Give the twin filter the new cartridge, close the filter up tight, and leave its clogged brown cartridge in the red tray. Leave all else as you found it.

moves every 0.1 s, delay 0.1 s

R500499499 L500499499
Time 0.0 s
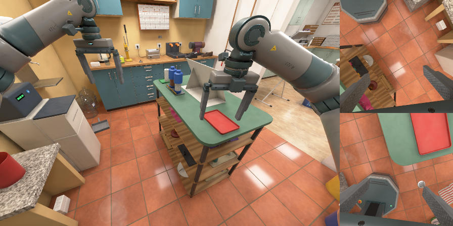C536 R548571335500600500600500497128e621541316 L426552379500600500400500503128e382522317

R500497499 L500497499
R500492499e499495501 L500492499e502494502
R500485499e500487501 L501485498e502486502
R500477498e500479501 L501476498e502478502
R500470498e499473501 L500469498e503472502
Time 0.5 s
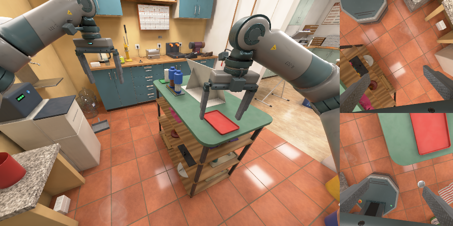C536 R548571335500600500600500497128e621540316 L426552379500600500400500503128e382521316

R501465498e499469501 L500464498e504469502
R500464499e498468501 L500464499e504468502
R500465499e499469501 L501465499e504468502
R500468499e499470501 L501468499e503469502
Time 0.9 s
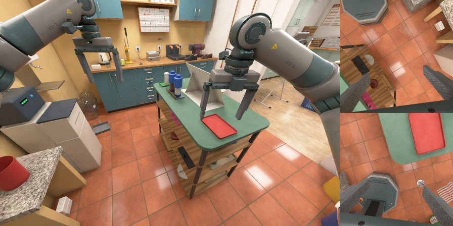C536 R548569335500600500600500497128e621540316 L426551379500600500400500503128e382521317

R500468499e499471501 L501468499e503470502
R500468499e499471501 L500468499e503470502
R500469499e499472501 L500469499e503471502
R500471499e500473500 L500471498e502472502
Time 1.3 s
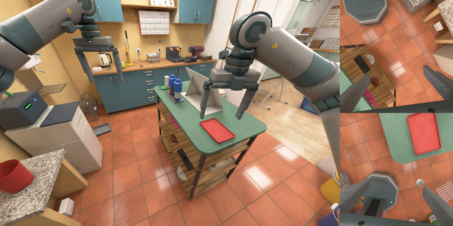C536 R548569335500600500600500497128e621540316 L426551379500600500400500503128e382521317

R500472499e500473500 L500471498e502473502
R501473499e500474500 L500473498e502474502
R501477498e500477501 L501477499e501476502
R501484498e501484501 L501484499e500482502
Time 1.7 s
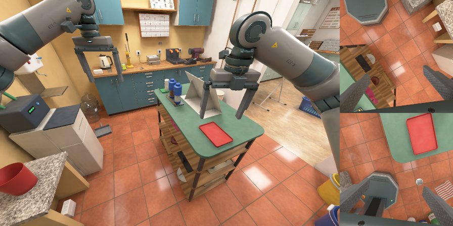C536 R548569335500600500600500497128e621540316 L426551379500600500400500503128e382521316

Le501490502
R500496499
hold
hold
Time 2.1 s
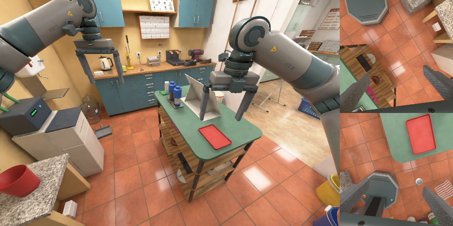C536 R548571335500600500600500497128e621541316 L426553379500600500400500503128e382522316

L500498498
hold
hold
B501501500
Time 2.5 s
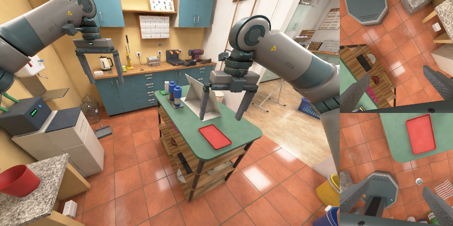C536 R548571335500600500600500497128e621541316 L426552379500600500400500503128e382522316

B505503499
B511507497
B517511496
B523515495
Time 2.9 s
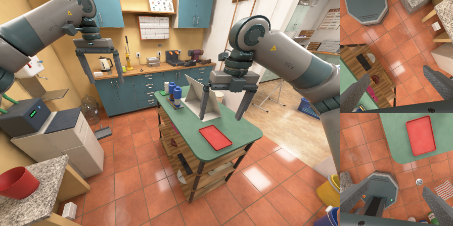C536 R548571336500600500600500497128e621541316 L426552380500600500400500502128e382522316

B528518494
B532521493
B537523492
B541526490
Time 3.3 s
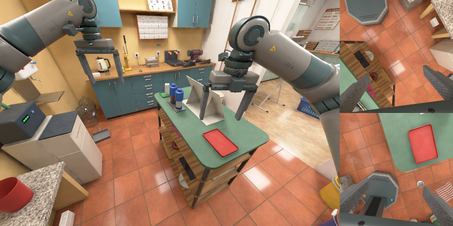C536 R548571335500600500600500497128e621541317 L426552380500600500400500503128e382522317

B544528489
B548530489
B551532489
B552534488
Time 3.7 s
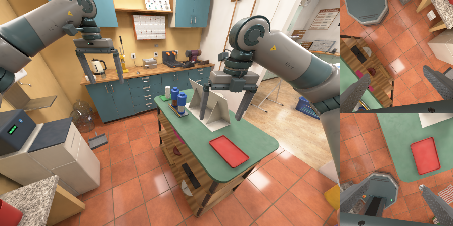C536 R548571335500600500600500497128e622541314 L426552379500600500400500503128e383522313

B553534488
B554534488
B554534488
B554534488
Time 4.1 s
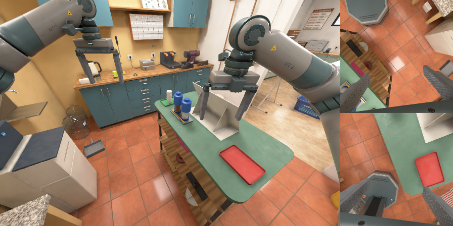C536 R548571335500600500600500497128e623541314 L426552379500600500400500503128e383522313

B553533488
B551532488
B548531489
B545529490
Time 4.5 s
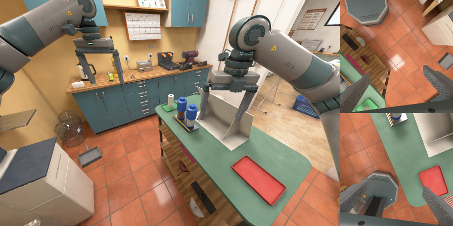C537 R548571335500600500600500497128e623541314 L426553379500600500400500503128e383521313

B541527491
B537524491
B533521492
B529518494
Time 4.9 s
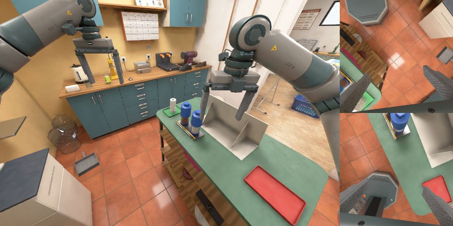C536 R548571335500600500600500497128e622541314 L426552379500600500400500503128e383521314

B523515495
B518511496
B512508497
B506504498
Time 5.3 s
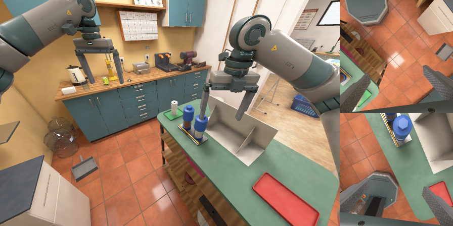C537 R548571334500600500600500497128e622541315 L426553379500600500400500503128e382521315

B503503497
B506507492
B513514482
B521521473
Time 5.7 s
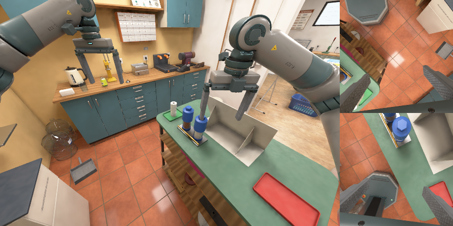C536 R548570336500600500600500497128e620541318 L426552380500600500400500503128e381522316

B528528465
B533534457
B538539450
B542542445
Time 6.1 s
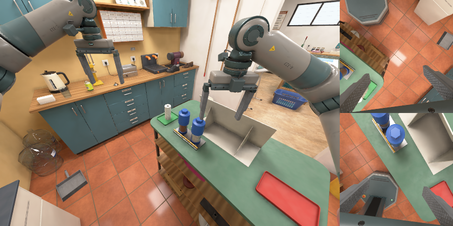C536 R548571335500600500600500497128e621541317 L426553380500600500400500502128e382522317

B545544441
B547546439
B548547438
B547546438
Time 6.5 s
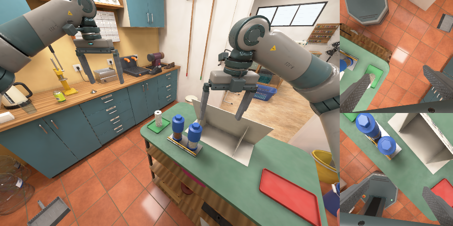C536 R548571335500600500600500497128e622541317 L426553379500600500400500503128e382522311

B545545441
B543542445
B539538449
B533534456
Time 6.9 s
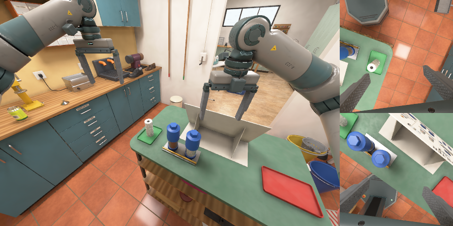C537 R548571335500600500600500497128e622541316 L427553379500600500400500503128e383521312

B527529463
B521522472
B514515481
B507507490
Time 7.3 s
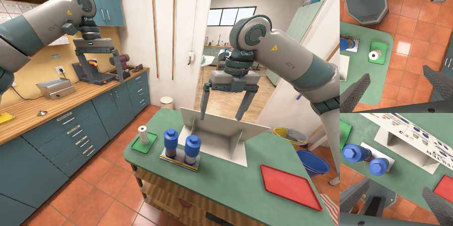C537 R548571334500600500600500497128e622541315 L427553379500600500400500503128e382521315

hold
hold
hold
hold
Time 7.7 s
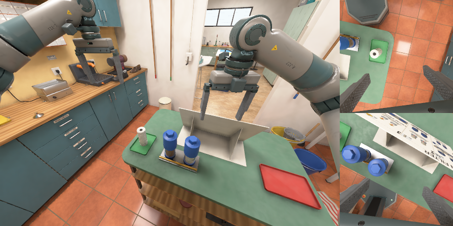C536 R548571335500600500600500497128e621541317 L426552379500600500400500503128e381522317

hold
hold
hold
hold
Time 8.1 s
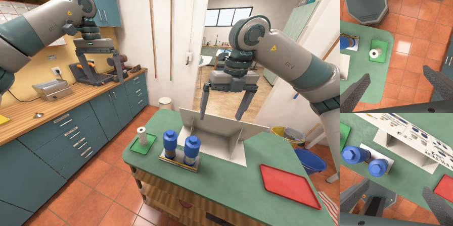C536 R548571335500600500600500497128e621541316 L426553379500600500400500503128e382522316

R503499507e501496498 L508503495500505500460e502498501
R505499519e503490496 L517509492500509500500e502495499
R509500537500501500500e504480493 L532518486500513500500e503489497
R513499551500502500500e502472492 L545526481500514500500e506485497
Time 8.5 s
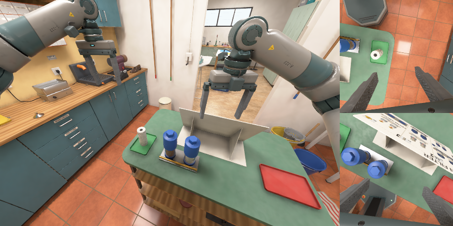C536 R549571342500600499600500497128e622538315 L433556377500600500401500512088e382520316

R517499562e497467493 L554531476500515500500e509490502
R519499568501502500500e492465496 L558534474500515500500e513499508
R519499571502502500500e485466499 L560535473500515499500e517506514
R519499572502503500500e479476506 L560536473500515499500
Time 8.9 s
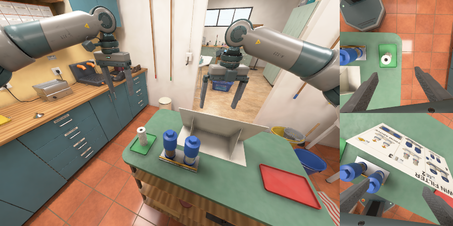C536 R555571364500600498600500495128e620528314 L450567369499600500404499528088e385518317

R519498571e473487513 L560536473499515499500
R518498568502502500500 L560535473499515499500
R515499557502502499500 L561535473500515499500
R511500543 L561535473500515499500
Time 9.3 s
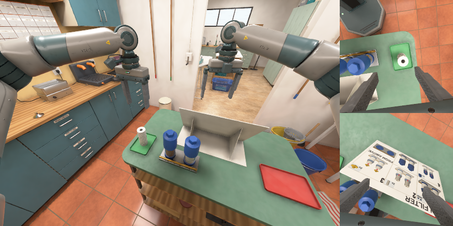C536 R560571382499600498600501493128e611524318 L467577362499600500409499542088e393521323

R507500525502501499500 L560535473500515499500
R504499512 L559535473500515499500e541514522
L559534473500515499500e544514521
L557533474500515500500e544513519
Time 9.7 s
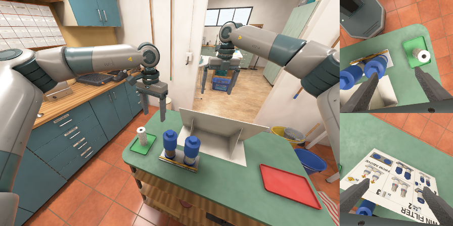C536 R561571389500600499600500492128e607524320 L486588354500600500417499556088e405525329

L548528478500515500500
R499499499 L537522483500514499500
L522512490500510499500
L510506494
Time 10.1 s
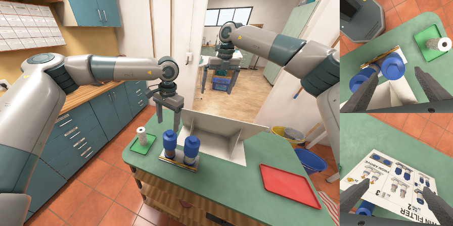C536 R561571389500600500600500492128e607524320 L499596348499600500427499568088e415528334

L503501497
hold
hold
hold
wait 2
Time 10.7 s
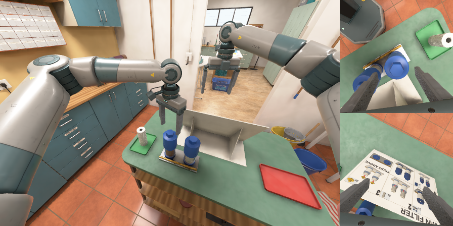C536 R561571389500600500600500492128e607524320 L500597348500600500428500570088e416529334

R498498497 L498498498
hold
hold
hold
hold
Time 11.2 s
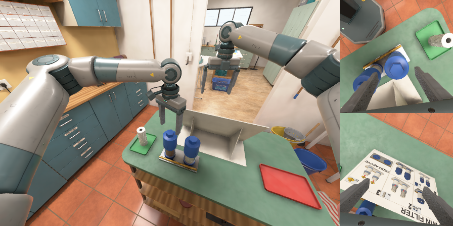C536 R561571389500600500600500492128e607524320 L500597348500600500428500569088e416528334

L500508499500504500500
L500517499500507500500
L500529499500510500500
L499536499500511500500
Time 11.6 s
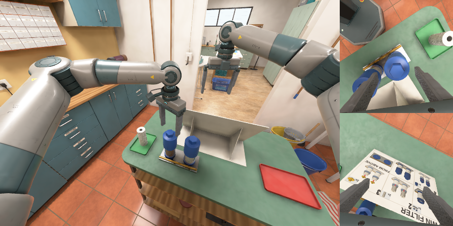C536 R561571389500600500600500492128e607524320 L500603348500600500433500575088e416531335

L499537499500511500500
L499532499500511500500
L499525499500511500500
L500520499500510500500
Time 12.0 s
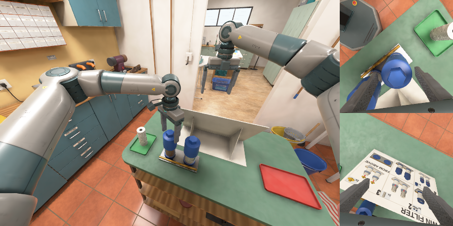C536 R561571389500600500600500492128e607524320 L500612348500600500442500581088e416539336

L500512499500507500500
hold
L499502499
L499500499500501499460
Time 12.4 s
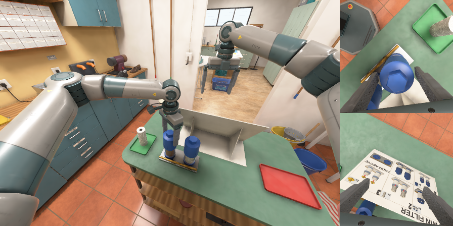C536 R561571389500600500600500492128e607524320 L500615348500600500447500585088e416541337

L499500499500501499460
L499499499500500500460
L500499498500500500490
L500499498500500500490
L500499498500500500490
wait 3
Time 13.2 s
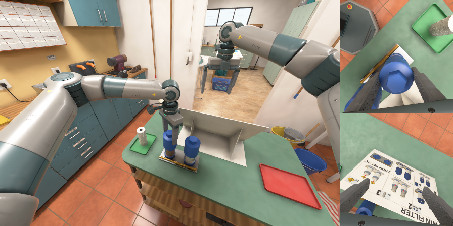C536 R561571389500600500600500492128e608524320 L500615348500600500447500585073e416541336

hold
L500499498500477500500e502497500
L500499498500454500500
L500499498500435500500
L500499498500427500500e502491499
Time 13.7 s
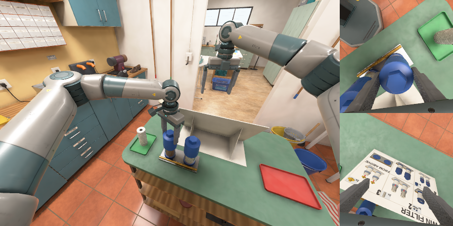C536 R561571389500600500600500492128e608524320 L500615348500600500420500560073e416540336

L500499498500425500500
L500499498500424500500
L500499498500424500500
L500499498500424500500e503488498
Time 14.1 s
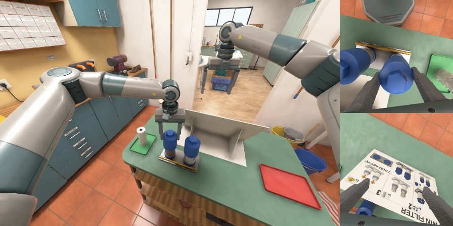C536 R561571389500600500600500492128e608524320 L500615348500600500402500483073e417537336

L500499498500424500500
L500499498500424500500
L500499498500424500500
L500499498500424500500
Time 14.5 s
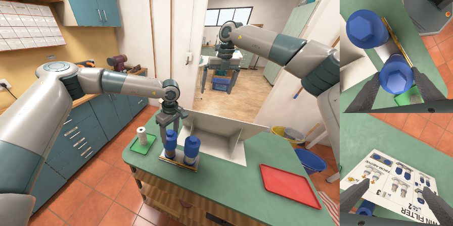C536 R561570389500600500600500492128e607524320 L500615348500600500446500416073e417532335

L500499498500424500500e505487498
L500499498500423500500
L500499498500423500500
L500499498500424500500
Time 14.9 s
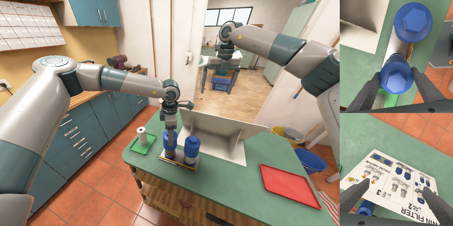C536 R561571389500600500600500492128e608524320 L500615348500600500536500407073e418528334

L500499498500424500500
L500499498500424500500e507486497
L500499498500424500500
L500499498500424500500
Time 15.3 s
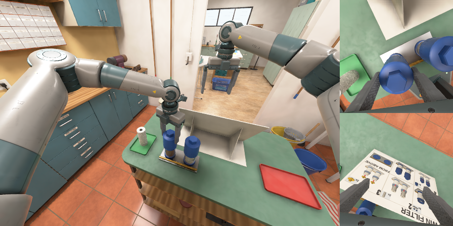C536 R561571389500600500600500492128e608524320 L500615348500600500593500464073e420523333

L500499499500424500500e508484496
L500499499500424500500
L500499499500424500500
L500499499500424500500e510483495
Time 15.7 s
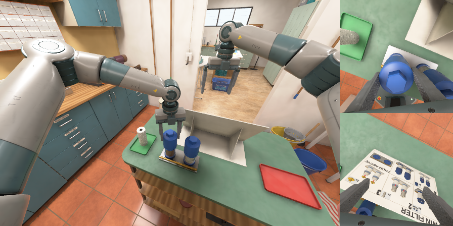C536 R561571389500600500600500492128e607524320 L500615348500600500593500536073e422518332

L500499499500424500500
L500499498500427500500
L500499499500441500500
L500499499500458500514
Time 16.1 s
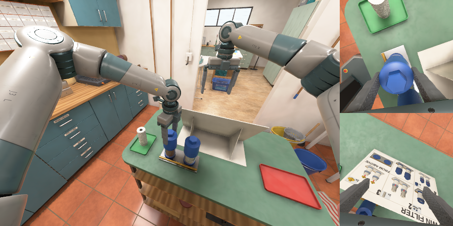C536 R561571389500600500600500492128e607524320 L500615348500600500535500594073e425512329

L500499499500475500511
hold
hold
hold
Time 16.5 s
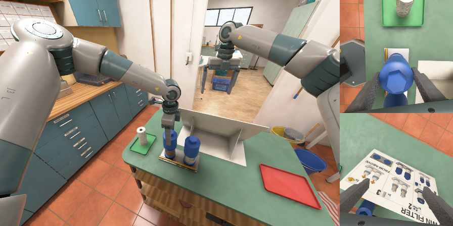C536 R561571389500600500600500492128e607524320 L500615348500600500520500598087e426510329

hold
L499499499500504500500
L499499498500524500500e497507503
L499499499500546500500
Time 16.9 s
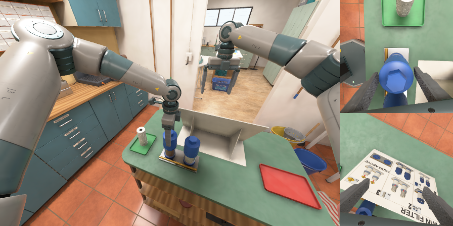C536 R561571389500600500600500492128e607524320 L500615348500600500532500595084e426510329

L499499499500563500500
L498500499500571500500
L499499499500574499500
L499499498500575499500e491521507
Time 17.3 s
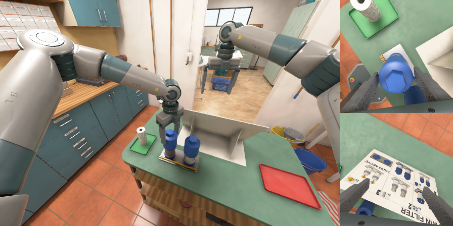C536 R561571389500600500600500492128e607524320 L500615348500600500584500555084e423517331

L499499499500575500500
L499499499500575500500
L499499499500576500500
L499500499500576500500
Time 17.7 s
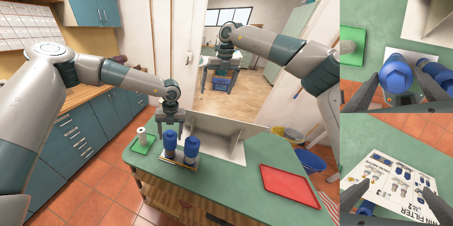C536 R561571389500600500600500492128e607524320 L500615348500600500594500465084e420523333

L499500499500576500500e495517504
L499500499500576500500
L499499499500576500500
L500499499500575500500
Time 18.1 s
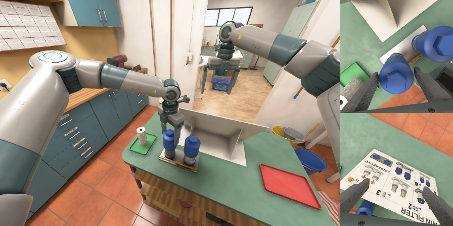C536 R561570389500600500600500492128e607524320 L500615348500600500546500411084e419527334

L499499499500575500500e498516504
L499499498500575500500
L499499499500576500500
L500499499500576500500e498514503
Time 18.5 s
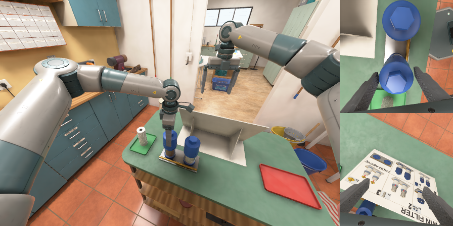C536 R561571389500600500600500492128e607524320 L500615348500600500466500406084e417532335

L499500499499576500500
L500499499500576500500
L499500499500576500500e499512502
L499499499500572500500
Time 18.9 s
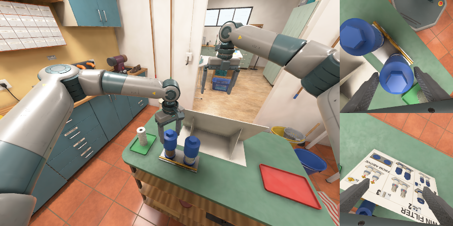C536 R561571389500600500600500492128e607524320 L500615348500600500404500472084e417536336

L499499499500552500500
L500499498500530500500
hold
L499499498500505500460
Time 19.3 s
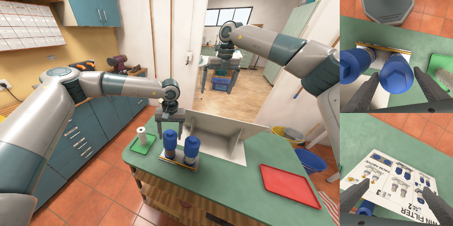C536 R561570389500600500600500492128e607524320 L500614348500600500400500507084e416537336

L499499499500501500460
L499499499500500500460
L500499499500500500490
L500499499500500500490
L500499499500500500490
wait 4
L500499499500477500500
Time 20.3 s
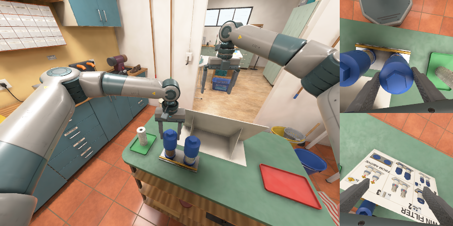C536 R561570389500600500600500492128e607524320 L500614348500600500400500508073e417537336

L500499499500454500500e501493499
L500499499500435500500
L500499499500428500500
L500499499500426500500
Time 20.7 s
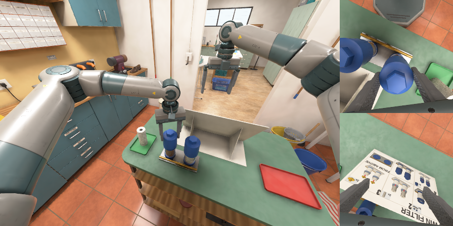C536 R561570389500600500600500492128e607524320 L500614348500600500408500461073e417535336

L499499499500425500500e504491499
L499499499500424500500
L499499499500424500500
L499499499500424500500e505488498
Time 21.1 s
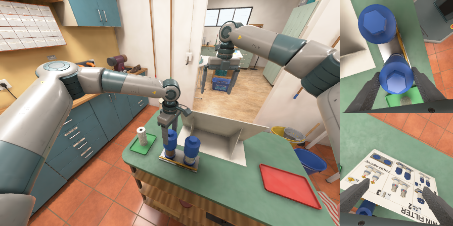C536 R561571389500600500600500492128e607524320 L500615348500600500476500403073e417532335

L499499499500424500500
L499499498500424500500
L499499498500424500500e505486497
L499499498500424500500
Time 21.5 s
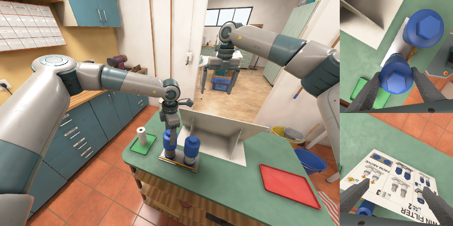C536 R561571389500600500600500492128e607524320 L500614348500600500556500417073e418527334

L499499498500424500500
L499499498500424500500
L500499498500424500500e508484496
L500499498500425500500
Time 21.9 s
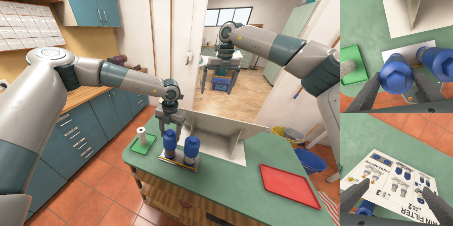C536 R561571389500600500600500492128e607524320 L500614348500600500599500486073e420522332

L500499498500425500500
L500499498500424500500
L500499498500427500500e511482494
L500499498500440500500
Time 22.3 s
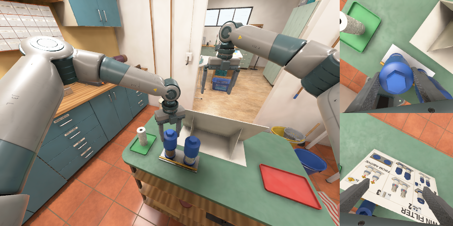C536 R561571389500600500600500492128e608524320 L500614348500600500583500555073e423516331

L500499498500458500514
L500499498500475500511
hold
hold
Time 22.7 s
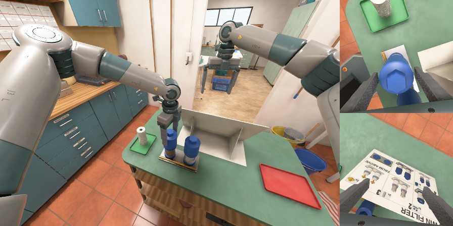C536 R561570389500600500600500492128e607524320 L500614348500600500549500587084e424512329

L499499499500503500500
L499499499500523500500
L499499499500546500500
L499499499500563500500
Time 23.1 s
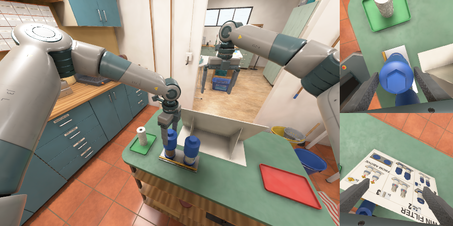C536 R561570389500600500600500492128e607524320 L500614348500600500564500576084e423514330

L499499499500571500500
L499500499500574500500e493521507
L499500499500575500500
L500499499500575500500
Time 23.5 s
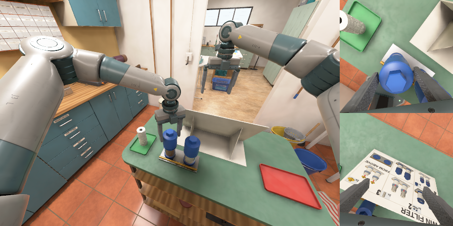C536 R561570389500600500600500492128e607524320 L500614348500600500598500518084e421520332

L499499499500576500500
L499499499500576500500e495518505
L499500499500576499500
L499500499500575500500
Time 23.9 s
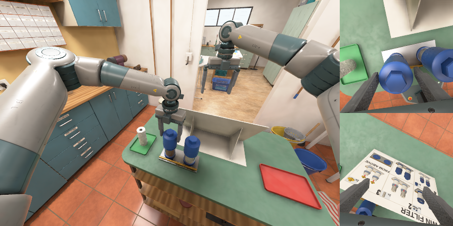C536 R561570389500600500600500492128e607524320 L500614348499600500579500439084e419525334

L500499499500575500500e497516504
L499499499500576500500
L500499499500576500500
L499500498500576500500e497514503
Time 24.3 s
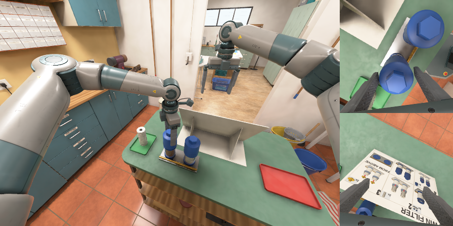C536 R561570389500600500600500492128e607524320 L500614348500600500508500400084e418530335

L499499499500576500500
L499499499500576500500
L499499499500576500500
L500499499500575500500e500514503
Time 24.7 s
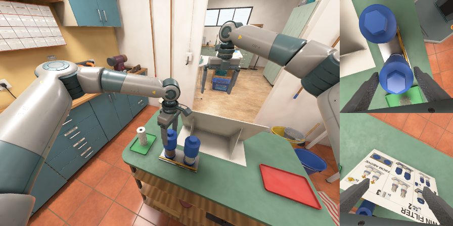C536 R561570389500600500600500492128e607524320 L500614348500600500432500427084e417534335

L499499499500575500500
L500500499500575500500
L499499499500576500500e501510502
L499500498500576501500
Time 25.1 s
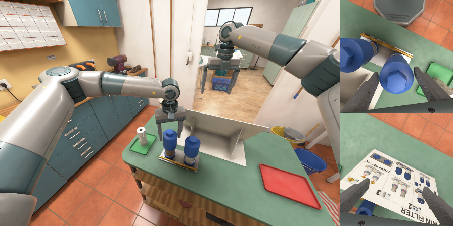C536 R561571389500600500600500492128e607524320 L500614348500600500400500501084e416538336

L499499499500572500500
L500499499500553500500
hold
hold
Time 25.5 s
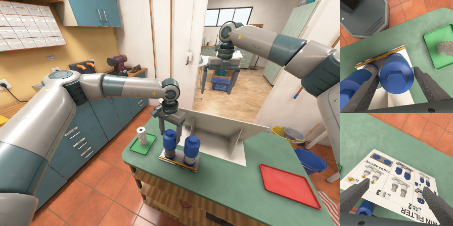C536 R561571389500600500600500492128e607524320 L500614348500600500427500568084e416540336

L499499498500504500460
L499499498500501500460
L500499498500501500460
L499499498500500500490
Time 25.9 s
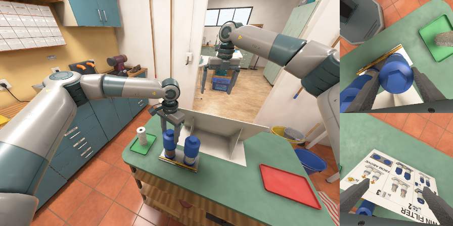C536 R561571389500600500600500492128e607524320 L500614348500600500430500571073e416540336

L499499498500500500490
L499499498500500500490
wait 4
L500499498500477500500
L500499498500454500500e501493499
L500499498500435500500
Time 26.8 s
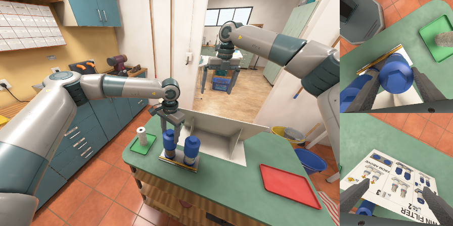C536 R561571389500600500600500492128e608524320 L500614348500600500418500557073e416540336

L500499498500428500500
L499499498500425500500
L500499498500424500500
L500499498500424500500e504490499
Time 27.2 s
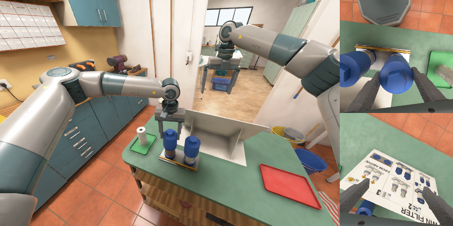C536 R561570389500600500600500492128e607524320 L500614348500600500402500480073e416537336

L500499498500424500500
L500499498500424500500
L500499498500424500500e504488498
L500499498500424500500
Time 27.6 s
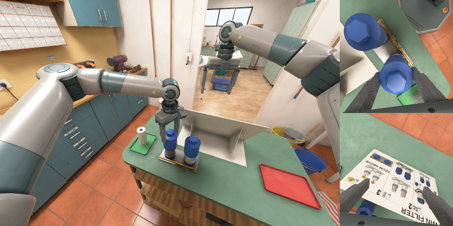C536 R561571389500600500600500492128e608524320 L500614348500600500449500414073e417533335

L500499498500424500500
L500499498500424500500
L500499498500424500500e506487498
L500499498500423500500
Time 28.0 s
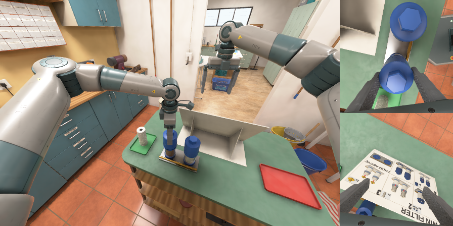C536 R561570389500600500600500492128e608524320 L500614348500600500519500402073e418528334

L500499499500423500500
L500499499500424500500e507485497
L500499499500424500500
L500499499500424500500
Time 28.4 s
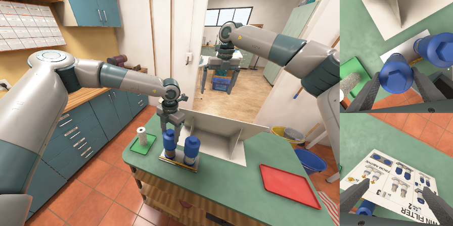C536 R561571389500600500600500492128e608524320 L500614348500600500591500458073e419523333

L500499499500424500500
L500499499500424500500e508483495
L500499499500424500500
L500499499500424500500
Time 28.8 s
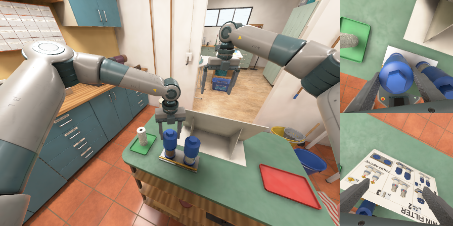C536 R561571389500600500600500492128e607524320 L500614348500600500592500539073e422518331

L500499499500427500500
L500499499500441500500
L500499499500458500514
L499499499500475500511
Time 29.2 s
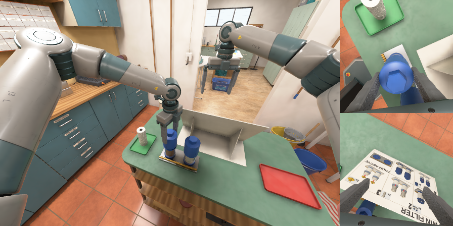C536 R561571389500600500600500492128e607524320 L500614348500600500551500586073e424512330

L499499499
hold
L499499498500503500500
L499499499500523500500e498507503
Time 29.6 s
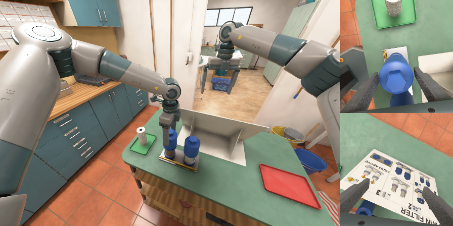C536 R561571389500600500600500492128e607524320 L500614348500600500537500593084e424512329

L499499499500546500500
L499499499500563500500
L499499499500571500500
L499500499500574500500
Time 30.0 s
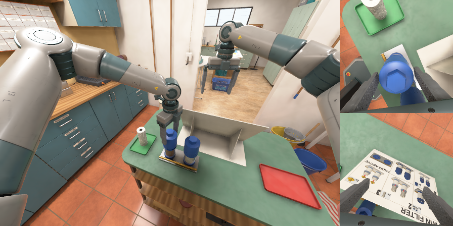C536 R561571389500600500600500492128e607524320 L500614348500600500582501557084e422516331

L499499499500575499500e493520506
L499500499500575499500
L499499499500575500500
L499499499500576500500
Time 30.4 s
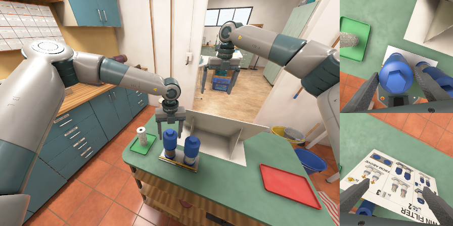C536 R561571389500600500600500492128e607524320 L500613348500600500599500489084e420522333

L499499499500576500500
L499500499500576500500e496518505
L500499499500576500500
L499500498500576500500
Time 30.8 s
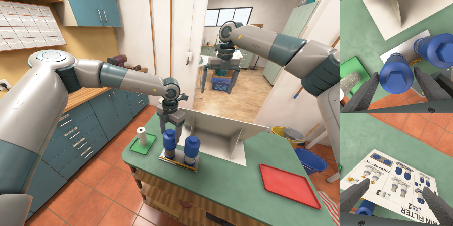C536 R561571389500600500600500492128e607524320 L500614348500600500558500419084e418527334

L500499499500576500500e496514503
L499500498500575500500
L500499499500575500500
L499499499500575500500
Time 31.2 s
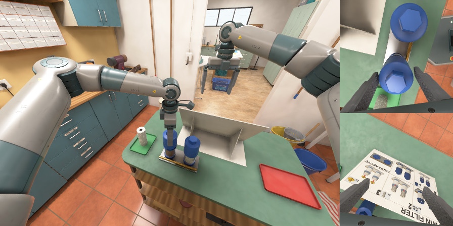C536 R561571389500600500600500492128e607524320 L500614348500600500479500402084e417532335

L499499499500576500500e499514503
L499499499500576500500
L499499499500576500500
L500500499500576500500
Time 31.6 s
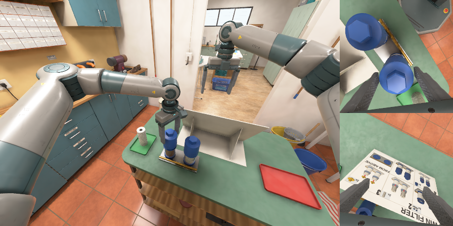C536 R561571389500600500600500492128e607524320 L500613348500600500414500450084e416536336

L500499499500572500500e501510502
L499499499500553500500
hold
hold
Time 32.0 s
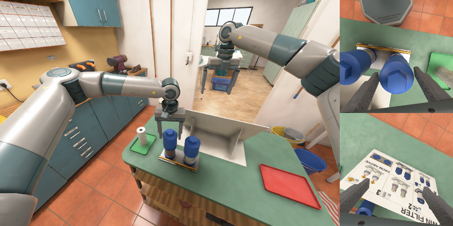C536 R561571389500600500600500492128e607524320 L500613348500600500402500521084e416538336

L500499498500504500460
L500499498500501500460
L500499499500500500460
L500499499500500500490
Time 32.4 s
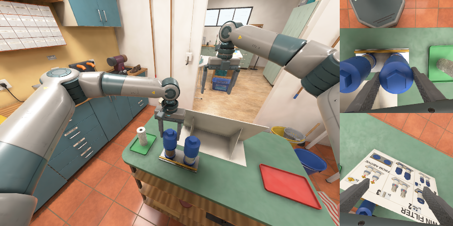C536 R561571389500600500600500492128e608524320 L500613348500600500403500525073e416538336

L500499499500500500490
L500499499500500500490
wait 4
L500499499500479500500
L500499499500457500500
L500499499500440500500
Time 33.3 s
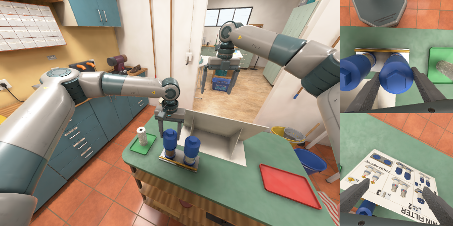C536 R561571389500600500600500492128e608524320 L500613348500600500400500499073e416538336

L500499499500433500500e503491499
L500498499500431500500
L500498498500430500500
R500499499 L500498498500430500500
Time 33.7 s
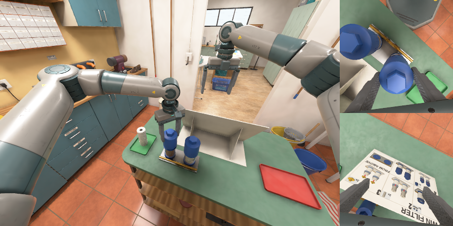C536 R561571389500600500600500492128e607524320 L500613348500600500422500438073e417535335

L500498498500429500500e504488498
L500498498500429500500
L500498498500429500500
L500497498500430500500
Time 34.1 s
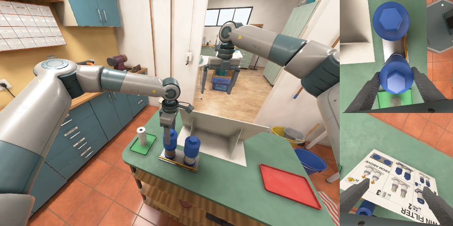C536 R561571389500600500600500492128e607524320 L500613348500600500498500400073e418530335

L500497498500430500500e504489498
L500497498500430500500
L500497498500429500500e505485497
L500497498500429500500
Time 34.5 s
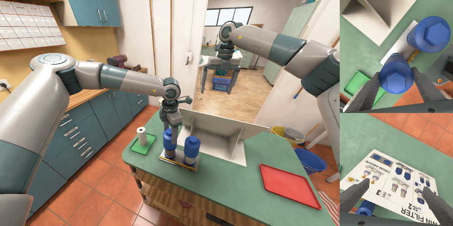C536 R561571389500600500600500492128e608524320 L500613348500600500568500427073e419526334

L500497498500429500500
L500496498500429500500
L500496498500430500500e506483495
L500496498500430500500e507483495
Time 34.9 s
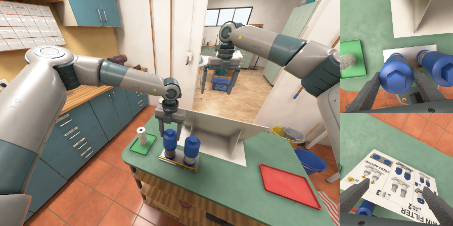C536 R561571389500600500600500492128e608524320 L500613348500600500600500496073e420521332

L500496498500430500500e508481494
L500496498500429500500
L500496498500431500500
L500496498500444500500
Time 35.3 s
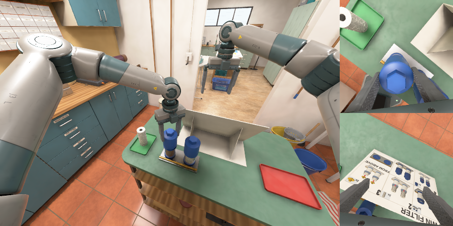C536 R561571389500600500600500492128e607524320 L500613348500600500581500559073e422515330

L500496498500460500500
L500496499500476500500
hold
hold
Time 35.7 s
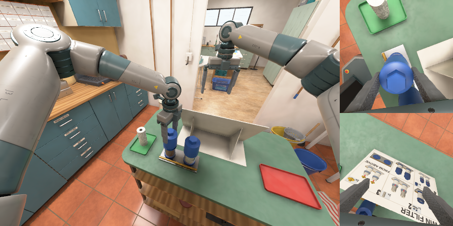C536 R561570389500600500600500492128e607524320 L500612348500600500555500584073e424512329

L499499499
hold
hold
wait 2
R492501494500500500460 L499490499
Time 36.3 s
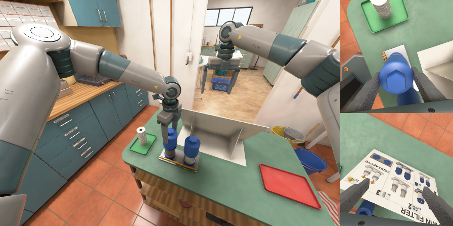C536 R561571389500600500600500492128e607524320 L500612348500600500554500584073e424512329

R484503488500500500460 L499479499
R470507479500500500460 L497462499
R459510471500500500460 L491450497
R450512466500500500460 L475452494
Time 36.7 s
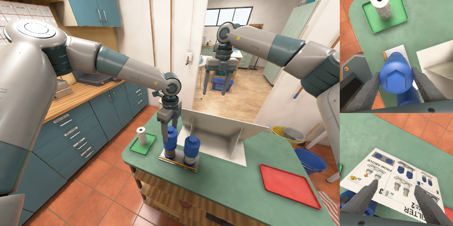C536 R554573384500600500600500492052e607525320 L499603348500600500554500584074e421507327

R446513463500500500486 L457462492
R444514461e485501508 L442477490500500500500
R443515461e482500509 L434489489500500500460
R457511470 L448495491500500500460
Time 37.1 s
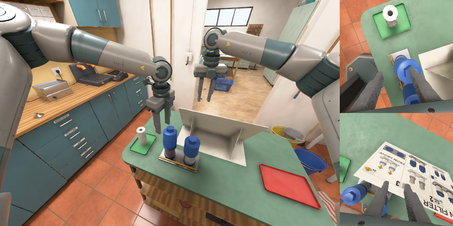C536 R539577374501600501600499492038e603525322 L487594346500600500554500584063e406503320

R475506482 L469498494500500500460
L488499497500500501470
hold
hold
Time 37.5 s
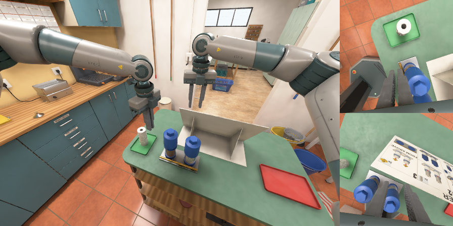C536 R531579369501600500600499492038e602525324 L477594345500600500554500584000e399504317

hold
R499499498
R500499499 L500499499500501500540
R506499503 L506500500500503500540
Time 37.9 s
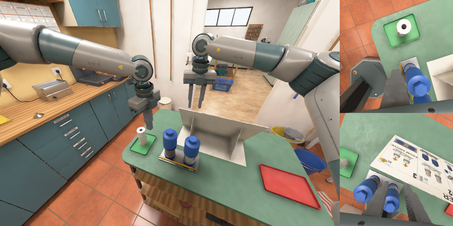C536 R531579368500600500600500492038e602525323 L477594345500600500554500584000e399504317

R513499508 L515501501500507500540
R525499515 L527502503500512500540
R534499522 L538503504500517500540
R541499526 L545503505500521500515
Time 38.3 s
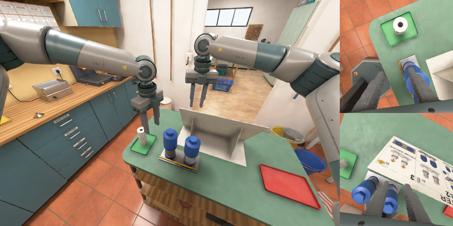C536 R535579372500600500600500492038e604526323 L482594346500600500561500579083e406505321

R542499527 L547505505500522500500
R535499522 L543510505500522499500
R525499516 L534518503500520499500
R514499509 L521528502500518499500
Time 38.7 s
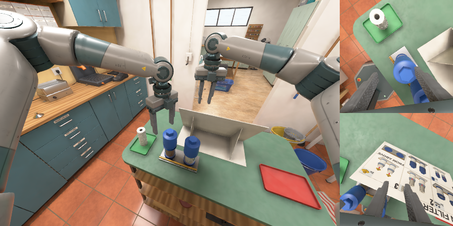C536 R547579380500600500600500492038e607528321 L496597348500600500578501563087e417509326

L510535500501515499500
L503535499501512499500
R500498499 L501531499501509500500
L500524499
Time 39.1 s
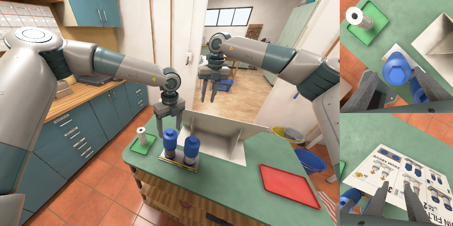C536 R550579382500600500600500492038e608528321 L500608348500600500588500548087e420516330

L500518499
L500512499
L499506498
hold
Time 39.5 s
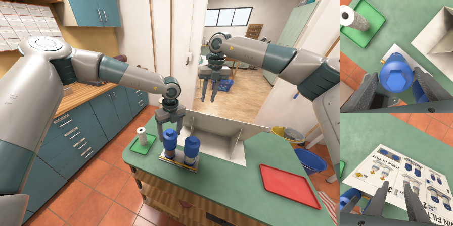C536 R550579382500600500600500492038e608528321 L500613348500600500589500546087e421519332

L499500499500500499460
L499499499500500499460
L499499499500500500460
L499499499500500500490
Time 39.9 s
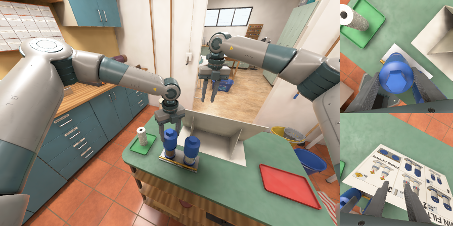C536 R550579382500600500600500492038e608528321 L500613348500600500589500546073e421519332

L499499499500495500490e502498500
L499499499500476500490e504493498
L499498499500458500500
L499495499500454500500
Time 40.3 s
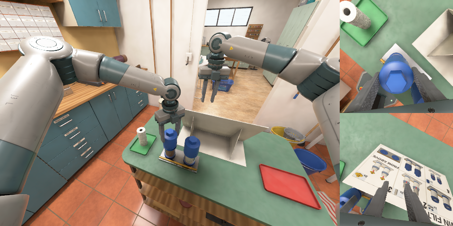C536 R550579382500600500600500492038e608528321 L500613348500600500580500560073e421517331

L499492499500460500500
L499492500500473500500
R499499498
hold
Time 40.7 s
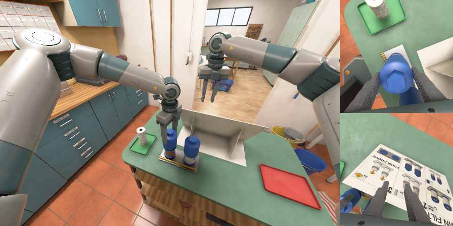C536 R550579382500600500600500492038e608528321 L500613348500600500556500583073e422514330

L500494499
hold
hold
hold
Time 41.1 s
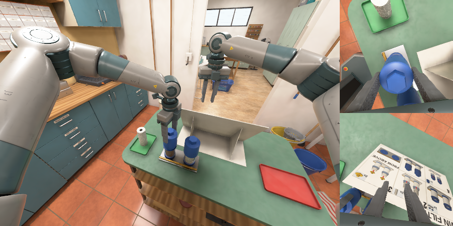C536 R550579382500600500600500492038e608528321 L500611348500600500553500585073e422513330

L499498499
L499491499
L499480498
L496464498
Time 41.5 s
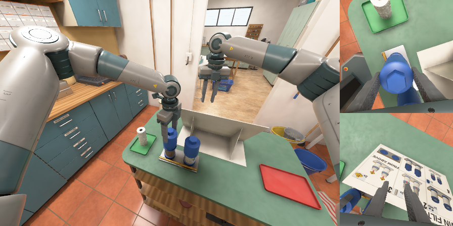C536 R550579382500600500600500492038e608528321 L500608348500600500554500584073e422512329

R498499497 L490452497
R491500493 L473455495
R481501487 L455466492
R465503477 L440480489
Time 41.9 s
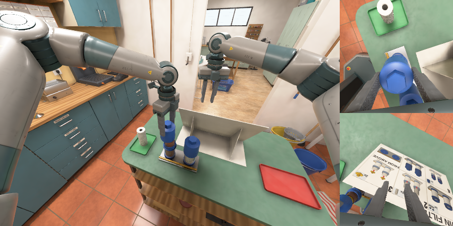C536 R548580380500600500600500492038e607528321 L493596347500600500554500584073e414506324

R452504468e484496507 L432490488e440498476
R442505461e480495508 L429496488
R439506457e475495510 L430497488
R439509456e471498512 L430498487
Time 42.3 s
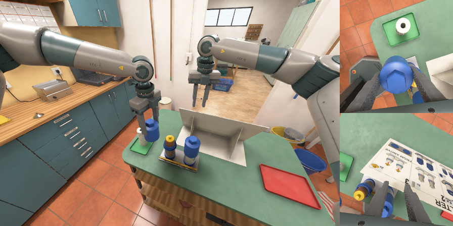C536 R530582368501600501600499492038e603527324 L469594344501600500554499584073e394506316

R439514457e468501513 L431498488
R444525460e468507514 L430499488
R448537463 L431499488
R454547467 L431498488
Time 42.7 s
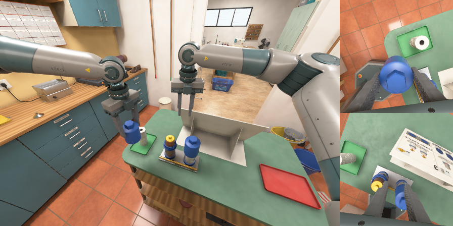C536 R514588358501600501600499492038e593527328 L450594341501600500554499584073e375510304

R459551470 L431498487
R467544475 L431498487e452522456
R476534481 L432498487e455523454
R486521487 L433498488e459525455
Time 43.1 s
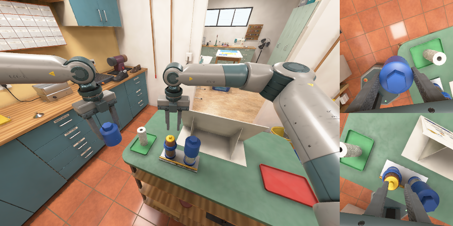C536 R502603350501600500600499492038e585534332 L428594338501600500554500584073e358517289

L436498489e464526457
L447498490
L459498493
L476499495
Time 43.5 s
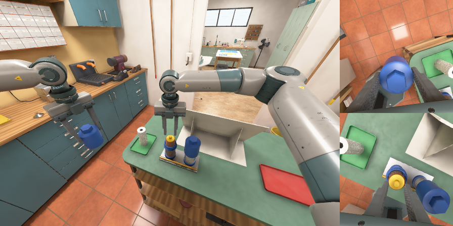C536 R501606348501600500600499492038e584536333 L410593335501600500554500584073e347525277

hold
hold
L500498499
hold
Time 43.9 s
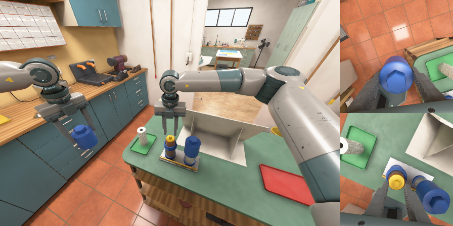C536 R500606348500600500600500492038e584536333 L406593335500600500554500584073e346526275

hold
hold
hold
R503499499 L503498499
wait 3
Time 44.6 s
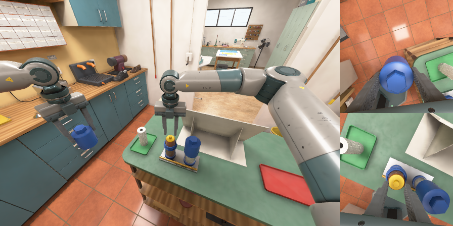C536 R501606348500600500600500492038e584536333 L407593335500600500554500584073e346526275

hold
R501504499
R500509499
R500515499
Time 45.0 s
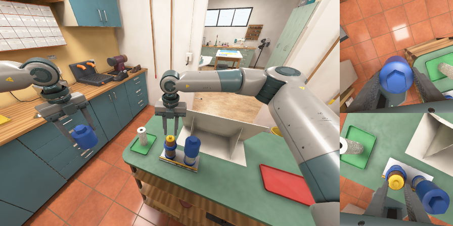C536 R501607348500600500600500492038e584537333 L407593335500600500554500584073e346526275

R500517499
R500517499
R501514498
R501509498
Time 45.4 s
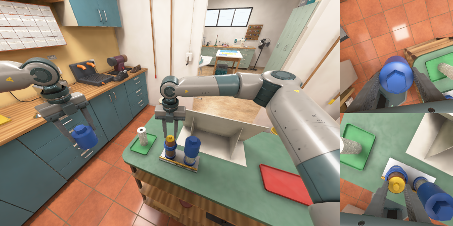C536 R501613348500600500600500492038e584540333 L407593335500600500554500584073e346526275

hold
hold
R501500499500500501462
hold
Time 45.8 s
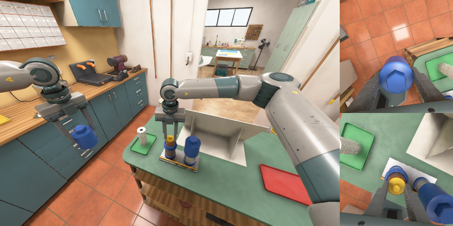C536 R501614348500600500600500492026e584541333 L407593335500600500554500584073e346526275

hold
hold
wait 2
R501489499
R499479500
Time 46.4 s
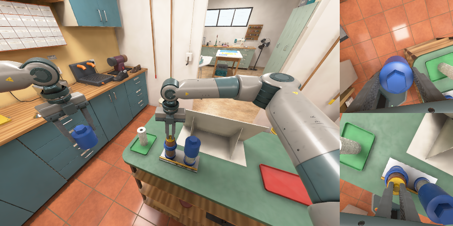C536 R501614348500600500600500492014e585541333 L407593335500600500554500584073e346526275

R486471508
R471471517e464484504
R455479527e448487506
R444489533e436496507
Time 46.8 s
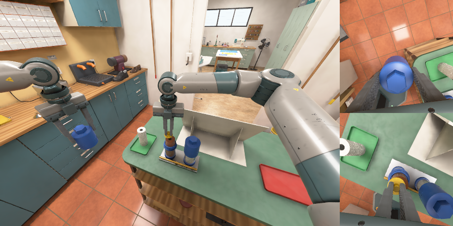C536 R495606352500600499600500492014e576536334 L407593335500600500554500584073e346526275

R439498536501500500500
R437501538
R438503538
R440503536
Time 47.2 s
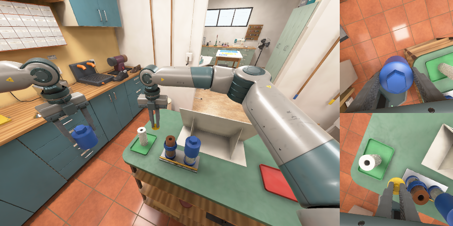C536 R476605363500600498600499492014e553538335 L407594335500600500554500584073e346526275

R449502530
R461501523
R477501514
R489500507
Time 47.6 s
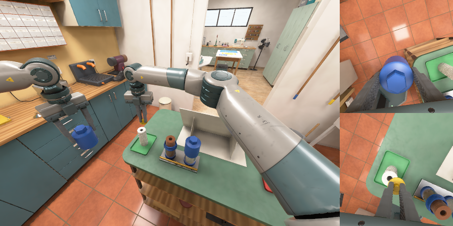C536 R460606374500600499600500492014e535540333 L407594335500600500554500584073e347526275

hold
hold
hold
hold
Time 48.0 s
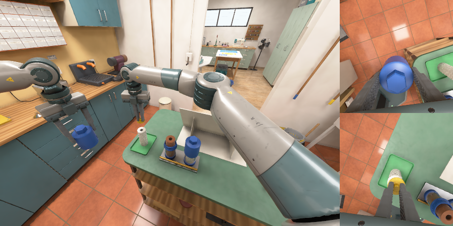C536 R458606374500600500600500492014e533540333 L407594335500600500554500584073e346526275

R500505496
R500512494
R500522491
R500528489
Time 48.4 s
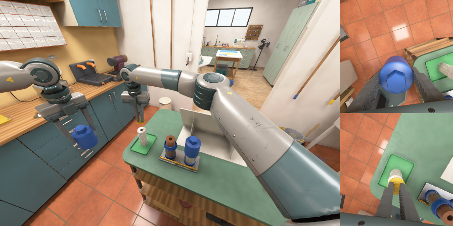C536 R458609373500600500600500492014e534542333 L407594335500600500554500584073e346526275

R500529491
R500526493
R500521496
R500516498
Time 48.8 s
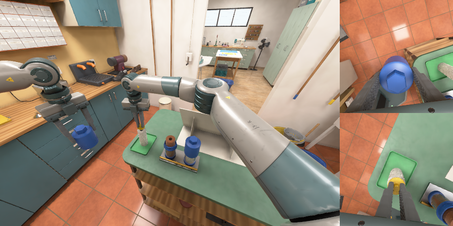C536 R458618371500600500600500492014e535547334 L407594335500600500554500584073e346526275

R501510498
hold
hold
hold
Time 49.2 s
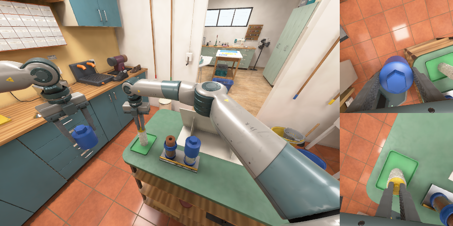C536 R457621371500600500600500492014e535548334 L407594335500600500554500584073e346526275

R501501499500500500523
hold
hold
hold
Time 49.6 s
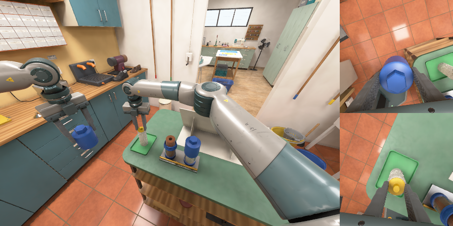C536 R457621371500600500600500492037e534549334 L407594335500600500554500584073e346526275

R501493498500500500532
R502485498
R511478493
R527475485
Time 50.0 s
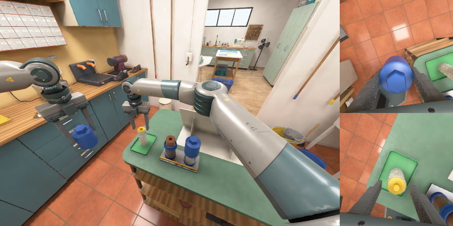C536 R458618371500600500600500492069e535547334 L407594335500600500554500584073e347526275

R544479477
R557484471
R563490467
R565493465
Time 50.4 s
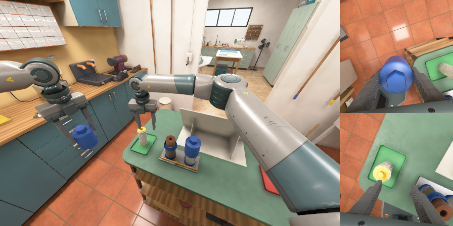C536 R475613362500600501600500492069e554542336 L407593335500600500554500584073e346526275

R565495464e569491497
R564496464
R558497468
R548498474
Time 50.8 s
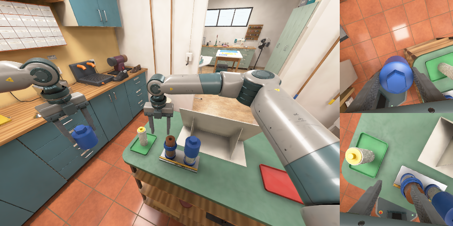C536 R494611352500600501600500492069e576539335 L407594335500600500554500584073e346526275

R534498482
R519499489
hold
hold
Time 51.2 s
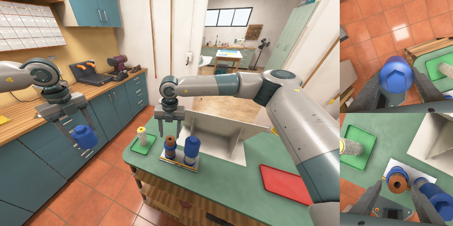C536 R500611348500600500600500492069e584539333 L407594335500600500554500584073e346526275

R502499498
hold
hold
hold
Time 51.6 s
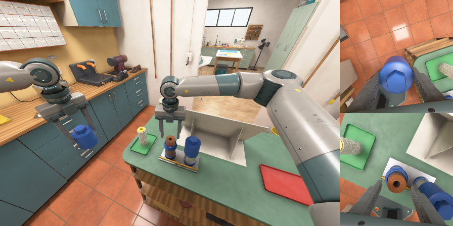C536 R501611348500600500600500492069e584539333 L407594335500600500554500584073e346526275

R501506499
R501514499
R501521499
R501524499
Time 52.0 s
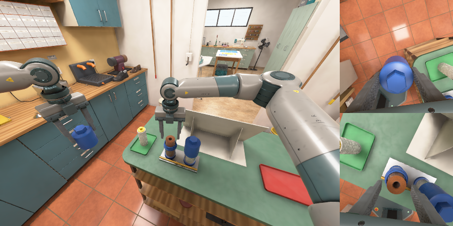C536 R501615348500600500600500492069e584541334 L407594335500600500554500584073e346526275

R501522499
R501518498
R501512498
R501506498
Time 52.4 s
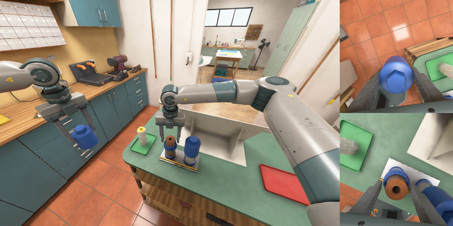C536 R501622348500600500600500492069e584545334 L407594335500600500554500584073e346526275

hold
R501500499501500500460
R501499499501500500460
R501499499500500500460
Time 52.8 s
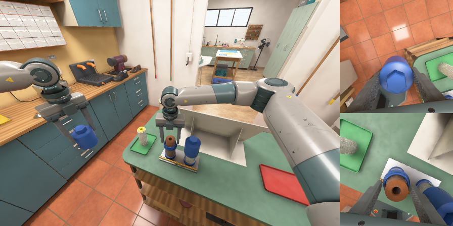C536 R501622348500600500600500492048e584545334 L407594335500600500554500584073e346526275

R501499499500500501460
R501499499500500501490
R501499499500500500490
R501499499500500500490
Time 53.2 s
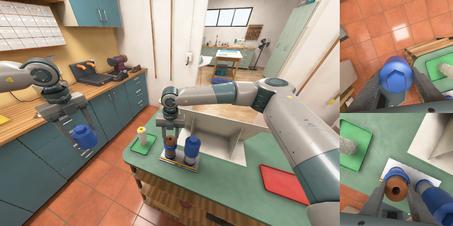C536 R501622348500600500600500492048e584545334 L407594335500600500554500584073e346526275

hold
hold
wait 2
R501489499
R501477499
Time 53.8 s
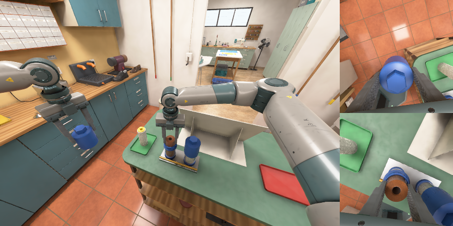C536 R501622348500600500600500492048e584545334 L407594335500600500554500584073e346526275

R501457499e500473496
R501442498
R502431498
R504426498
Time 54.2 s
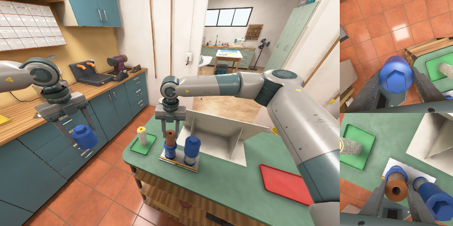C536 R501606348500600500600500492048e584535332 L407593335500600500554500584073e346526275

R513427496500501500500
R523430493500502500500
R538439488500503500500e530468481
R551450484500503500500e543474477
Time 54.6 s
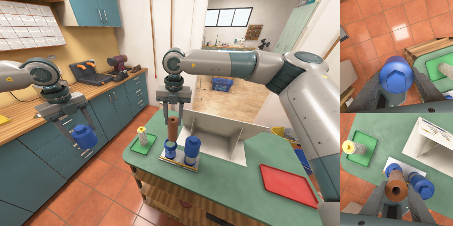C536 R508582346500600500599500490048e590523328 L407593335500600500554500584073e346526275

R562467481500504500500e553485474
R568481480500504500500e560496472
R572492479499504500500e562504470
R574498479499504499500e564509467 L501498499
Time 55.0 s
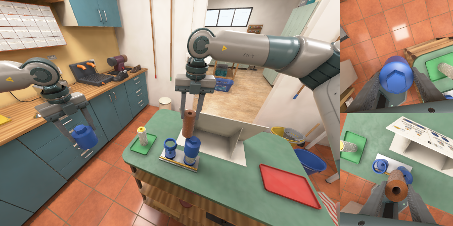C536 R529575340499600501599501486048e608520319 L407593335500600500554500584073e346526275

R574504478499504499500e563513464
R573510478500504499500e562518461
R572518478500504499500e560523459
R570524479500504500500e556527457
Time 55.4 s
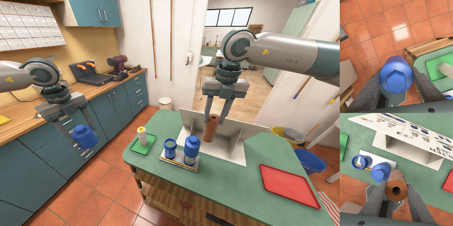C536 R549578335500600501598500482048e628525306 L407593335500600500554500584073e346526275

R569528480499504500500e554530454
R568530480499504500500e551531451
R567530480e547530448
R567531480500504499500
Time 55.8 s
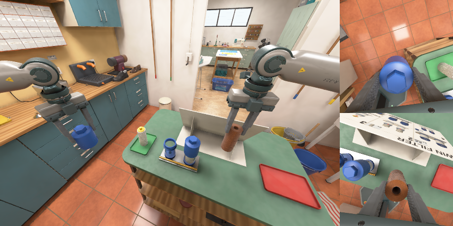C536 R570587329499600500598501478048e645534290 L407593335500600500554500584073e345526275

R567531480500504499500
R567531480500504499500
R566531480500504500500
R566530480500504500500
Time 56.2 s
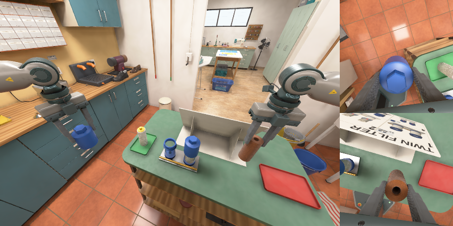C536 R592598323499600500596501474048e658544271 L407593335500600500554500584073e345526275

R567530479500504499500
R567530479500504499500
R567530480500504499500
R566530480500504499500
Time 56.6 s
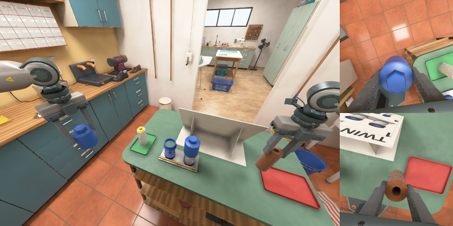C536 R613608317499600500595501470048e665552250 L407593335500600500554500584073e345526275

R566530480500504499500
R563529481500504499500
R553524483
R541518487500502499500
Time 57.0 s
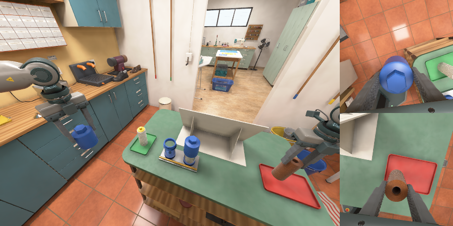C536 R634618311499600500594501466048e666556234 L407593335500600500554500584073e345526276

R526511492
hold
hold
hold
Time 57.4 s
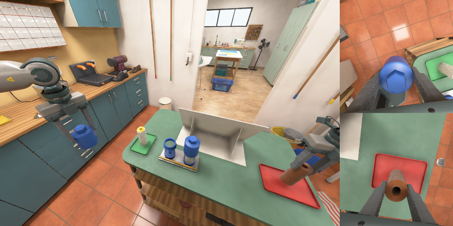C536 R639620310500600500594500465048e667557229 L407593335500600500554500584073e345526276

hold
hold
hold
R498498499
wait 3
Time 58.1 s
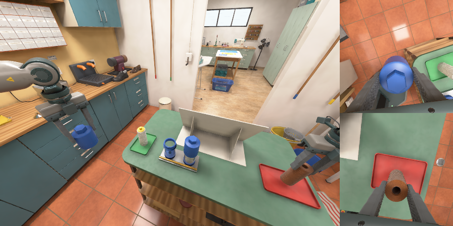C536 R639620310500600500594500465048e667557229 L407593335500600500554500584073e345526276

hold
R502503498
R505508497
R506514496
R505518497
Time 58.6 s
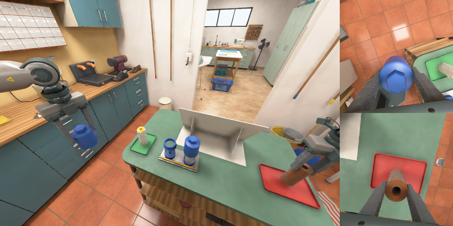C536 R640623309500600500594500465048e666557229 L407593335500600500554500584073e345526276

R503518497
R501515498
R500510498
hold
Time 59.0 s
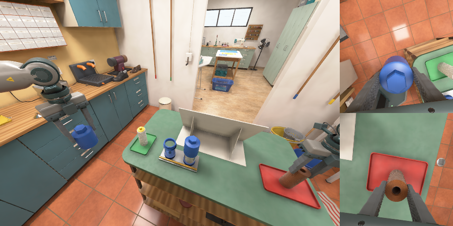C536 R641628309500600500594500465048e666557228 L407593335500600500554500584073e345526276

R499501499
hold
hold
R499500499500500500522
hold
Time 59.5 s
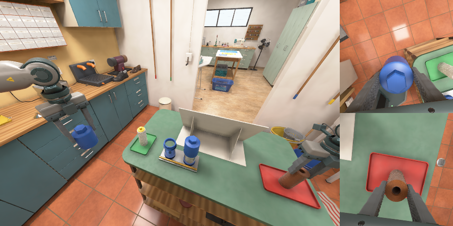C536 R641628309500600500594500465053e667557228 L407593335500600500554500584073e345526276

hold
R500499499
R500494499
R500484499
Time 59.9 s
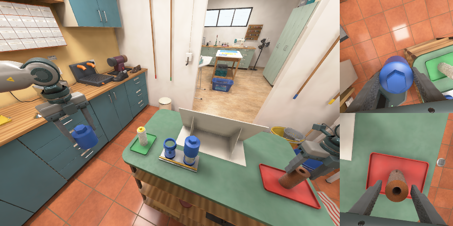C536 R641628309500600500594500465070e666557228 L407593335500600500554500584073e345526276

R496470501
R488455503
R477446506
R465443510
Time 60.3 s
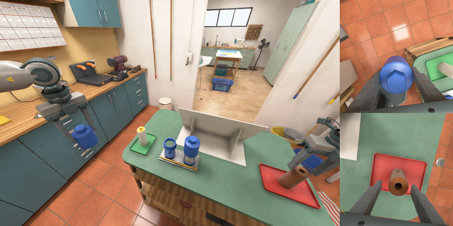C536 R636614311500600501594500465070e666556230 L407593335500600500554500584073e345526276

R457445513
R452446515e495485547
R450447515e493480551
R449447516e491475553
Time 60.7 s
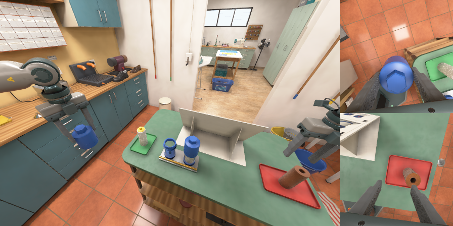C536 R622598316500600500594500465070e666552244 L407593335500600500554500584073e345526276

R447451516
R443458517
R438469519
R434482520
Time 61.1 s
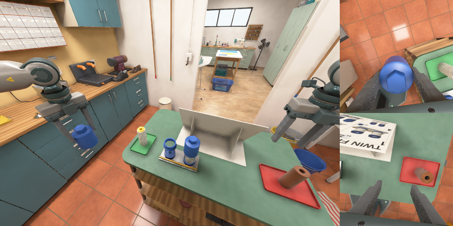C536 R604585322501600500594499465070e661544262 L407593335500600500554500584073e346526276

R431491521500500501500e472477561
R430497521e467477561
R429498522
R429499522
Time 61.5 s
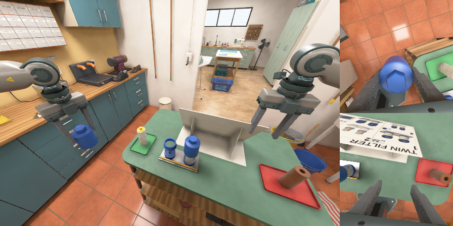C536 R584584328501600500594499465070e652536281 L407593335500600500554500584073e346526275

R429501522
R430504522
R430507522e449489555
R431511521e448491551
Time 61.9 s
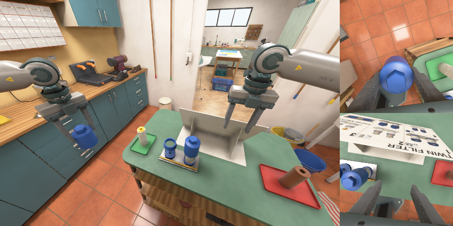C536 R562585336501600500594499465070e637532300 L407593335500600500554500584073e346526275

R431514521
R432517521
R432518521
R432518522
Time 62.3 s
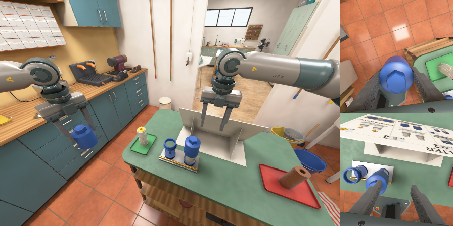C536 R540590343501600500594499465070e620531315 L407593335500600500554500584073e346526275

R432518522e438504537
R432518522
R433518522
R433518521
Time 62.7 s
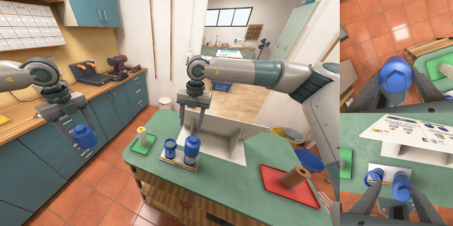C536 R519596350501600499594499465070e600532327 L407593335500600500554500584073e346526275

R433518521
R433518522
R433518522
R433517522e430511512
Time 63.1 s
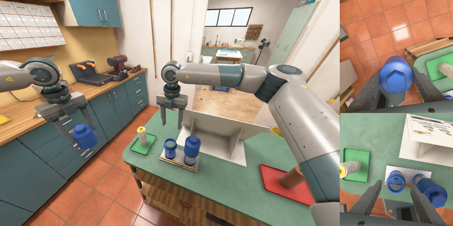C536 R497602358501600499594499465070e578536334 L407593335500600500554500584073e346526275

R433517522e429511508
R433517522
R434518522
R435517522
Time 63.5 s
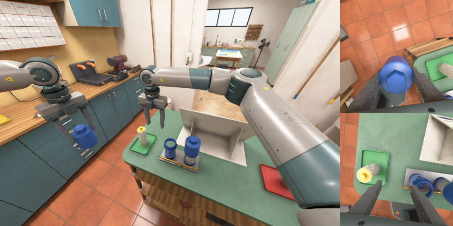C536 R475607365501600499594499465070e555539336 L407593335500600500554500584073e346526275

R442515520
R454512516
R469508511
R484504506
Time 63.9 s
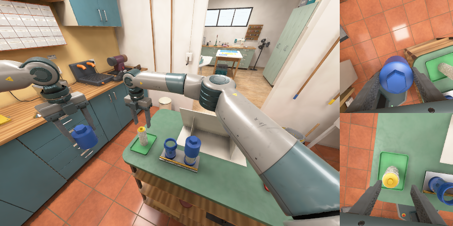C536 R459612370501600499594499465070e536544334 L407593334500600500554500584073e347526275

hold
hold
hold
hold
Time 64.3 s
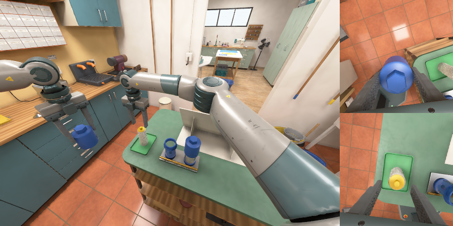C536 R457613371500600500594500465070e534544333 L407593335500600500554500584073e346526275

hold
hold
hold
R503498499
hold
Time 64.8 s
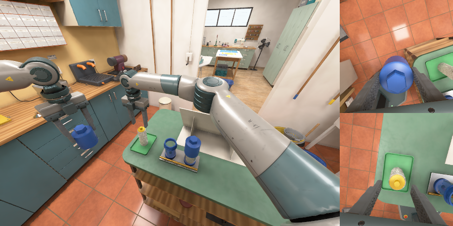C536 R457613372500600500594500465070e534544333 L407593335500600500554500584073e346526275

hold
R502499498
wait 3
R501506499
R501513499
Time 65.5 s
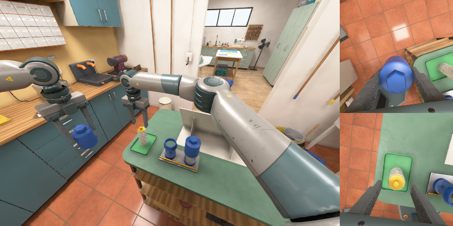C536 R457613371500600500594500465070e535544334 L407593335500600500554500584073e346526275

R501524499
R502530498
R502530498
R502526498
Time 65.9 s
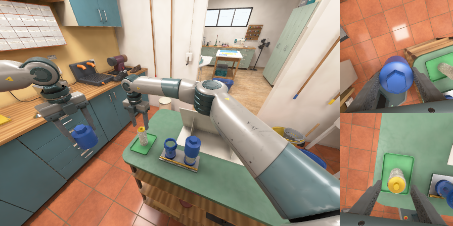C536 R458621371500600500594500465070e535549334 L407593335500600500554500584073e347526275

R501520499
R501516498
R501510498
R501505498
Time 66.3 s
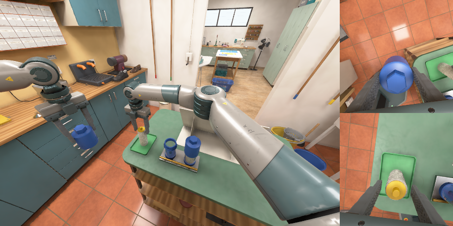C536 R458627371500600500594500465070e535553334 L407593335500600500554500584073e346526275

hold
R501500499500500500460
R501499499500500500460
R501499499500500500460
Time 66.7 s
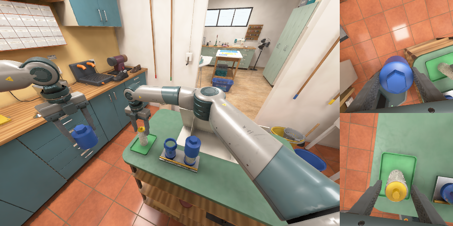C536 R458628371500600500594500465055e534553334 L407593335500600500554500584073e346526275

R501499498500500500490
R501499498500500500490
R501499498500500500490
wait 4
R501490499
R503480498
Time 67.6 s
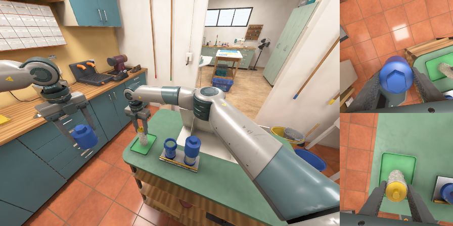C536 R458628371500600500594500465049e534553334 L407593335500600500554500584073e346526275

R512466493
R524456487
R536452481
R544451477
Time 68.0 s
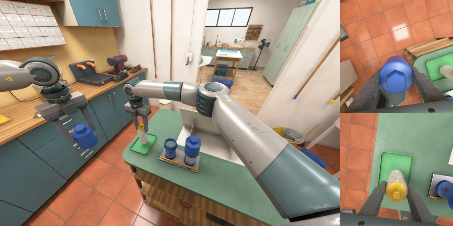C536 R463616368500600501594500465049e542545335 L407593334500600500554500584073e347526275

R548452474
R550453473
R552457472
R555463471
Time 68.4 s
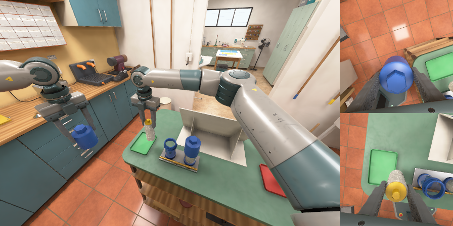C536 R476603362500600501594501465049e560536335 L407593335500600500554500584073e346526275

R558473469e559481492
R558482469
R551490473
R539494478
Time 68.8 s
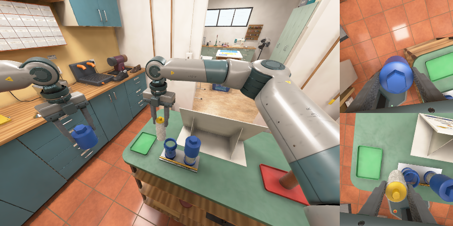C536 R495595352500600501594501465049e578531333 L407593335500600500554500584073e346526275

R524497486
hold
hold
R503499498
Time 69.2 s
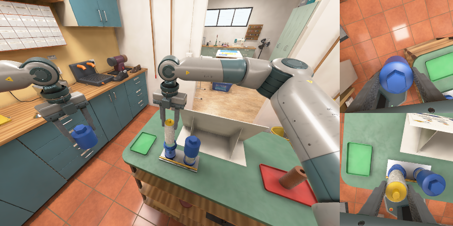C536 R500594349500600500594500465049e584530331 L407593335500600500554500584073e346526275

hold
hold
hold
hold
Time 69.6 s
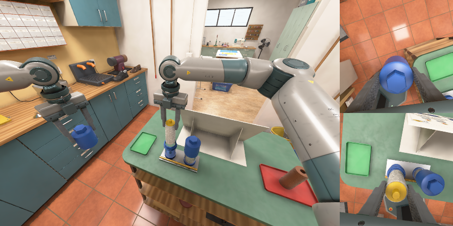C536 R501594348500600500594500465049e584530331 L407593335500600500554500584073e346526275

R501507499
R501515499
R501526499
R501533499
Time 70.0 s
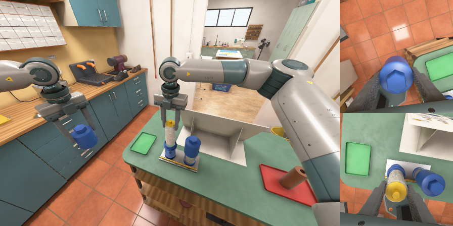C536 R501597348500600500594500465049e584533332 L407593335500600500554500584073e346526275

R501539499
R501540499
R501537499
R501532499
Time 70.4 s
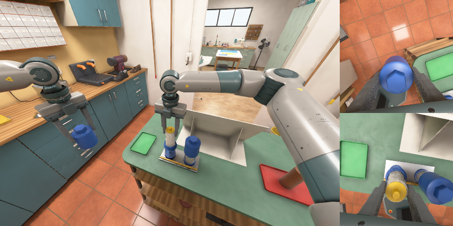C536 R501610349500600500594500465049e584540333 L407593335500600500554500584073e346526275

R501526498
R501522498
R501519498
R501516499500500501500
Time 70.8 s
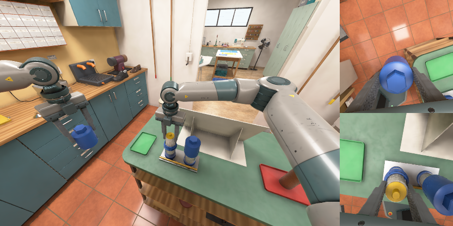C536 R501619348500600500594500465049e584546334 L407593335500600500554500584073e346526275

R501510499
hold
hold
hold
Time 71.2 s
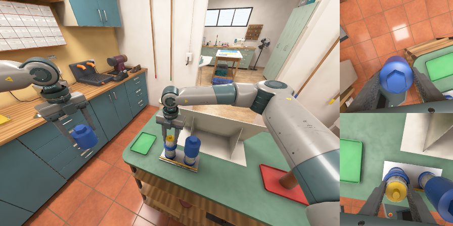C536 R501622349500600500594500465049e585547334 L407593335500600500554500584073e346526275

R501501499500500500521 L511499501500501500500
R501499499 L523499503500502500500
R501491499e499492500 L542499505500504500500e522480530
R502478499 L558499507500506500500e532474541
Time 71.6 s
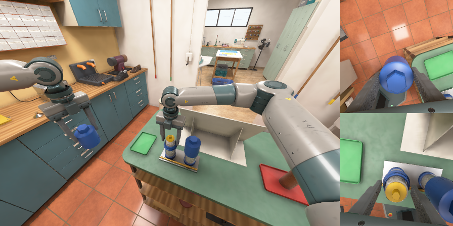C536 R501621349500600500594500465070e585547334 L415593336500600500556500583073e349523279

R503459498 L569499508500507500500e541472549
R507445496 L574499509501508500500e547474552
R521443491 L576499509501508499500e552476552
R537451485 L577499510501508499500e556479551
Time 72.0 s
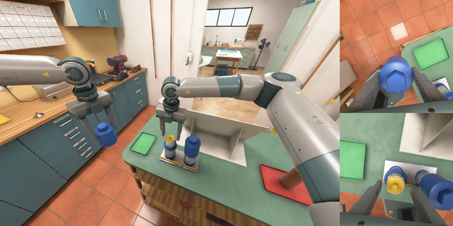C536 R503608348500600500594500465070e587538332 L434594339499600500562500579073e363514295

R553467479 L578499510500507499500e560482550
R564481475 L579499510500507499500e563486548
R569491473 L578499510500507499500e565488544
R571495472 L577500510500508499500
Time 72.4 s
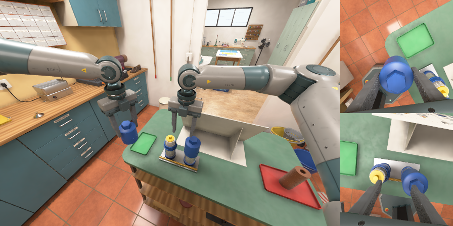C536 R520599341499600501594501465070e604533325 L458594342500600500568501573073e382508310

R571497471 L577500510501508499500
R571497471 L577500509501508499500
R570497472e562507455 L576499509501508500500
R568497473e559507452 L573499509500507500500
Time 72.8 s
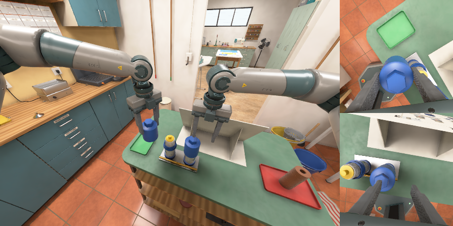C536 R545598331499600501594501465070e625535312 L485594346499600500575501566073e404506321

R557498477e548506457 L561499508500506499500
R543498481 L547500506501505499500
R525499488 L528500503501503499500
R511498493
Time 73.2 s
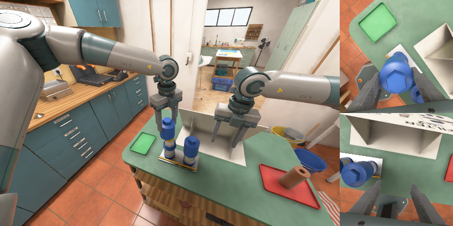C536 R558598326499600500594501465070e638537300 L499594348499600500578501563073e419507326

hold
hold
hold
hold
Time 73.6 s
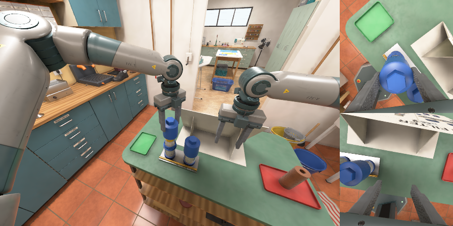C536 R559598326500600500594500465070e639537299 L501594348500600500578500562073e420507326

hold
hold
R497499499 L497499499
L496499499
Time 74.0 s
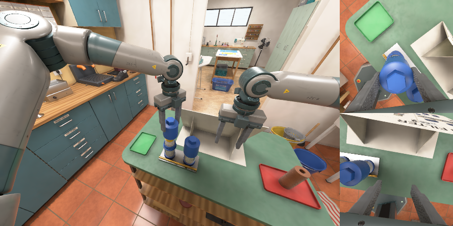C536 R559598326500600500594500465070e639537299 L500594348500600500578500562073e420507326

hold
hold
hold
hold
L499508499
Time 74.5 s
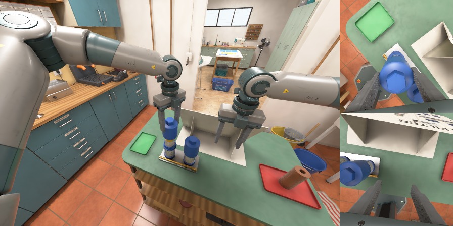C536 R559598326500600500594500465070e639537299 L500594348500600500578500562073e420507326

L499518499
L499530499
L499537499
L499536499
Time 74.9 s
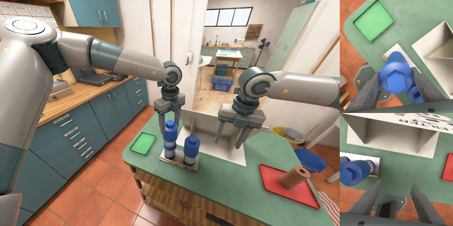C536 R559598326500600500594500465070e639537299 L500602348500600500578500562073e421511329

L499530499
L499524498
L498520498
L499513498
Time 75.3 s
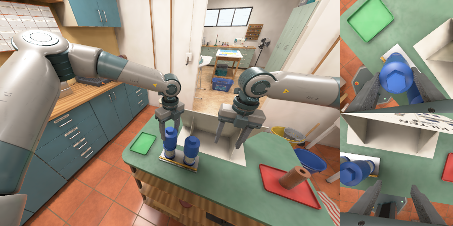C536 R559598326500600500594500465070e639537299 L500612348500600500578500562073e421516331

L499506499e502504502
Le502501501
hold
hold
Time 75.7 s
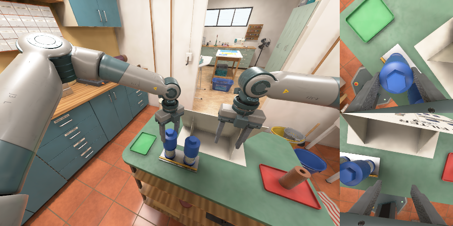C536 R559598326500600500594500465070e639537299 L500613348500600500578500562073e422516331

hold
L500500499500523500500
L500500499500546500500
L500500499500564500500
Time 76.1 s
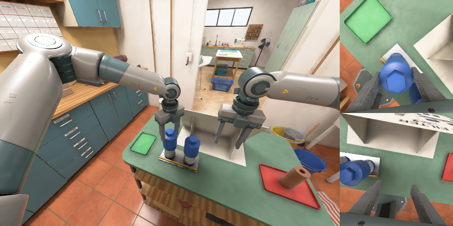C536 R559598326500600500594500465070e639537299 L500613348500600500589500546073e421518332

L500500499500571500500e494520506
R499499499 L500500499500574500500
L500500499500575500500
L499500499500575500500e496518505
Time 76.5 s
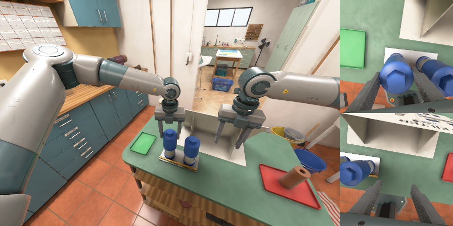C536 R559598326500600500594500465070e639537299 L500613348500600500592500460073e419523333

L499500499500575500500
L499500499500575500500
L499500499500575500500
L499500499500575500500e499516504
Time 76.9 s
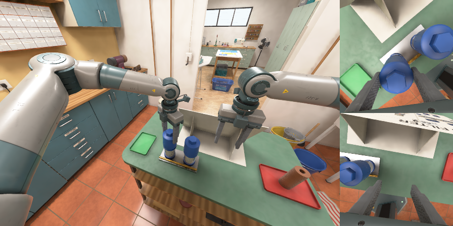C536 R559598326500600500594500465070e639537299 L500613348500600500533500406073e417529334

L499500499500575500500
L499500499500575500500
L499500499500574500500
L499500500500574501500e501513503
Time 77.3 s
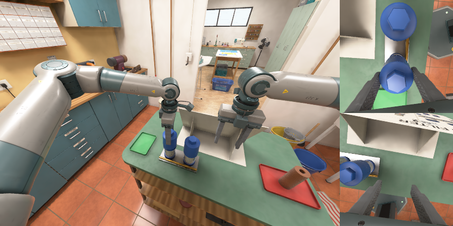C536 R559598326500600500594500465070e639537299 L500613348500600500463500407073e416533335

L499500500500575501500
L499500500500575500500
L499500500500575500500e500510502
L499500500500575500500
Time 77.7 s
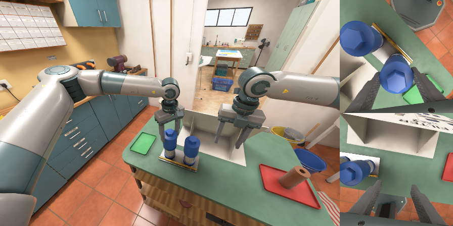C536 R559598326500600500594500465070e639537299 L500613348500600500407500464073e416537336

L499500500500575500500
L499500500501574500500
L499500500501574500500
L500500500501575500500e502510502
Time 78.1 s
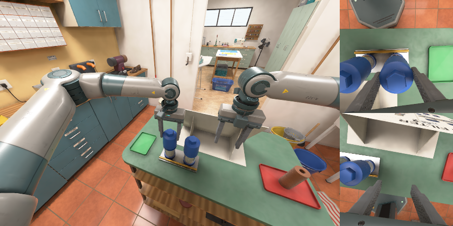C536 R559598326500600500594500465070e639537299 L500613348500600500410500544073e416540337

L500500500501572500500
L500500500501559500500
L500501500500542500514
L500501500500525500511
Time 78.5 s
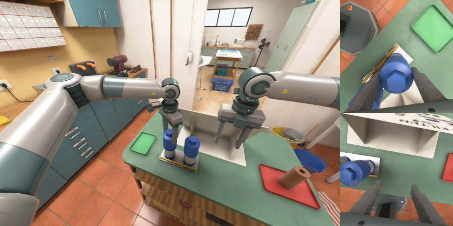C536 R559598326500600500594500465070e639537299 L500614348500600500458500591084e416542337

hold
hold
L499499498501497500500
L499499498501477500500e499494499
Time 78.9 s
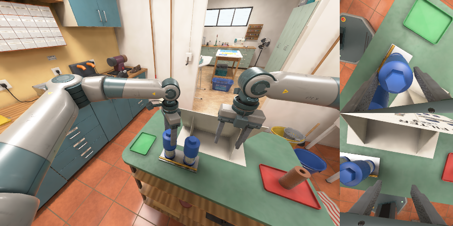C536 R559598326500600500594500465070e639537299 L500614348500600500466500594084e416543337

L499499499501454500500
L499499499500437500500
L499498499500429500500
L499498499500426500500
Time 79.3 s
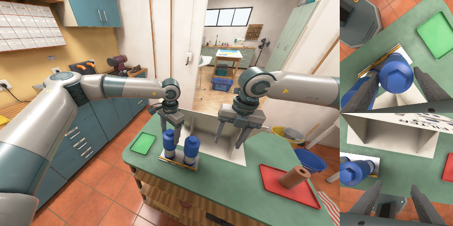C536 R559598326500600500594500465070e639537299 L500614348499600500421500561084e416540337

L499499499500425500500e501492499
L499499499500424499500
L499499499501424499500
L499499499500424500500e500489498
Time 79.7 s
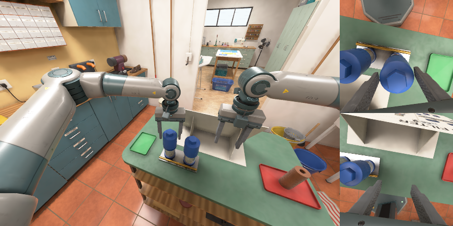C536 R559598326500600500594500465070e639537299 L500614348500600500401500483084e416538336

L499499498500424500500
L499499499500424500500
L499499499500425500500
L499499499500425500500
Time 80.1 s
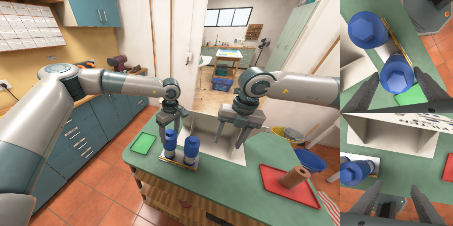C536 R559598326500600500594500465070e639537299 L500614348500600500446499416084e417534336

L499499499500424500500e502489498
L498499499501424500500
L499499499501424500500
L499499498501424500500
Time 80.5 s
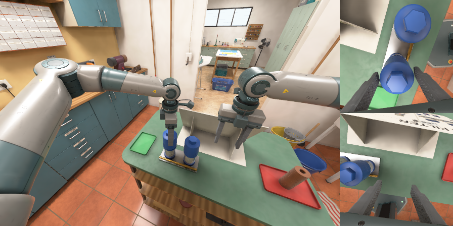C536 R559598326500600500594500465070e639537299 L500614348500600500526500404084e418530335

L499499499500424499500e504487497
L499499499500424499500
L499499499500425500500
L499499499500425500500
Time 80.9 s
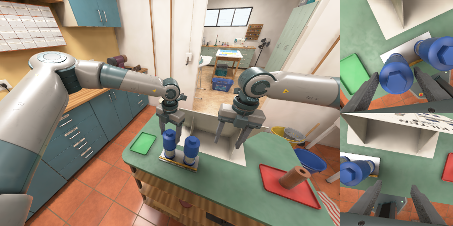C536 R559598326500600500594500465070e639537299 L500614348500600500593500464084e419525334

L499499499500424500500e507484496
L499499499501424500500
L499499499501428500500
L499499499500447500500
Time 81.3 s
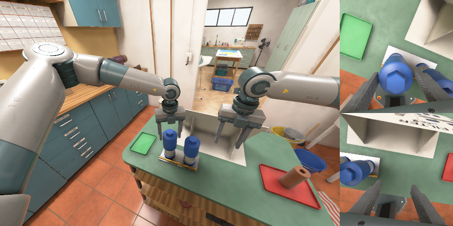C536 R559598326500600500594500465070e639537299 L500614348500600500590500543084e420520332

L498499499
hold
L499499499500496500460
L499499499500499500460
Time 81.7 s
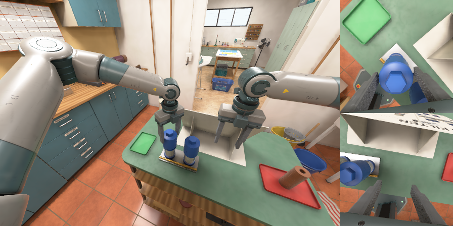C536 R559598326500600500594500465070e639537299 L500614348500600500582500558073e421518332

L500499499500500500460
L500499499500500500490
L500499499500500500490
L500499499500500500490
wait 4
L500499499500523500500
L500499499500546500500
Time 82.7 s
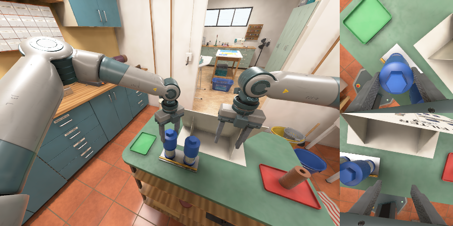C536 R559598326500600500594500465070e639537299 L500614348500600500584500554073e421518332

L500499499500565500500e496516505
L500499499500572500500
L500499499500575500500
L500499499500576500500
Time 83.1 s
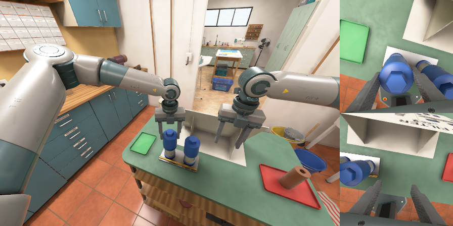C536 R559598326500600500594500465070e639537299 L500614348500600500596500474073e419523333

L499499499500576500500e497518505
L499499499500576500500
L499499499500576500500
L499499499500576500500e496514503
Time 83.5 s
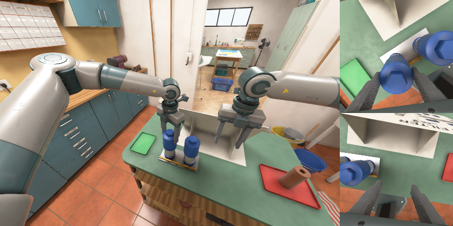C536 R559598326500600500594500465070e639537299 L500614348500600500545500411073e418529335

L499499499500576500500
L499499499500576500500
L499499499500576500500
L499499499500576500500
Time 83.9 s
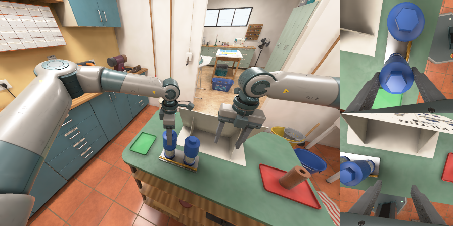C536 R559598326500600500594500465070e639537299 L500614348500600500464500407073e417533335

L499499500500575500500e499511502
L499499500500575500500
L499499500500576500500
L499499500500576500500
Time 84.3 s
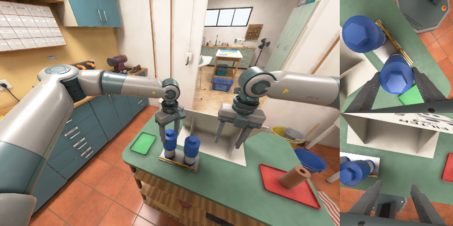C536 R559598326500600500594500465070e639537299 L500614348500600500411500454073e416536336

L499499500500576500500e501510502
L499499500500576500500
L499499500500576500500
L499499500500573500500
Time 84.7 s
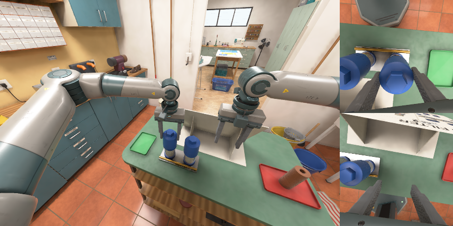C536 R559598326500600500594500465070e639537299 L500614348500600500406500535073e416540337

L500499500500559500500
L500499500500542500514
L500499500500525500511
hold
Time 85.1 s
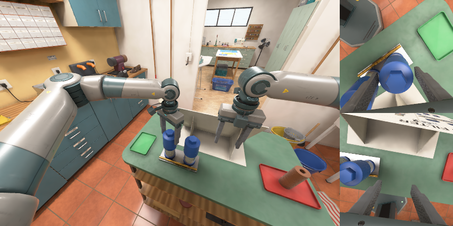C536 R559598326500600500594500465070e639537299 L500614348500600500440500580084e416542337

hold
L499499498500498500500
L499499498500477500500e503495500
L499499499500454500500
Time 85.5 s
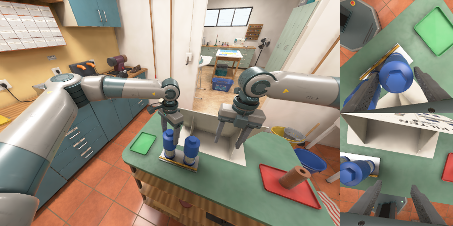C536 R559598326500600500594500465070e639537299 L500614348500600500432500574084e416542337

L499499499500437500500
L499499499500429500500
L499499499500426500500e502491499
L499499499500425500500
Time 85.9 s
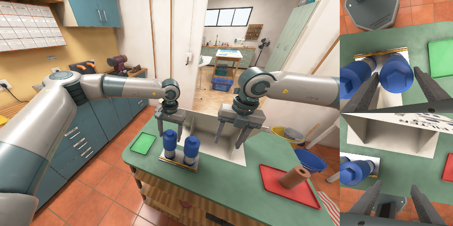C536 R559598326500600500594500465070e639537299 L500614348500600500401500516084e416540337

L499499499500424500500
L499499499500424500500
L499499499500424500500e501489498
L499499499500424500500
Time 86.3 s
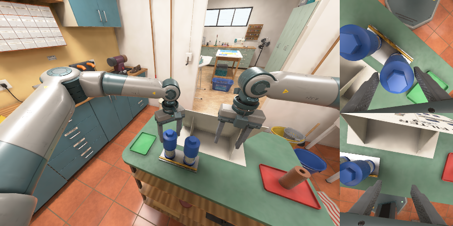C536 R559598326500600500594500465070e639537299 L500615348500600500422499438084e417536336

L499499499501424500500
L499499499501424500500
L499499498500425500500
L499499498500425500500e503489498
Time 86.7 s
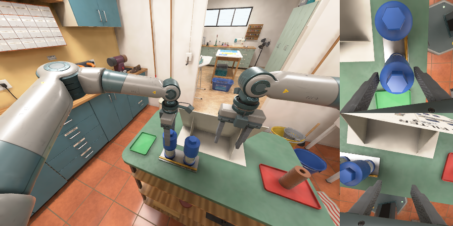C536 R559598326500600500594500465070e639537299 L500614348500600500494500400084e417532335

L499499499500424500500
L499499499501424500500
L499499499501424500500e503486497
L499499499501424500500
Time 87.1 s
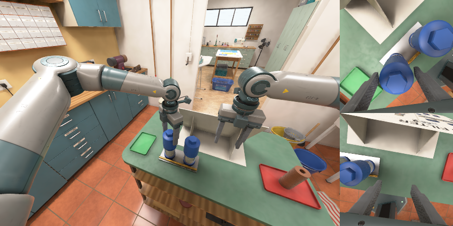C536 R559598326500600500594500465070e639537299 L500614348500600500570500428084e418528334

L498499499500424499500
L499499499500424500500e505485496
L499499499500425500500
L499499499500425500500
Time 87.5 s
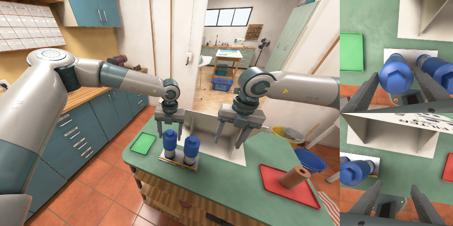C536 R559598326500600500594500465070e639537299 L500614348500600500600500503084e420523333

R499499499 L499498499501424500500
L498499499500428500500
L499499499500447500500e507488497
hold
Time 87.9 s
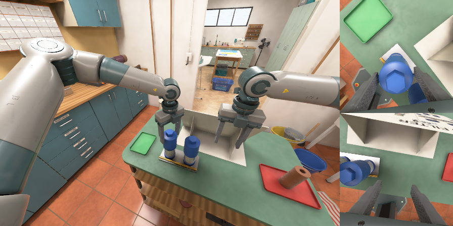C536 R559598326500600500594500465070e639537299 L500614348500600500569500572084e421518332

L499499499500487500500
L499499499500496500460
L499499499500499500460
L499499499500500500460
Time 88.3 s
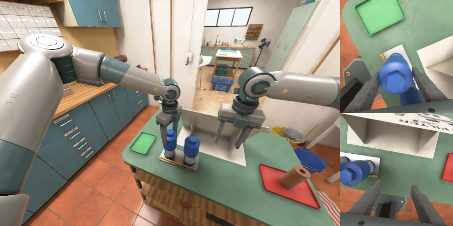C536 R559598326500600500594500465070e639537299 L500614348500600500561500579073e422517331

L500499500500500500490
L500499500501500500490
L500499499501500500490
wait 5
L500499500500523500500
L500499500500547500500
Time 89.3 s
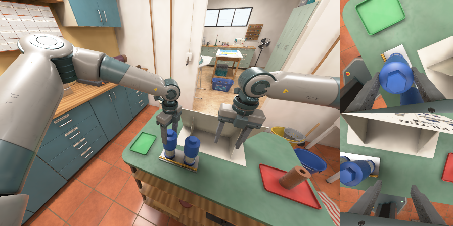C536 R559598326500600500594500465070e639537299 L500614348500600500564500576073e422517331

L500499499500565500500
L500499499500572500500e493517505
L500499499500575499500
L500499499500576499500
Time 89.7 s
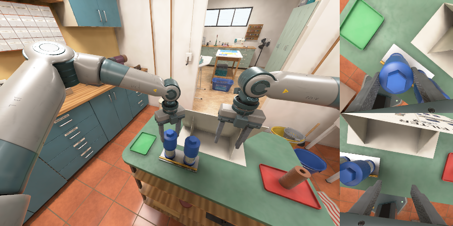C536 R559598326500600500594500465070e639537299 L500614348500600500597500524073e420522333

L500499499500576499500
L500499499500576500500
L500499499500576500500e496516504
L499499499500576500500
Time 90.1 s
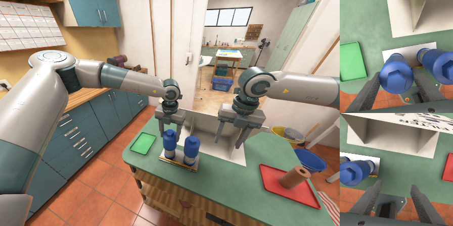C536 R559598326500600500594500465070e639537299 L500614348500600500583500444073e418528334

L499499499500576500500
L499499499499576500500
L499499499499576500500e498514503
L499499499499576500500
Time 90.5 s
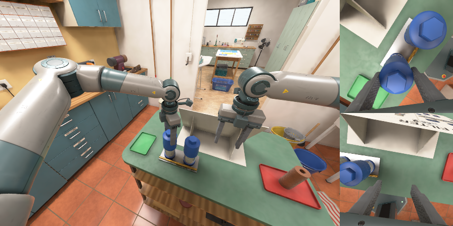C536 R559598326500600500594500465070e639537299 L500615348500600500514500401073e417532335

L499499499500576500500
L499499499500576500500
L499499500500576500500e500510502
L499499500500576501500
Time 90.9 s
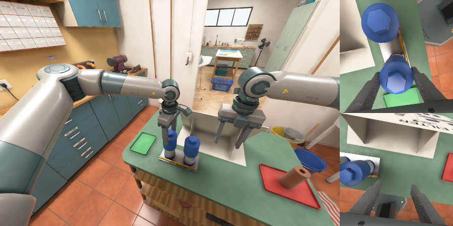C536 R559598326500600500594500465070e639537299 L500615348500600500436500423073e416536336

L499499500500576501500
L499499500500576501500
L499499500500576501500
L499499500500576501500e502510502
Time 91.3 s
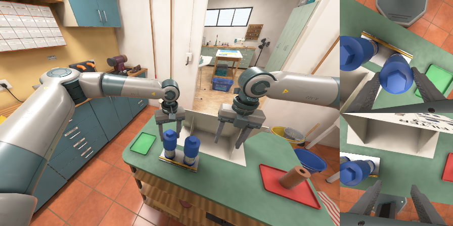C536 R559598326500600500594500465070e639537299 L500615348500600500400500496073e416540337

L499499500500575501500
L499499500500573501500
L499499500500559500500
L499499500500543500514e503503501
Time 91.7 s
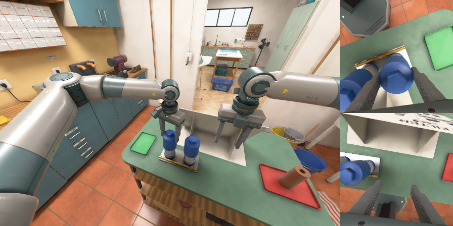C536 R559598326500600500594500465070e639537299 L500615348500600500434500575073e416542337

L500499500501525500511
hold
hold
L499499498500497500500
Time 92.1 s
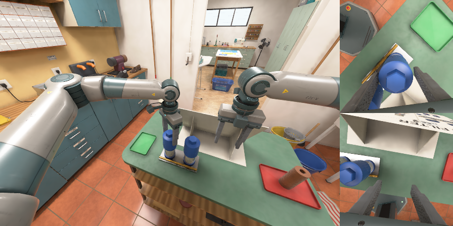C536 R559598326500600500594500465070e639537299 L500615348500600500452500588084e416542337

L498499498500477500500
L498499499500454500500
L499499499500437500500
L499499499500429500500e501492499
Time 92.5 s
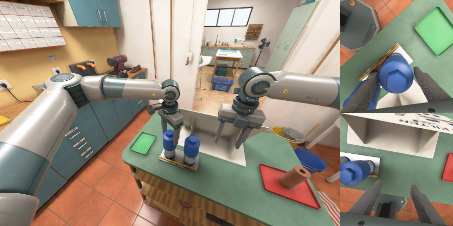C536 R559598326500600500594500465070e639537299 L500615348500600500423500563084e416542337

L499499499500426500500
L499499499500425500500
L499499498500424500500
L499499499500424500500e502491499
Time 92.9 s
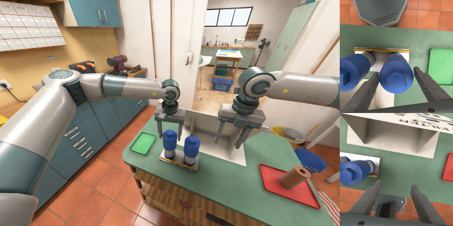C536 R559598326500600500594500465070e639537299 L500615348500600500400500497084e416538336

L499499499500424500500
L499499499500425499500
L499499498500425499500
L499499499500424500500e501489498
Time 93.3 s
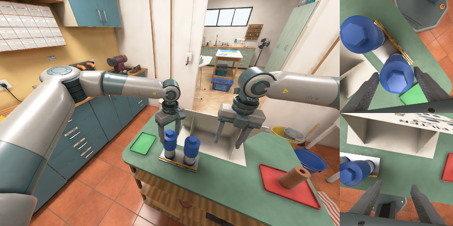C536 R559598326500600500594500465070e639537299 L500615348500600500435500424084e417536336

L499499499500424500500
L499499499500424500500
L499499499501424500500
L499499499501424500500
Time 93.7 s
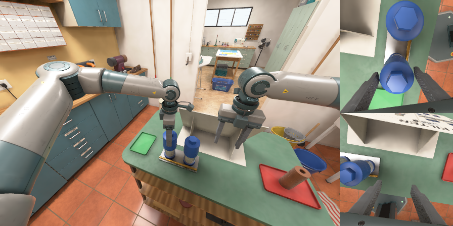C536 R559598326500600500594500465070e639537299 L500615348500600499513499401084e417532335

L499499499500424500500e503486497
L499499499500424500500
L499499499500425500500
L499499499500425500500
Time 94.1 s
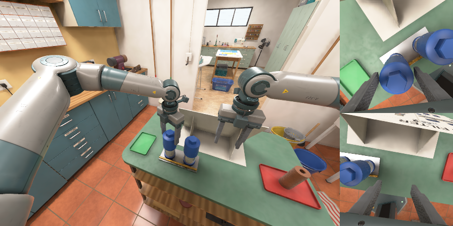C536 R559598326500600500594500465070e639537299 L500615348500600499588500452084e418527334

L499499499501424500500
L499499499501424500500e506484496
L499499498500424500500
L499499499500428500500
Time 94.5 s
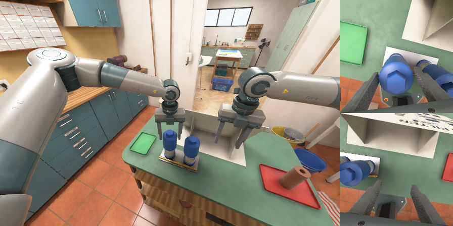C536 R559598326500600500594500465070e639537299 L500615348500600500595500532084e420522333

L499499499500447500500
hold
hold
L499499499500496500460
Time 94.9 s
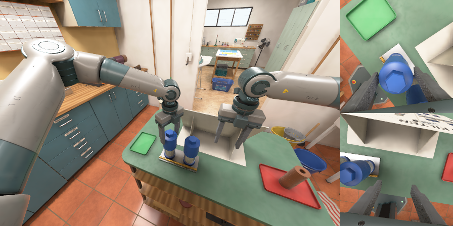C536 R559598326500600500594500465070e639537299 L500615348500600500571500571084e421519332

L499499499500499500460
L500499499500500500460
L500499500500500500490
L500499500500500500490
L500499500500500500490
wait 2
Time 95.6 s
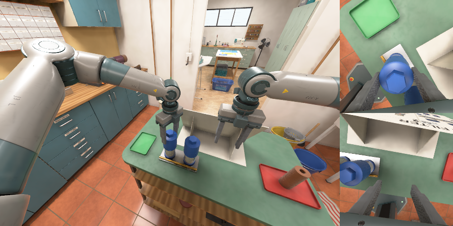C536 R559598326500600500594500465070e639537299 L500615348500600500570500571073e421519332

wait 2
L500499499500522500500
L500499499500545500500
L500499499500562500500e494514504
L500499499500569500500
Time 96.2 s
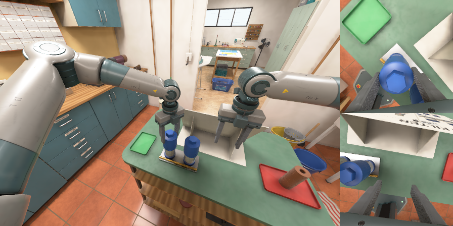C536 R559598326500600500594500465070e639537299 L500615348500600500594500533073e420522333

L500499499500572500500
L500499499500573500500
L500499499500573500500
L500499499500573500500e496516504
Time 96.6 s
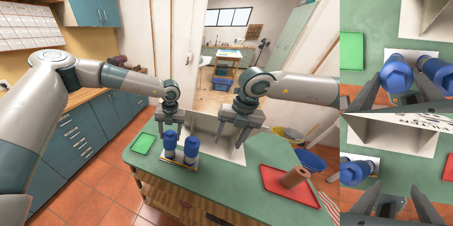C536 R559598326500600500594500465070e639537299 L500615348500600500594500466073e419527334

L499499499500573500500
L499499499500573500500
L499499499500573500500e498514503
L499499499500573500500
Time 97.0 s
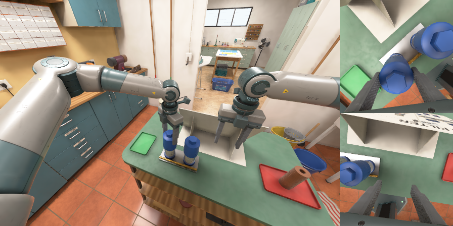C536 R559598326500600500594500465070e639537299 L500615348500600500531500405073e417531335

L499499499500572500500
L499499499500572500500
L499499499500572500500e500510502
L499499499500573500500
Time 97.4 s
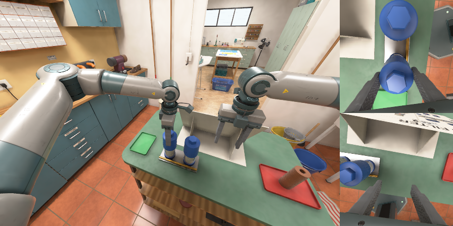C536 R559598326500600500594500465070e639537299 L500615348500600500454500411073e416535336

L499499499500573500500
L499499500500573501500
L499499500500572501500
L499499500500572501500e502508502
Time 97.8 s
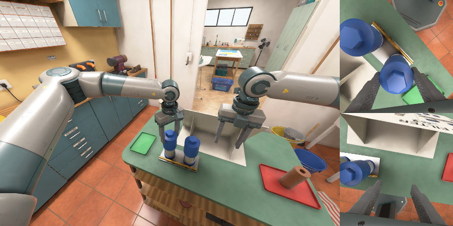C536 R559598326500600500594500465070e639537299 L500615348500600500404500471073e416538336

L499499500500572501500
L499499500500570501500
L499499500500557501500
L499499500500542500500
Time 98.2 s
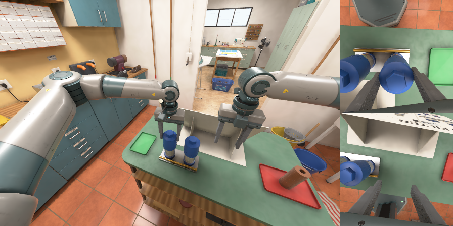C536 R559598326500600500594500465070e639537299 L500615348500600500408500540073e416541337

L499499500500525500500
hold
L499499499
hold
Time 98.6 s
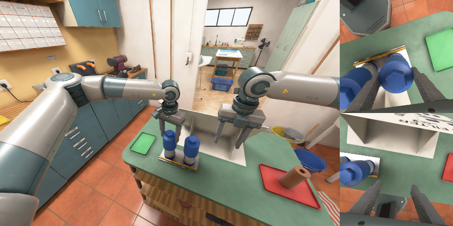C536 R559598326500600500594500465070e639537299 L500615348500600500415500553073e416542337

hold
hold
L499499498500507500500
L499499498500512500500
L499499499500515500500
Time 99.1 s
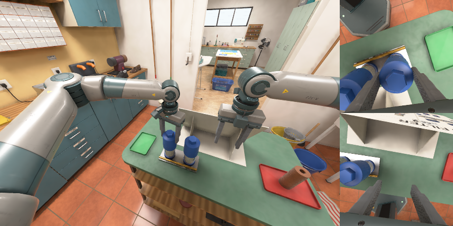C536 R559598326500600500594500465070e639537299 L500615348500600500417500556073e416542337

L499499499500518500500
hold
L499499499500511500500
hold
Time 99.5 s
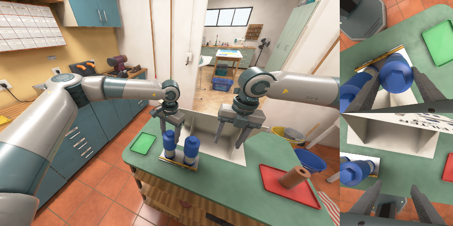C536 R559598326500600500594500465070e639537299 L500615348500600500424500565073e416542337

hold
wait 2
L498499498501504500519
hold
hold
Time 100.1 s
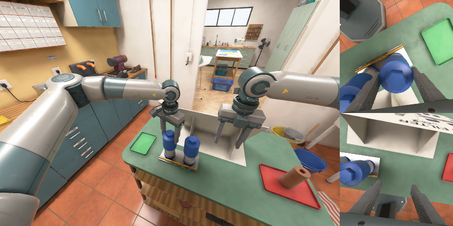C536 R559598326500600500594500465070e639537299 L500615348500600500426500567092e416542337

L499499499500502500500
L499495499
L500487499
L499472499e500482497
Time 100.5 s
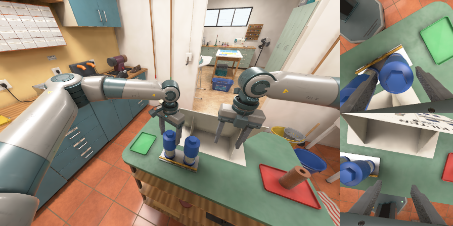C536 R559598326500600500594500465070e639537299 L500614348500600500427500568092e416542337

L499456499
L499443499
L499437498
L499441498
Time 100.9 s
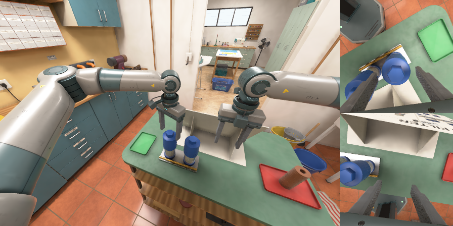C536 R559598326500600500594500465070e639537299 L500601348500600500427500568092e416532335

L499452498
L499466499
hold
L499491499
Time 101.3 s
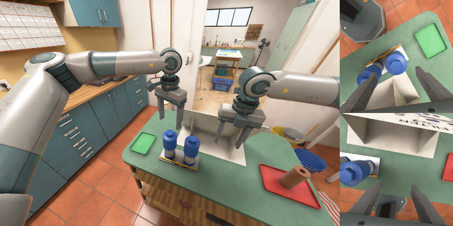C536 R559598326500600500594500465070e639537299 L500586349500600500427500568092e417525333

hold
hold
hold
hold
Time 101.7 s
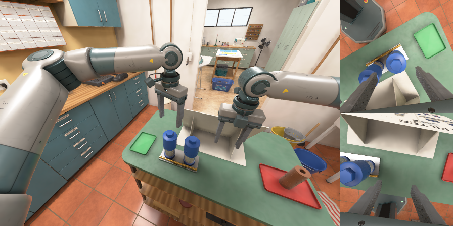C536 R559598326500600500594500465070e639537299 L500585348500600500427500568092e417525333

hold
hold
hold
hold
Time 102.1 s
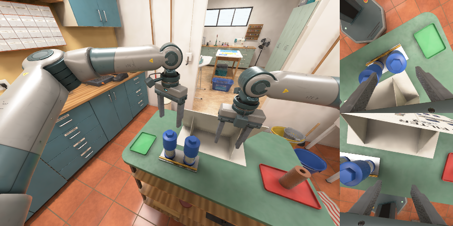C536 R559598326500600500594500465070e639537299 L500585348500600500427500568092e417525333

hold
hold
hold
hold
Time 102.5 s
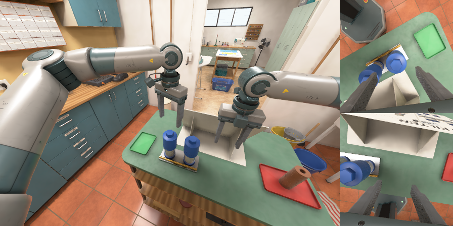C536 R559598326500600500594500465070e639537299 L500585348500600500427500568092e417525333

done
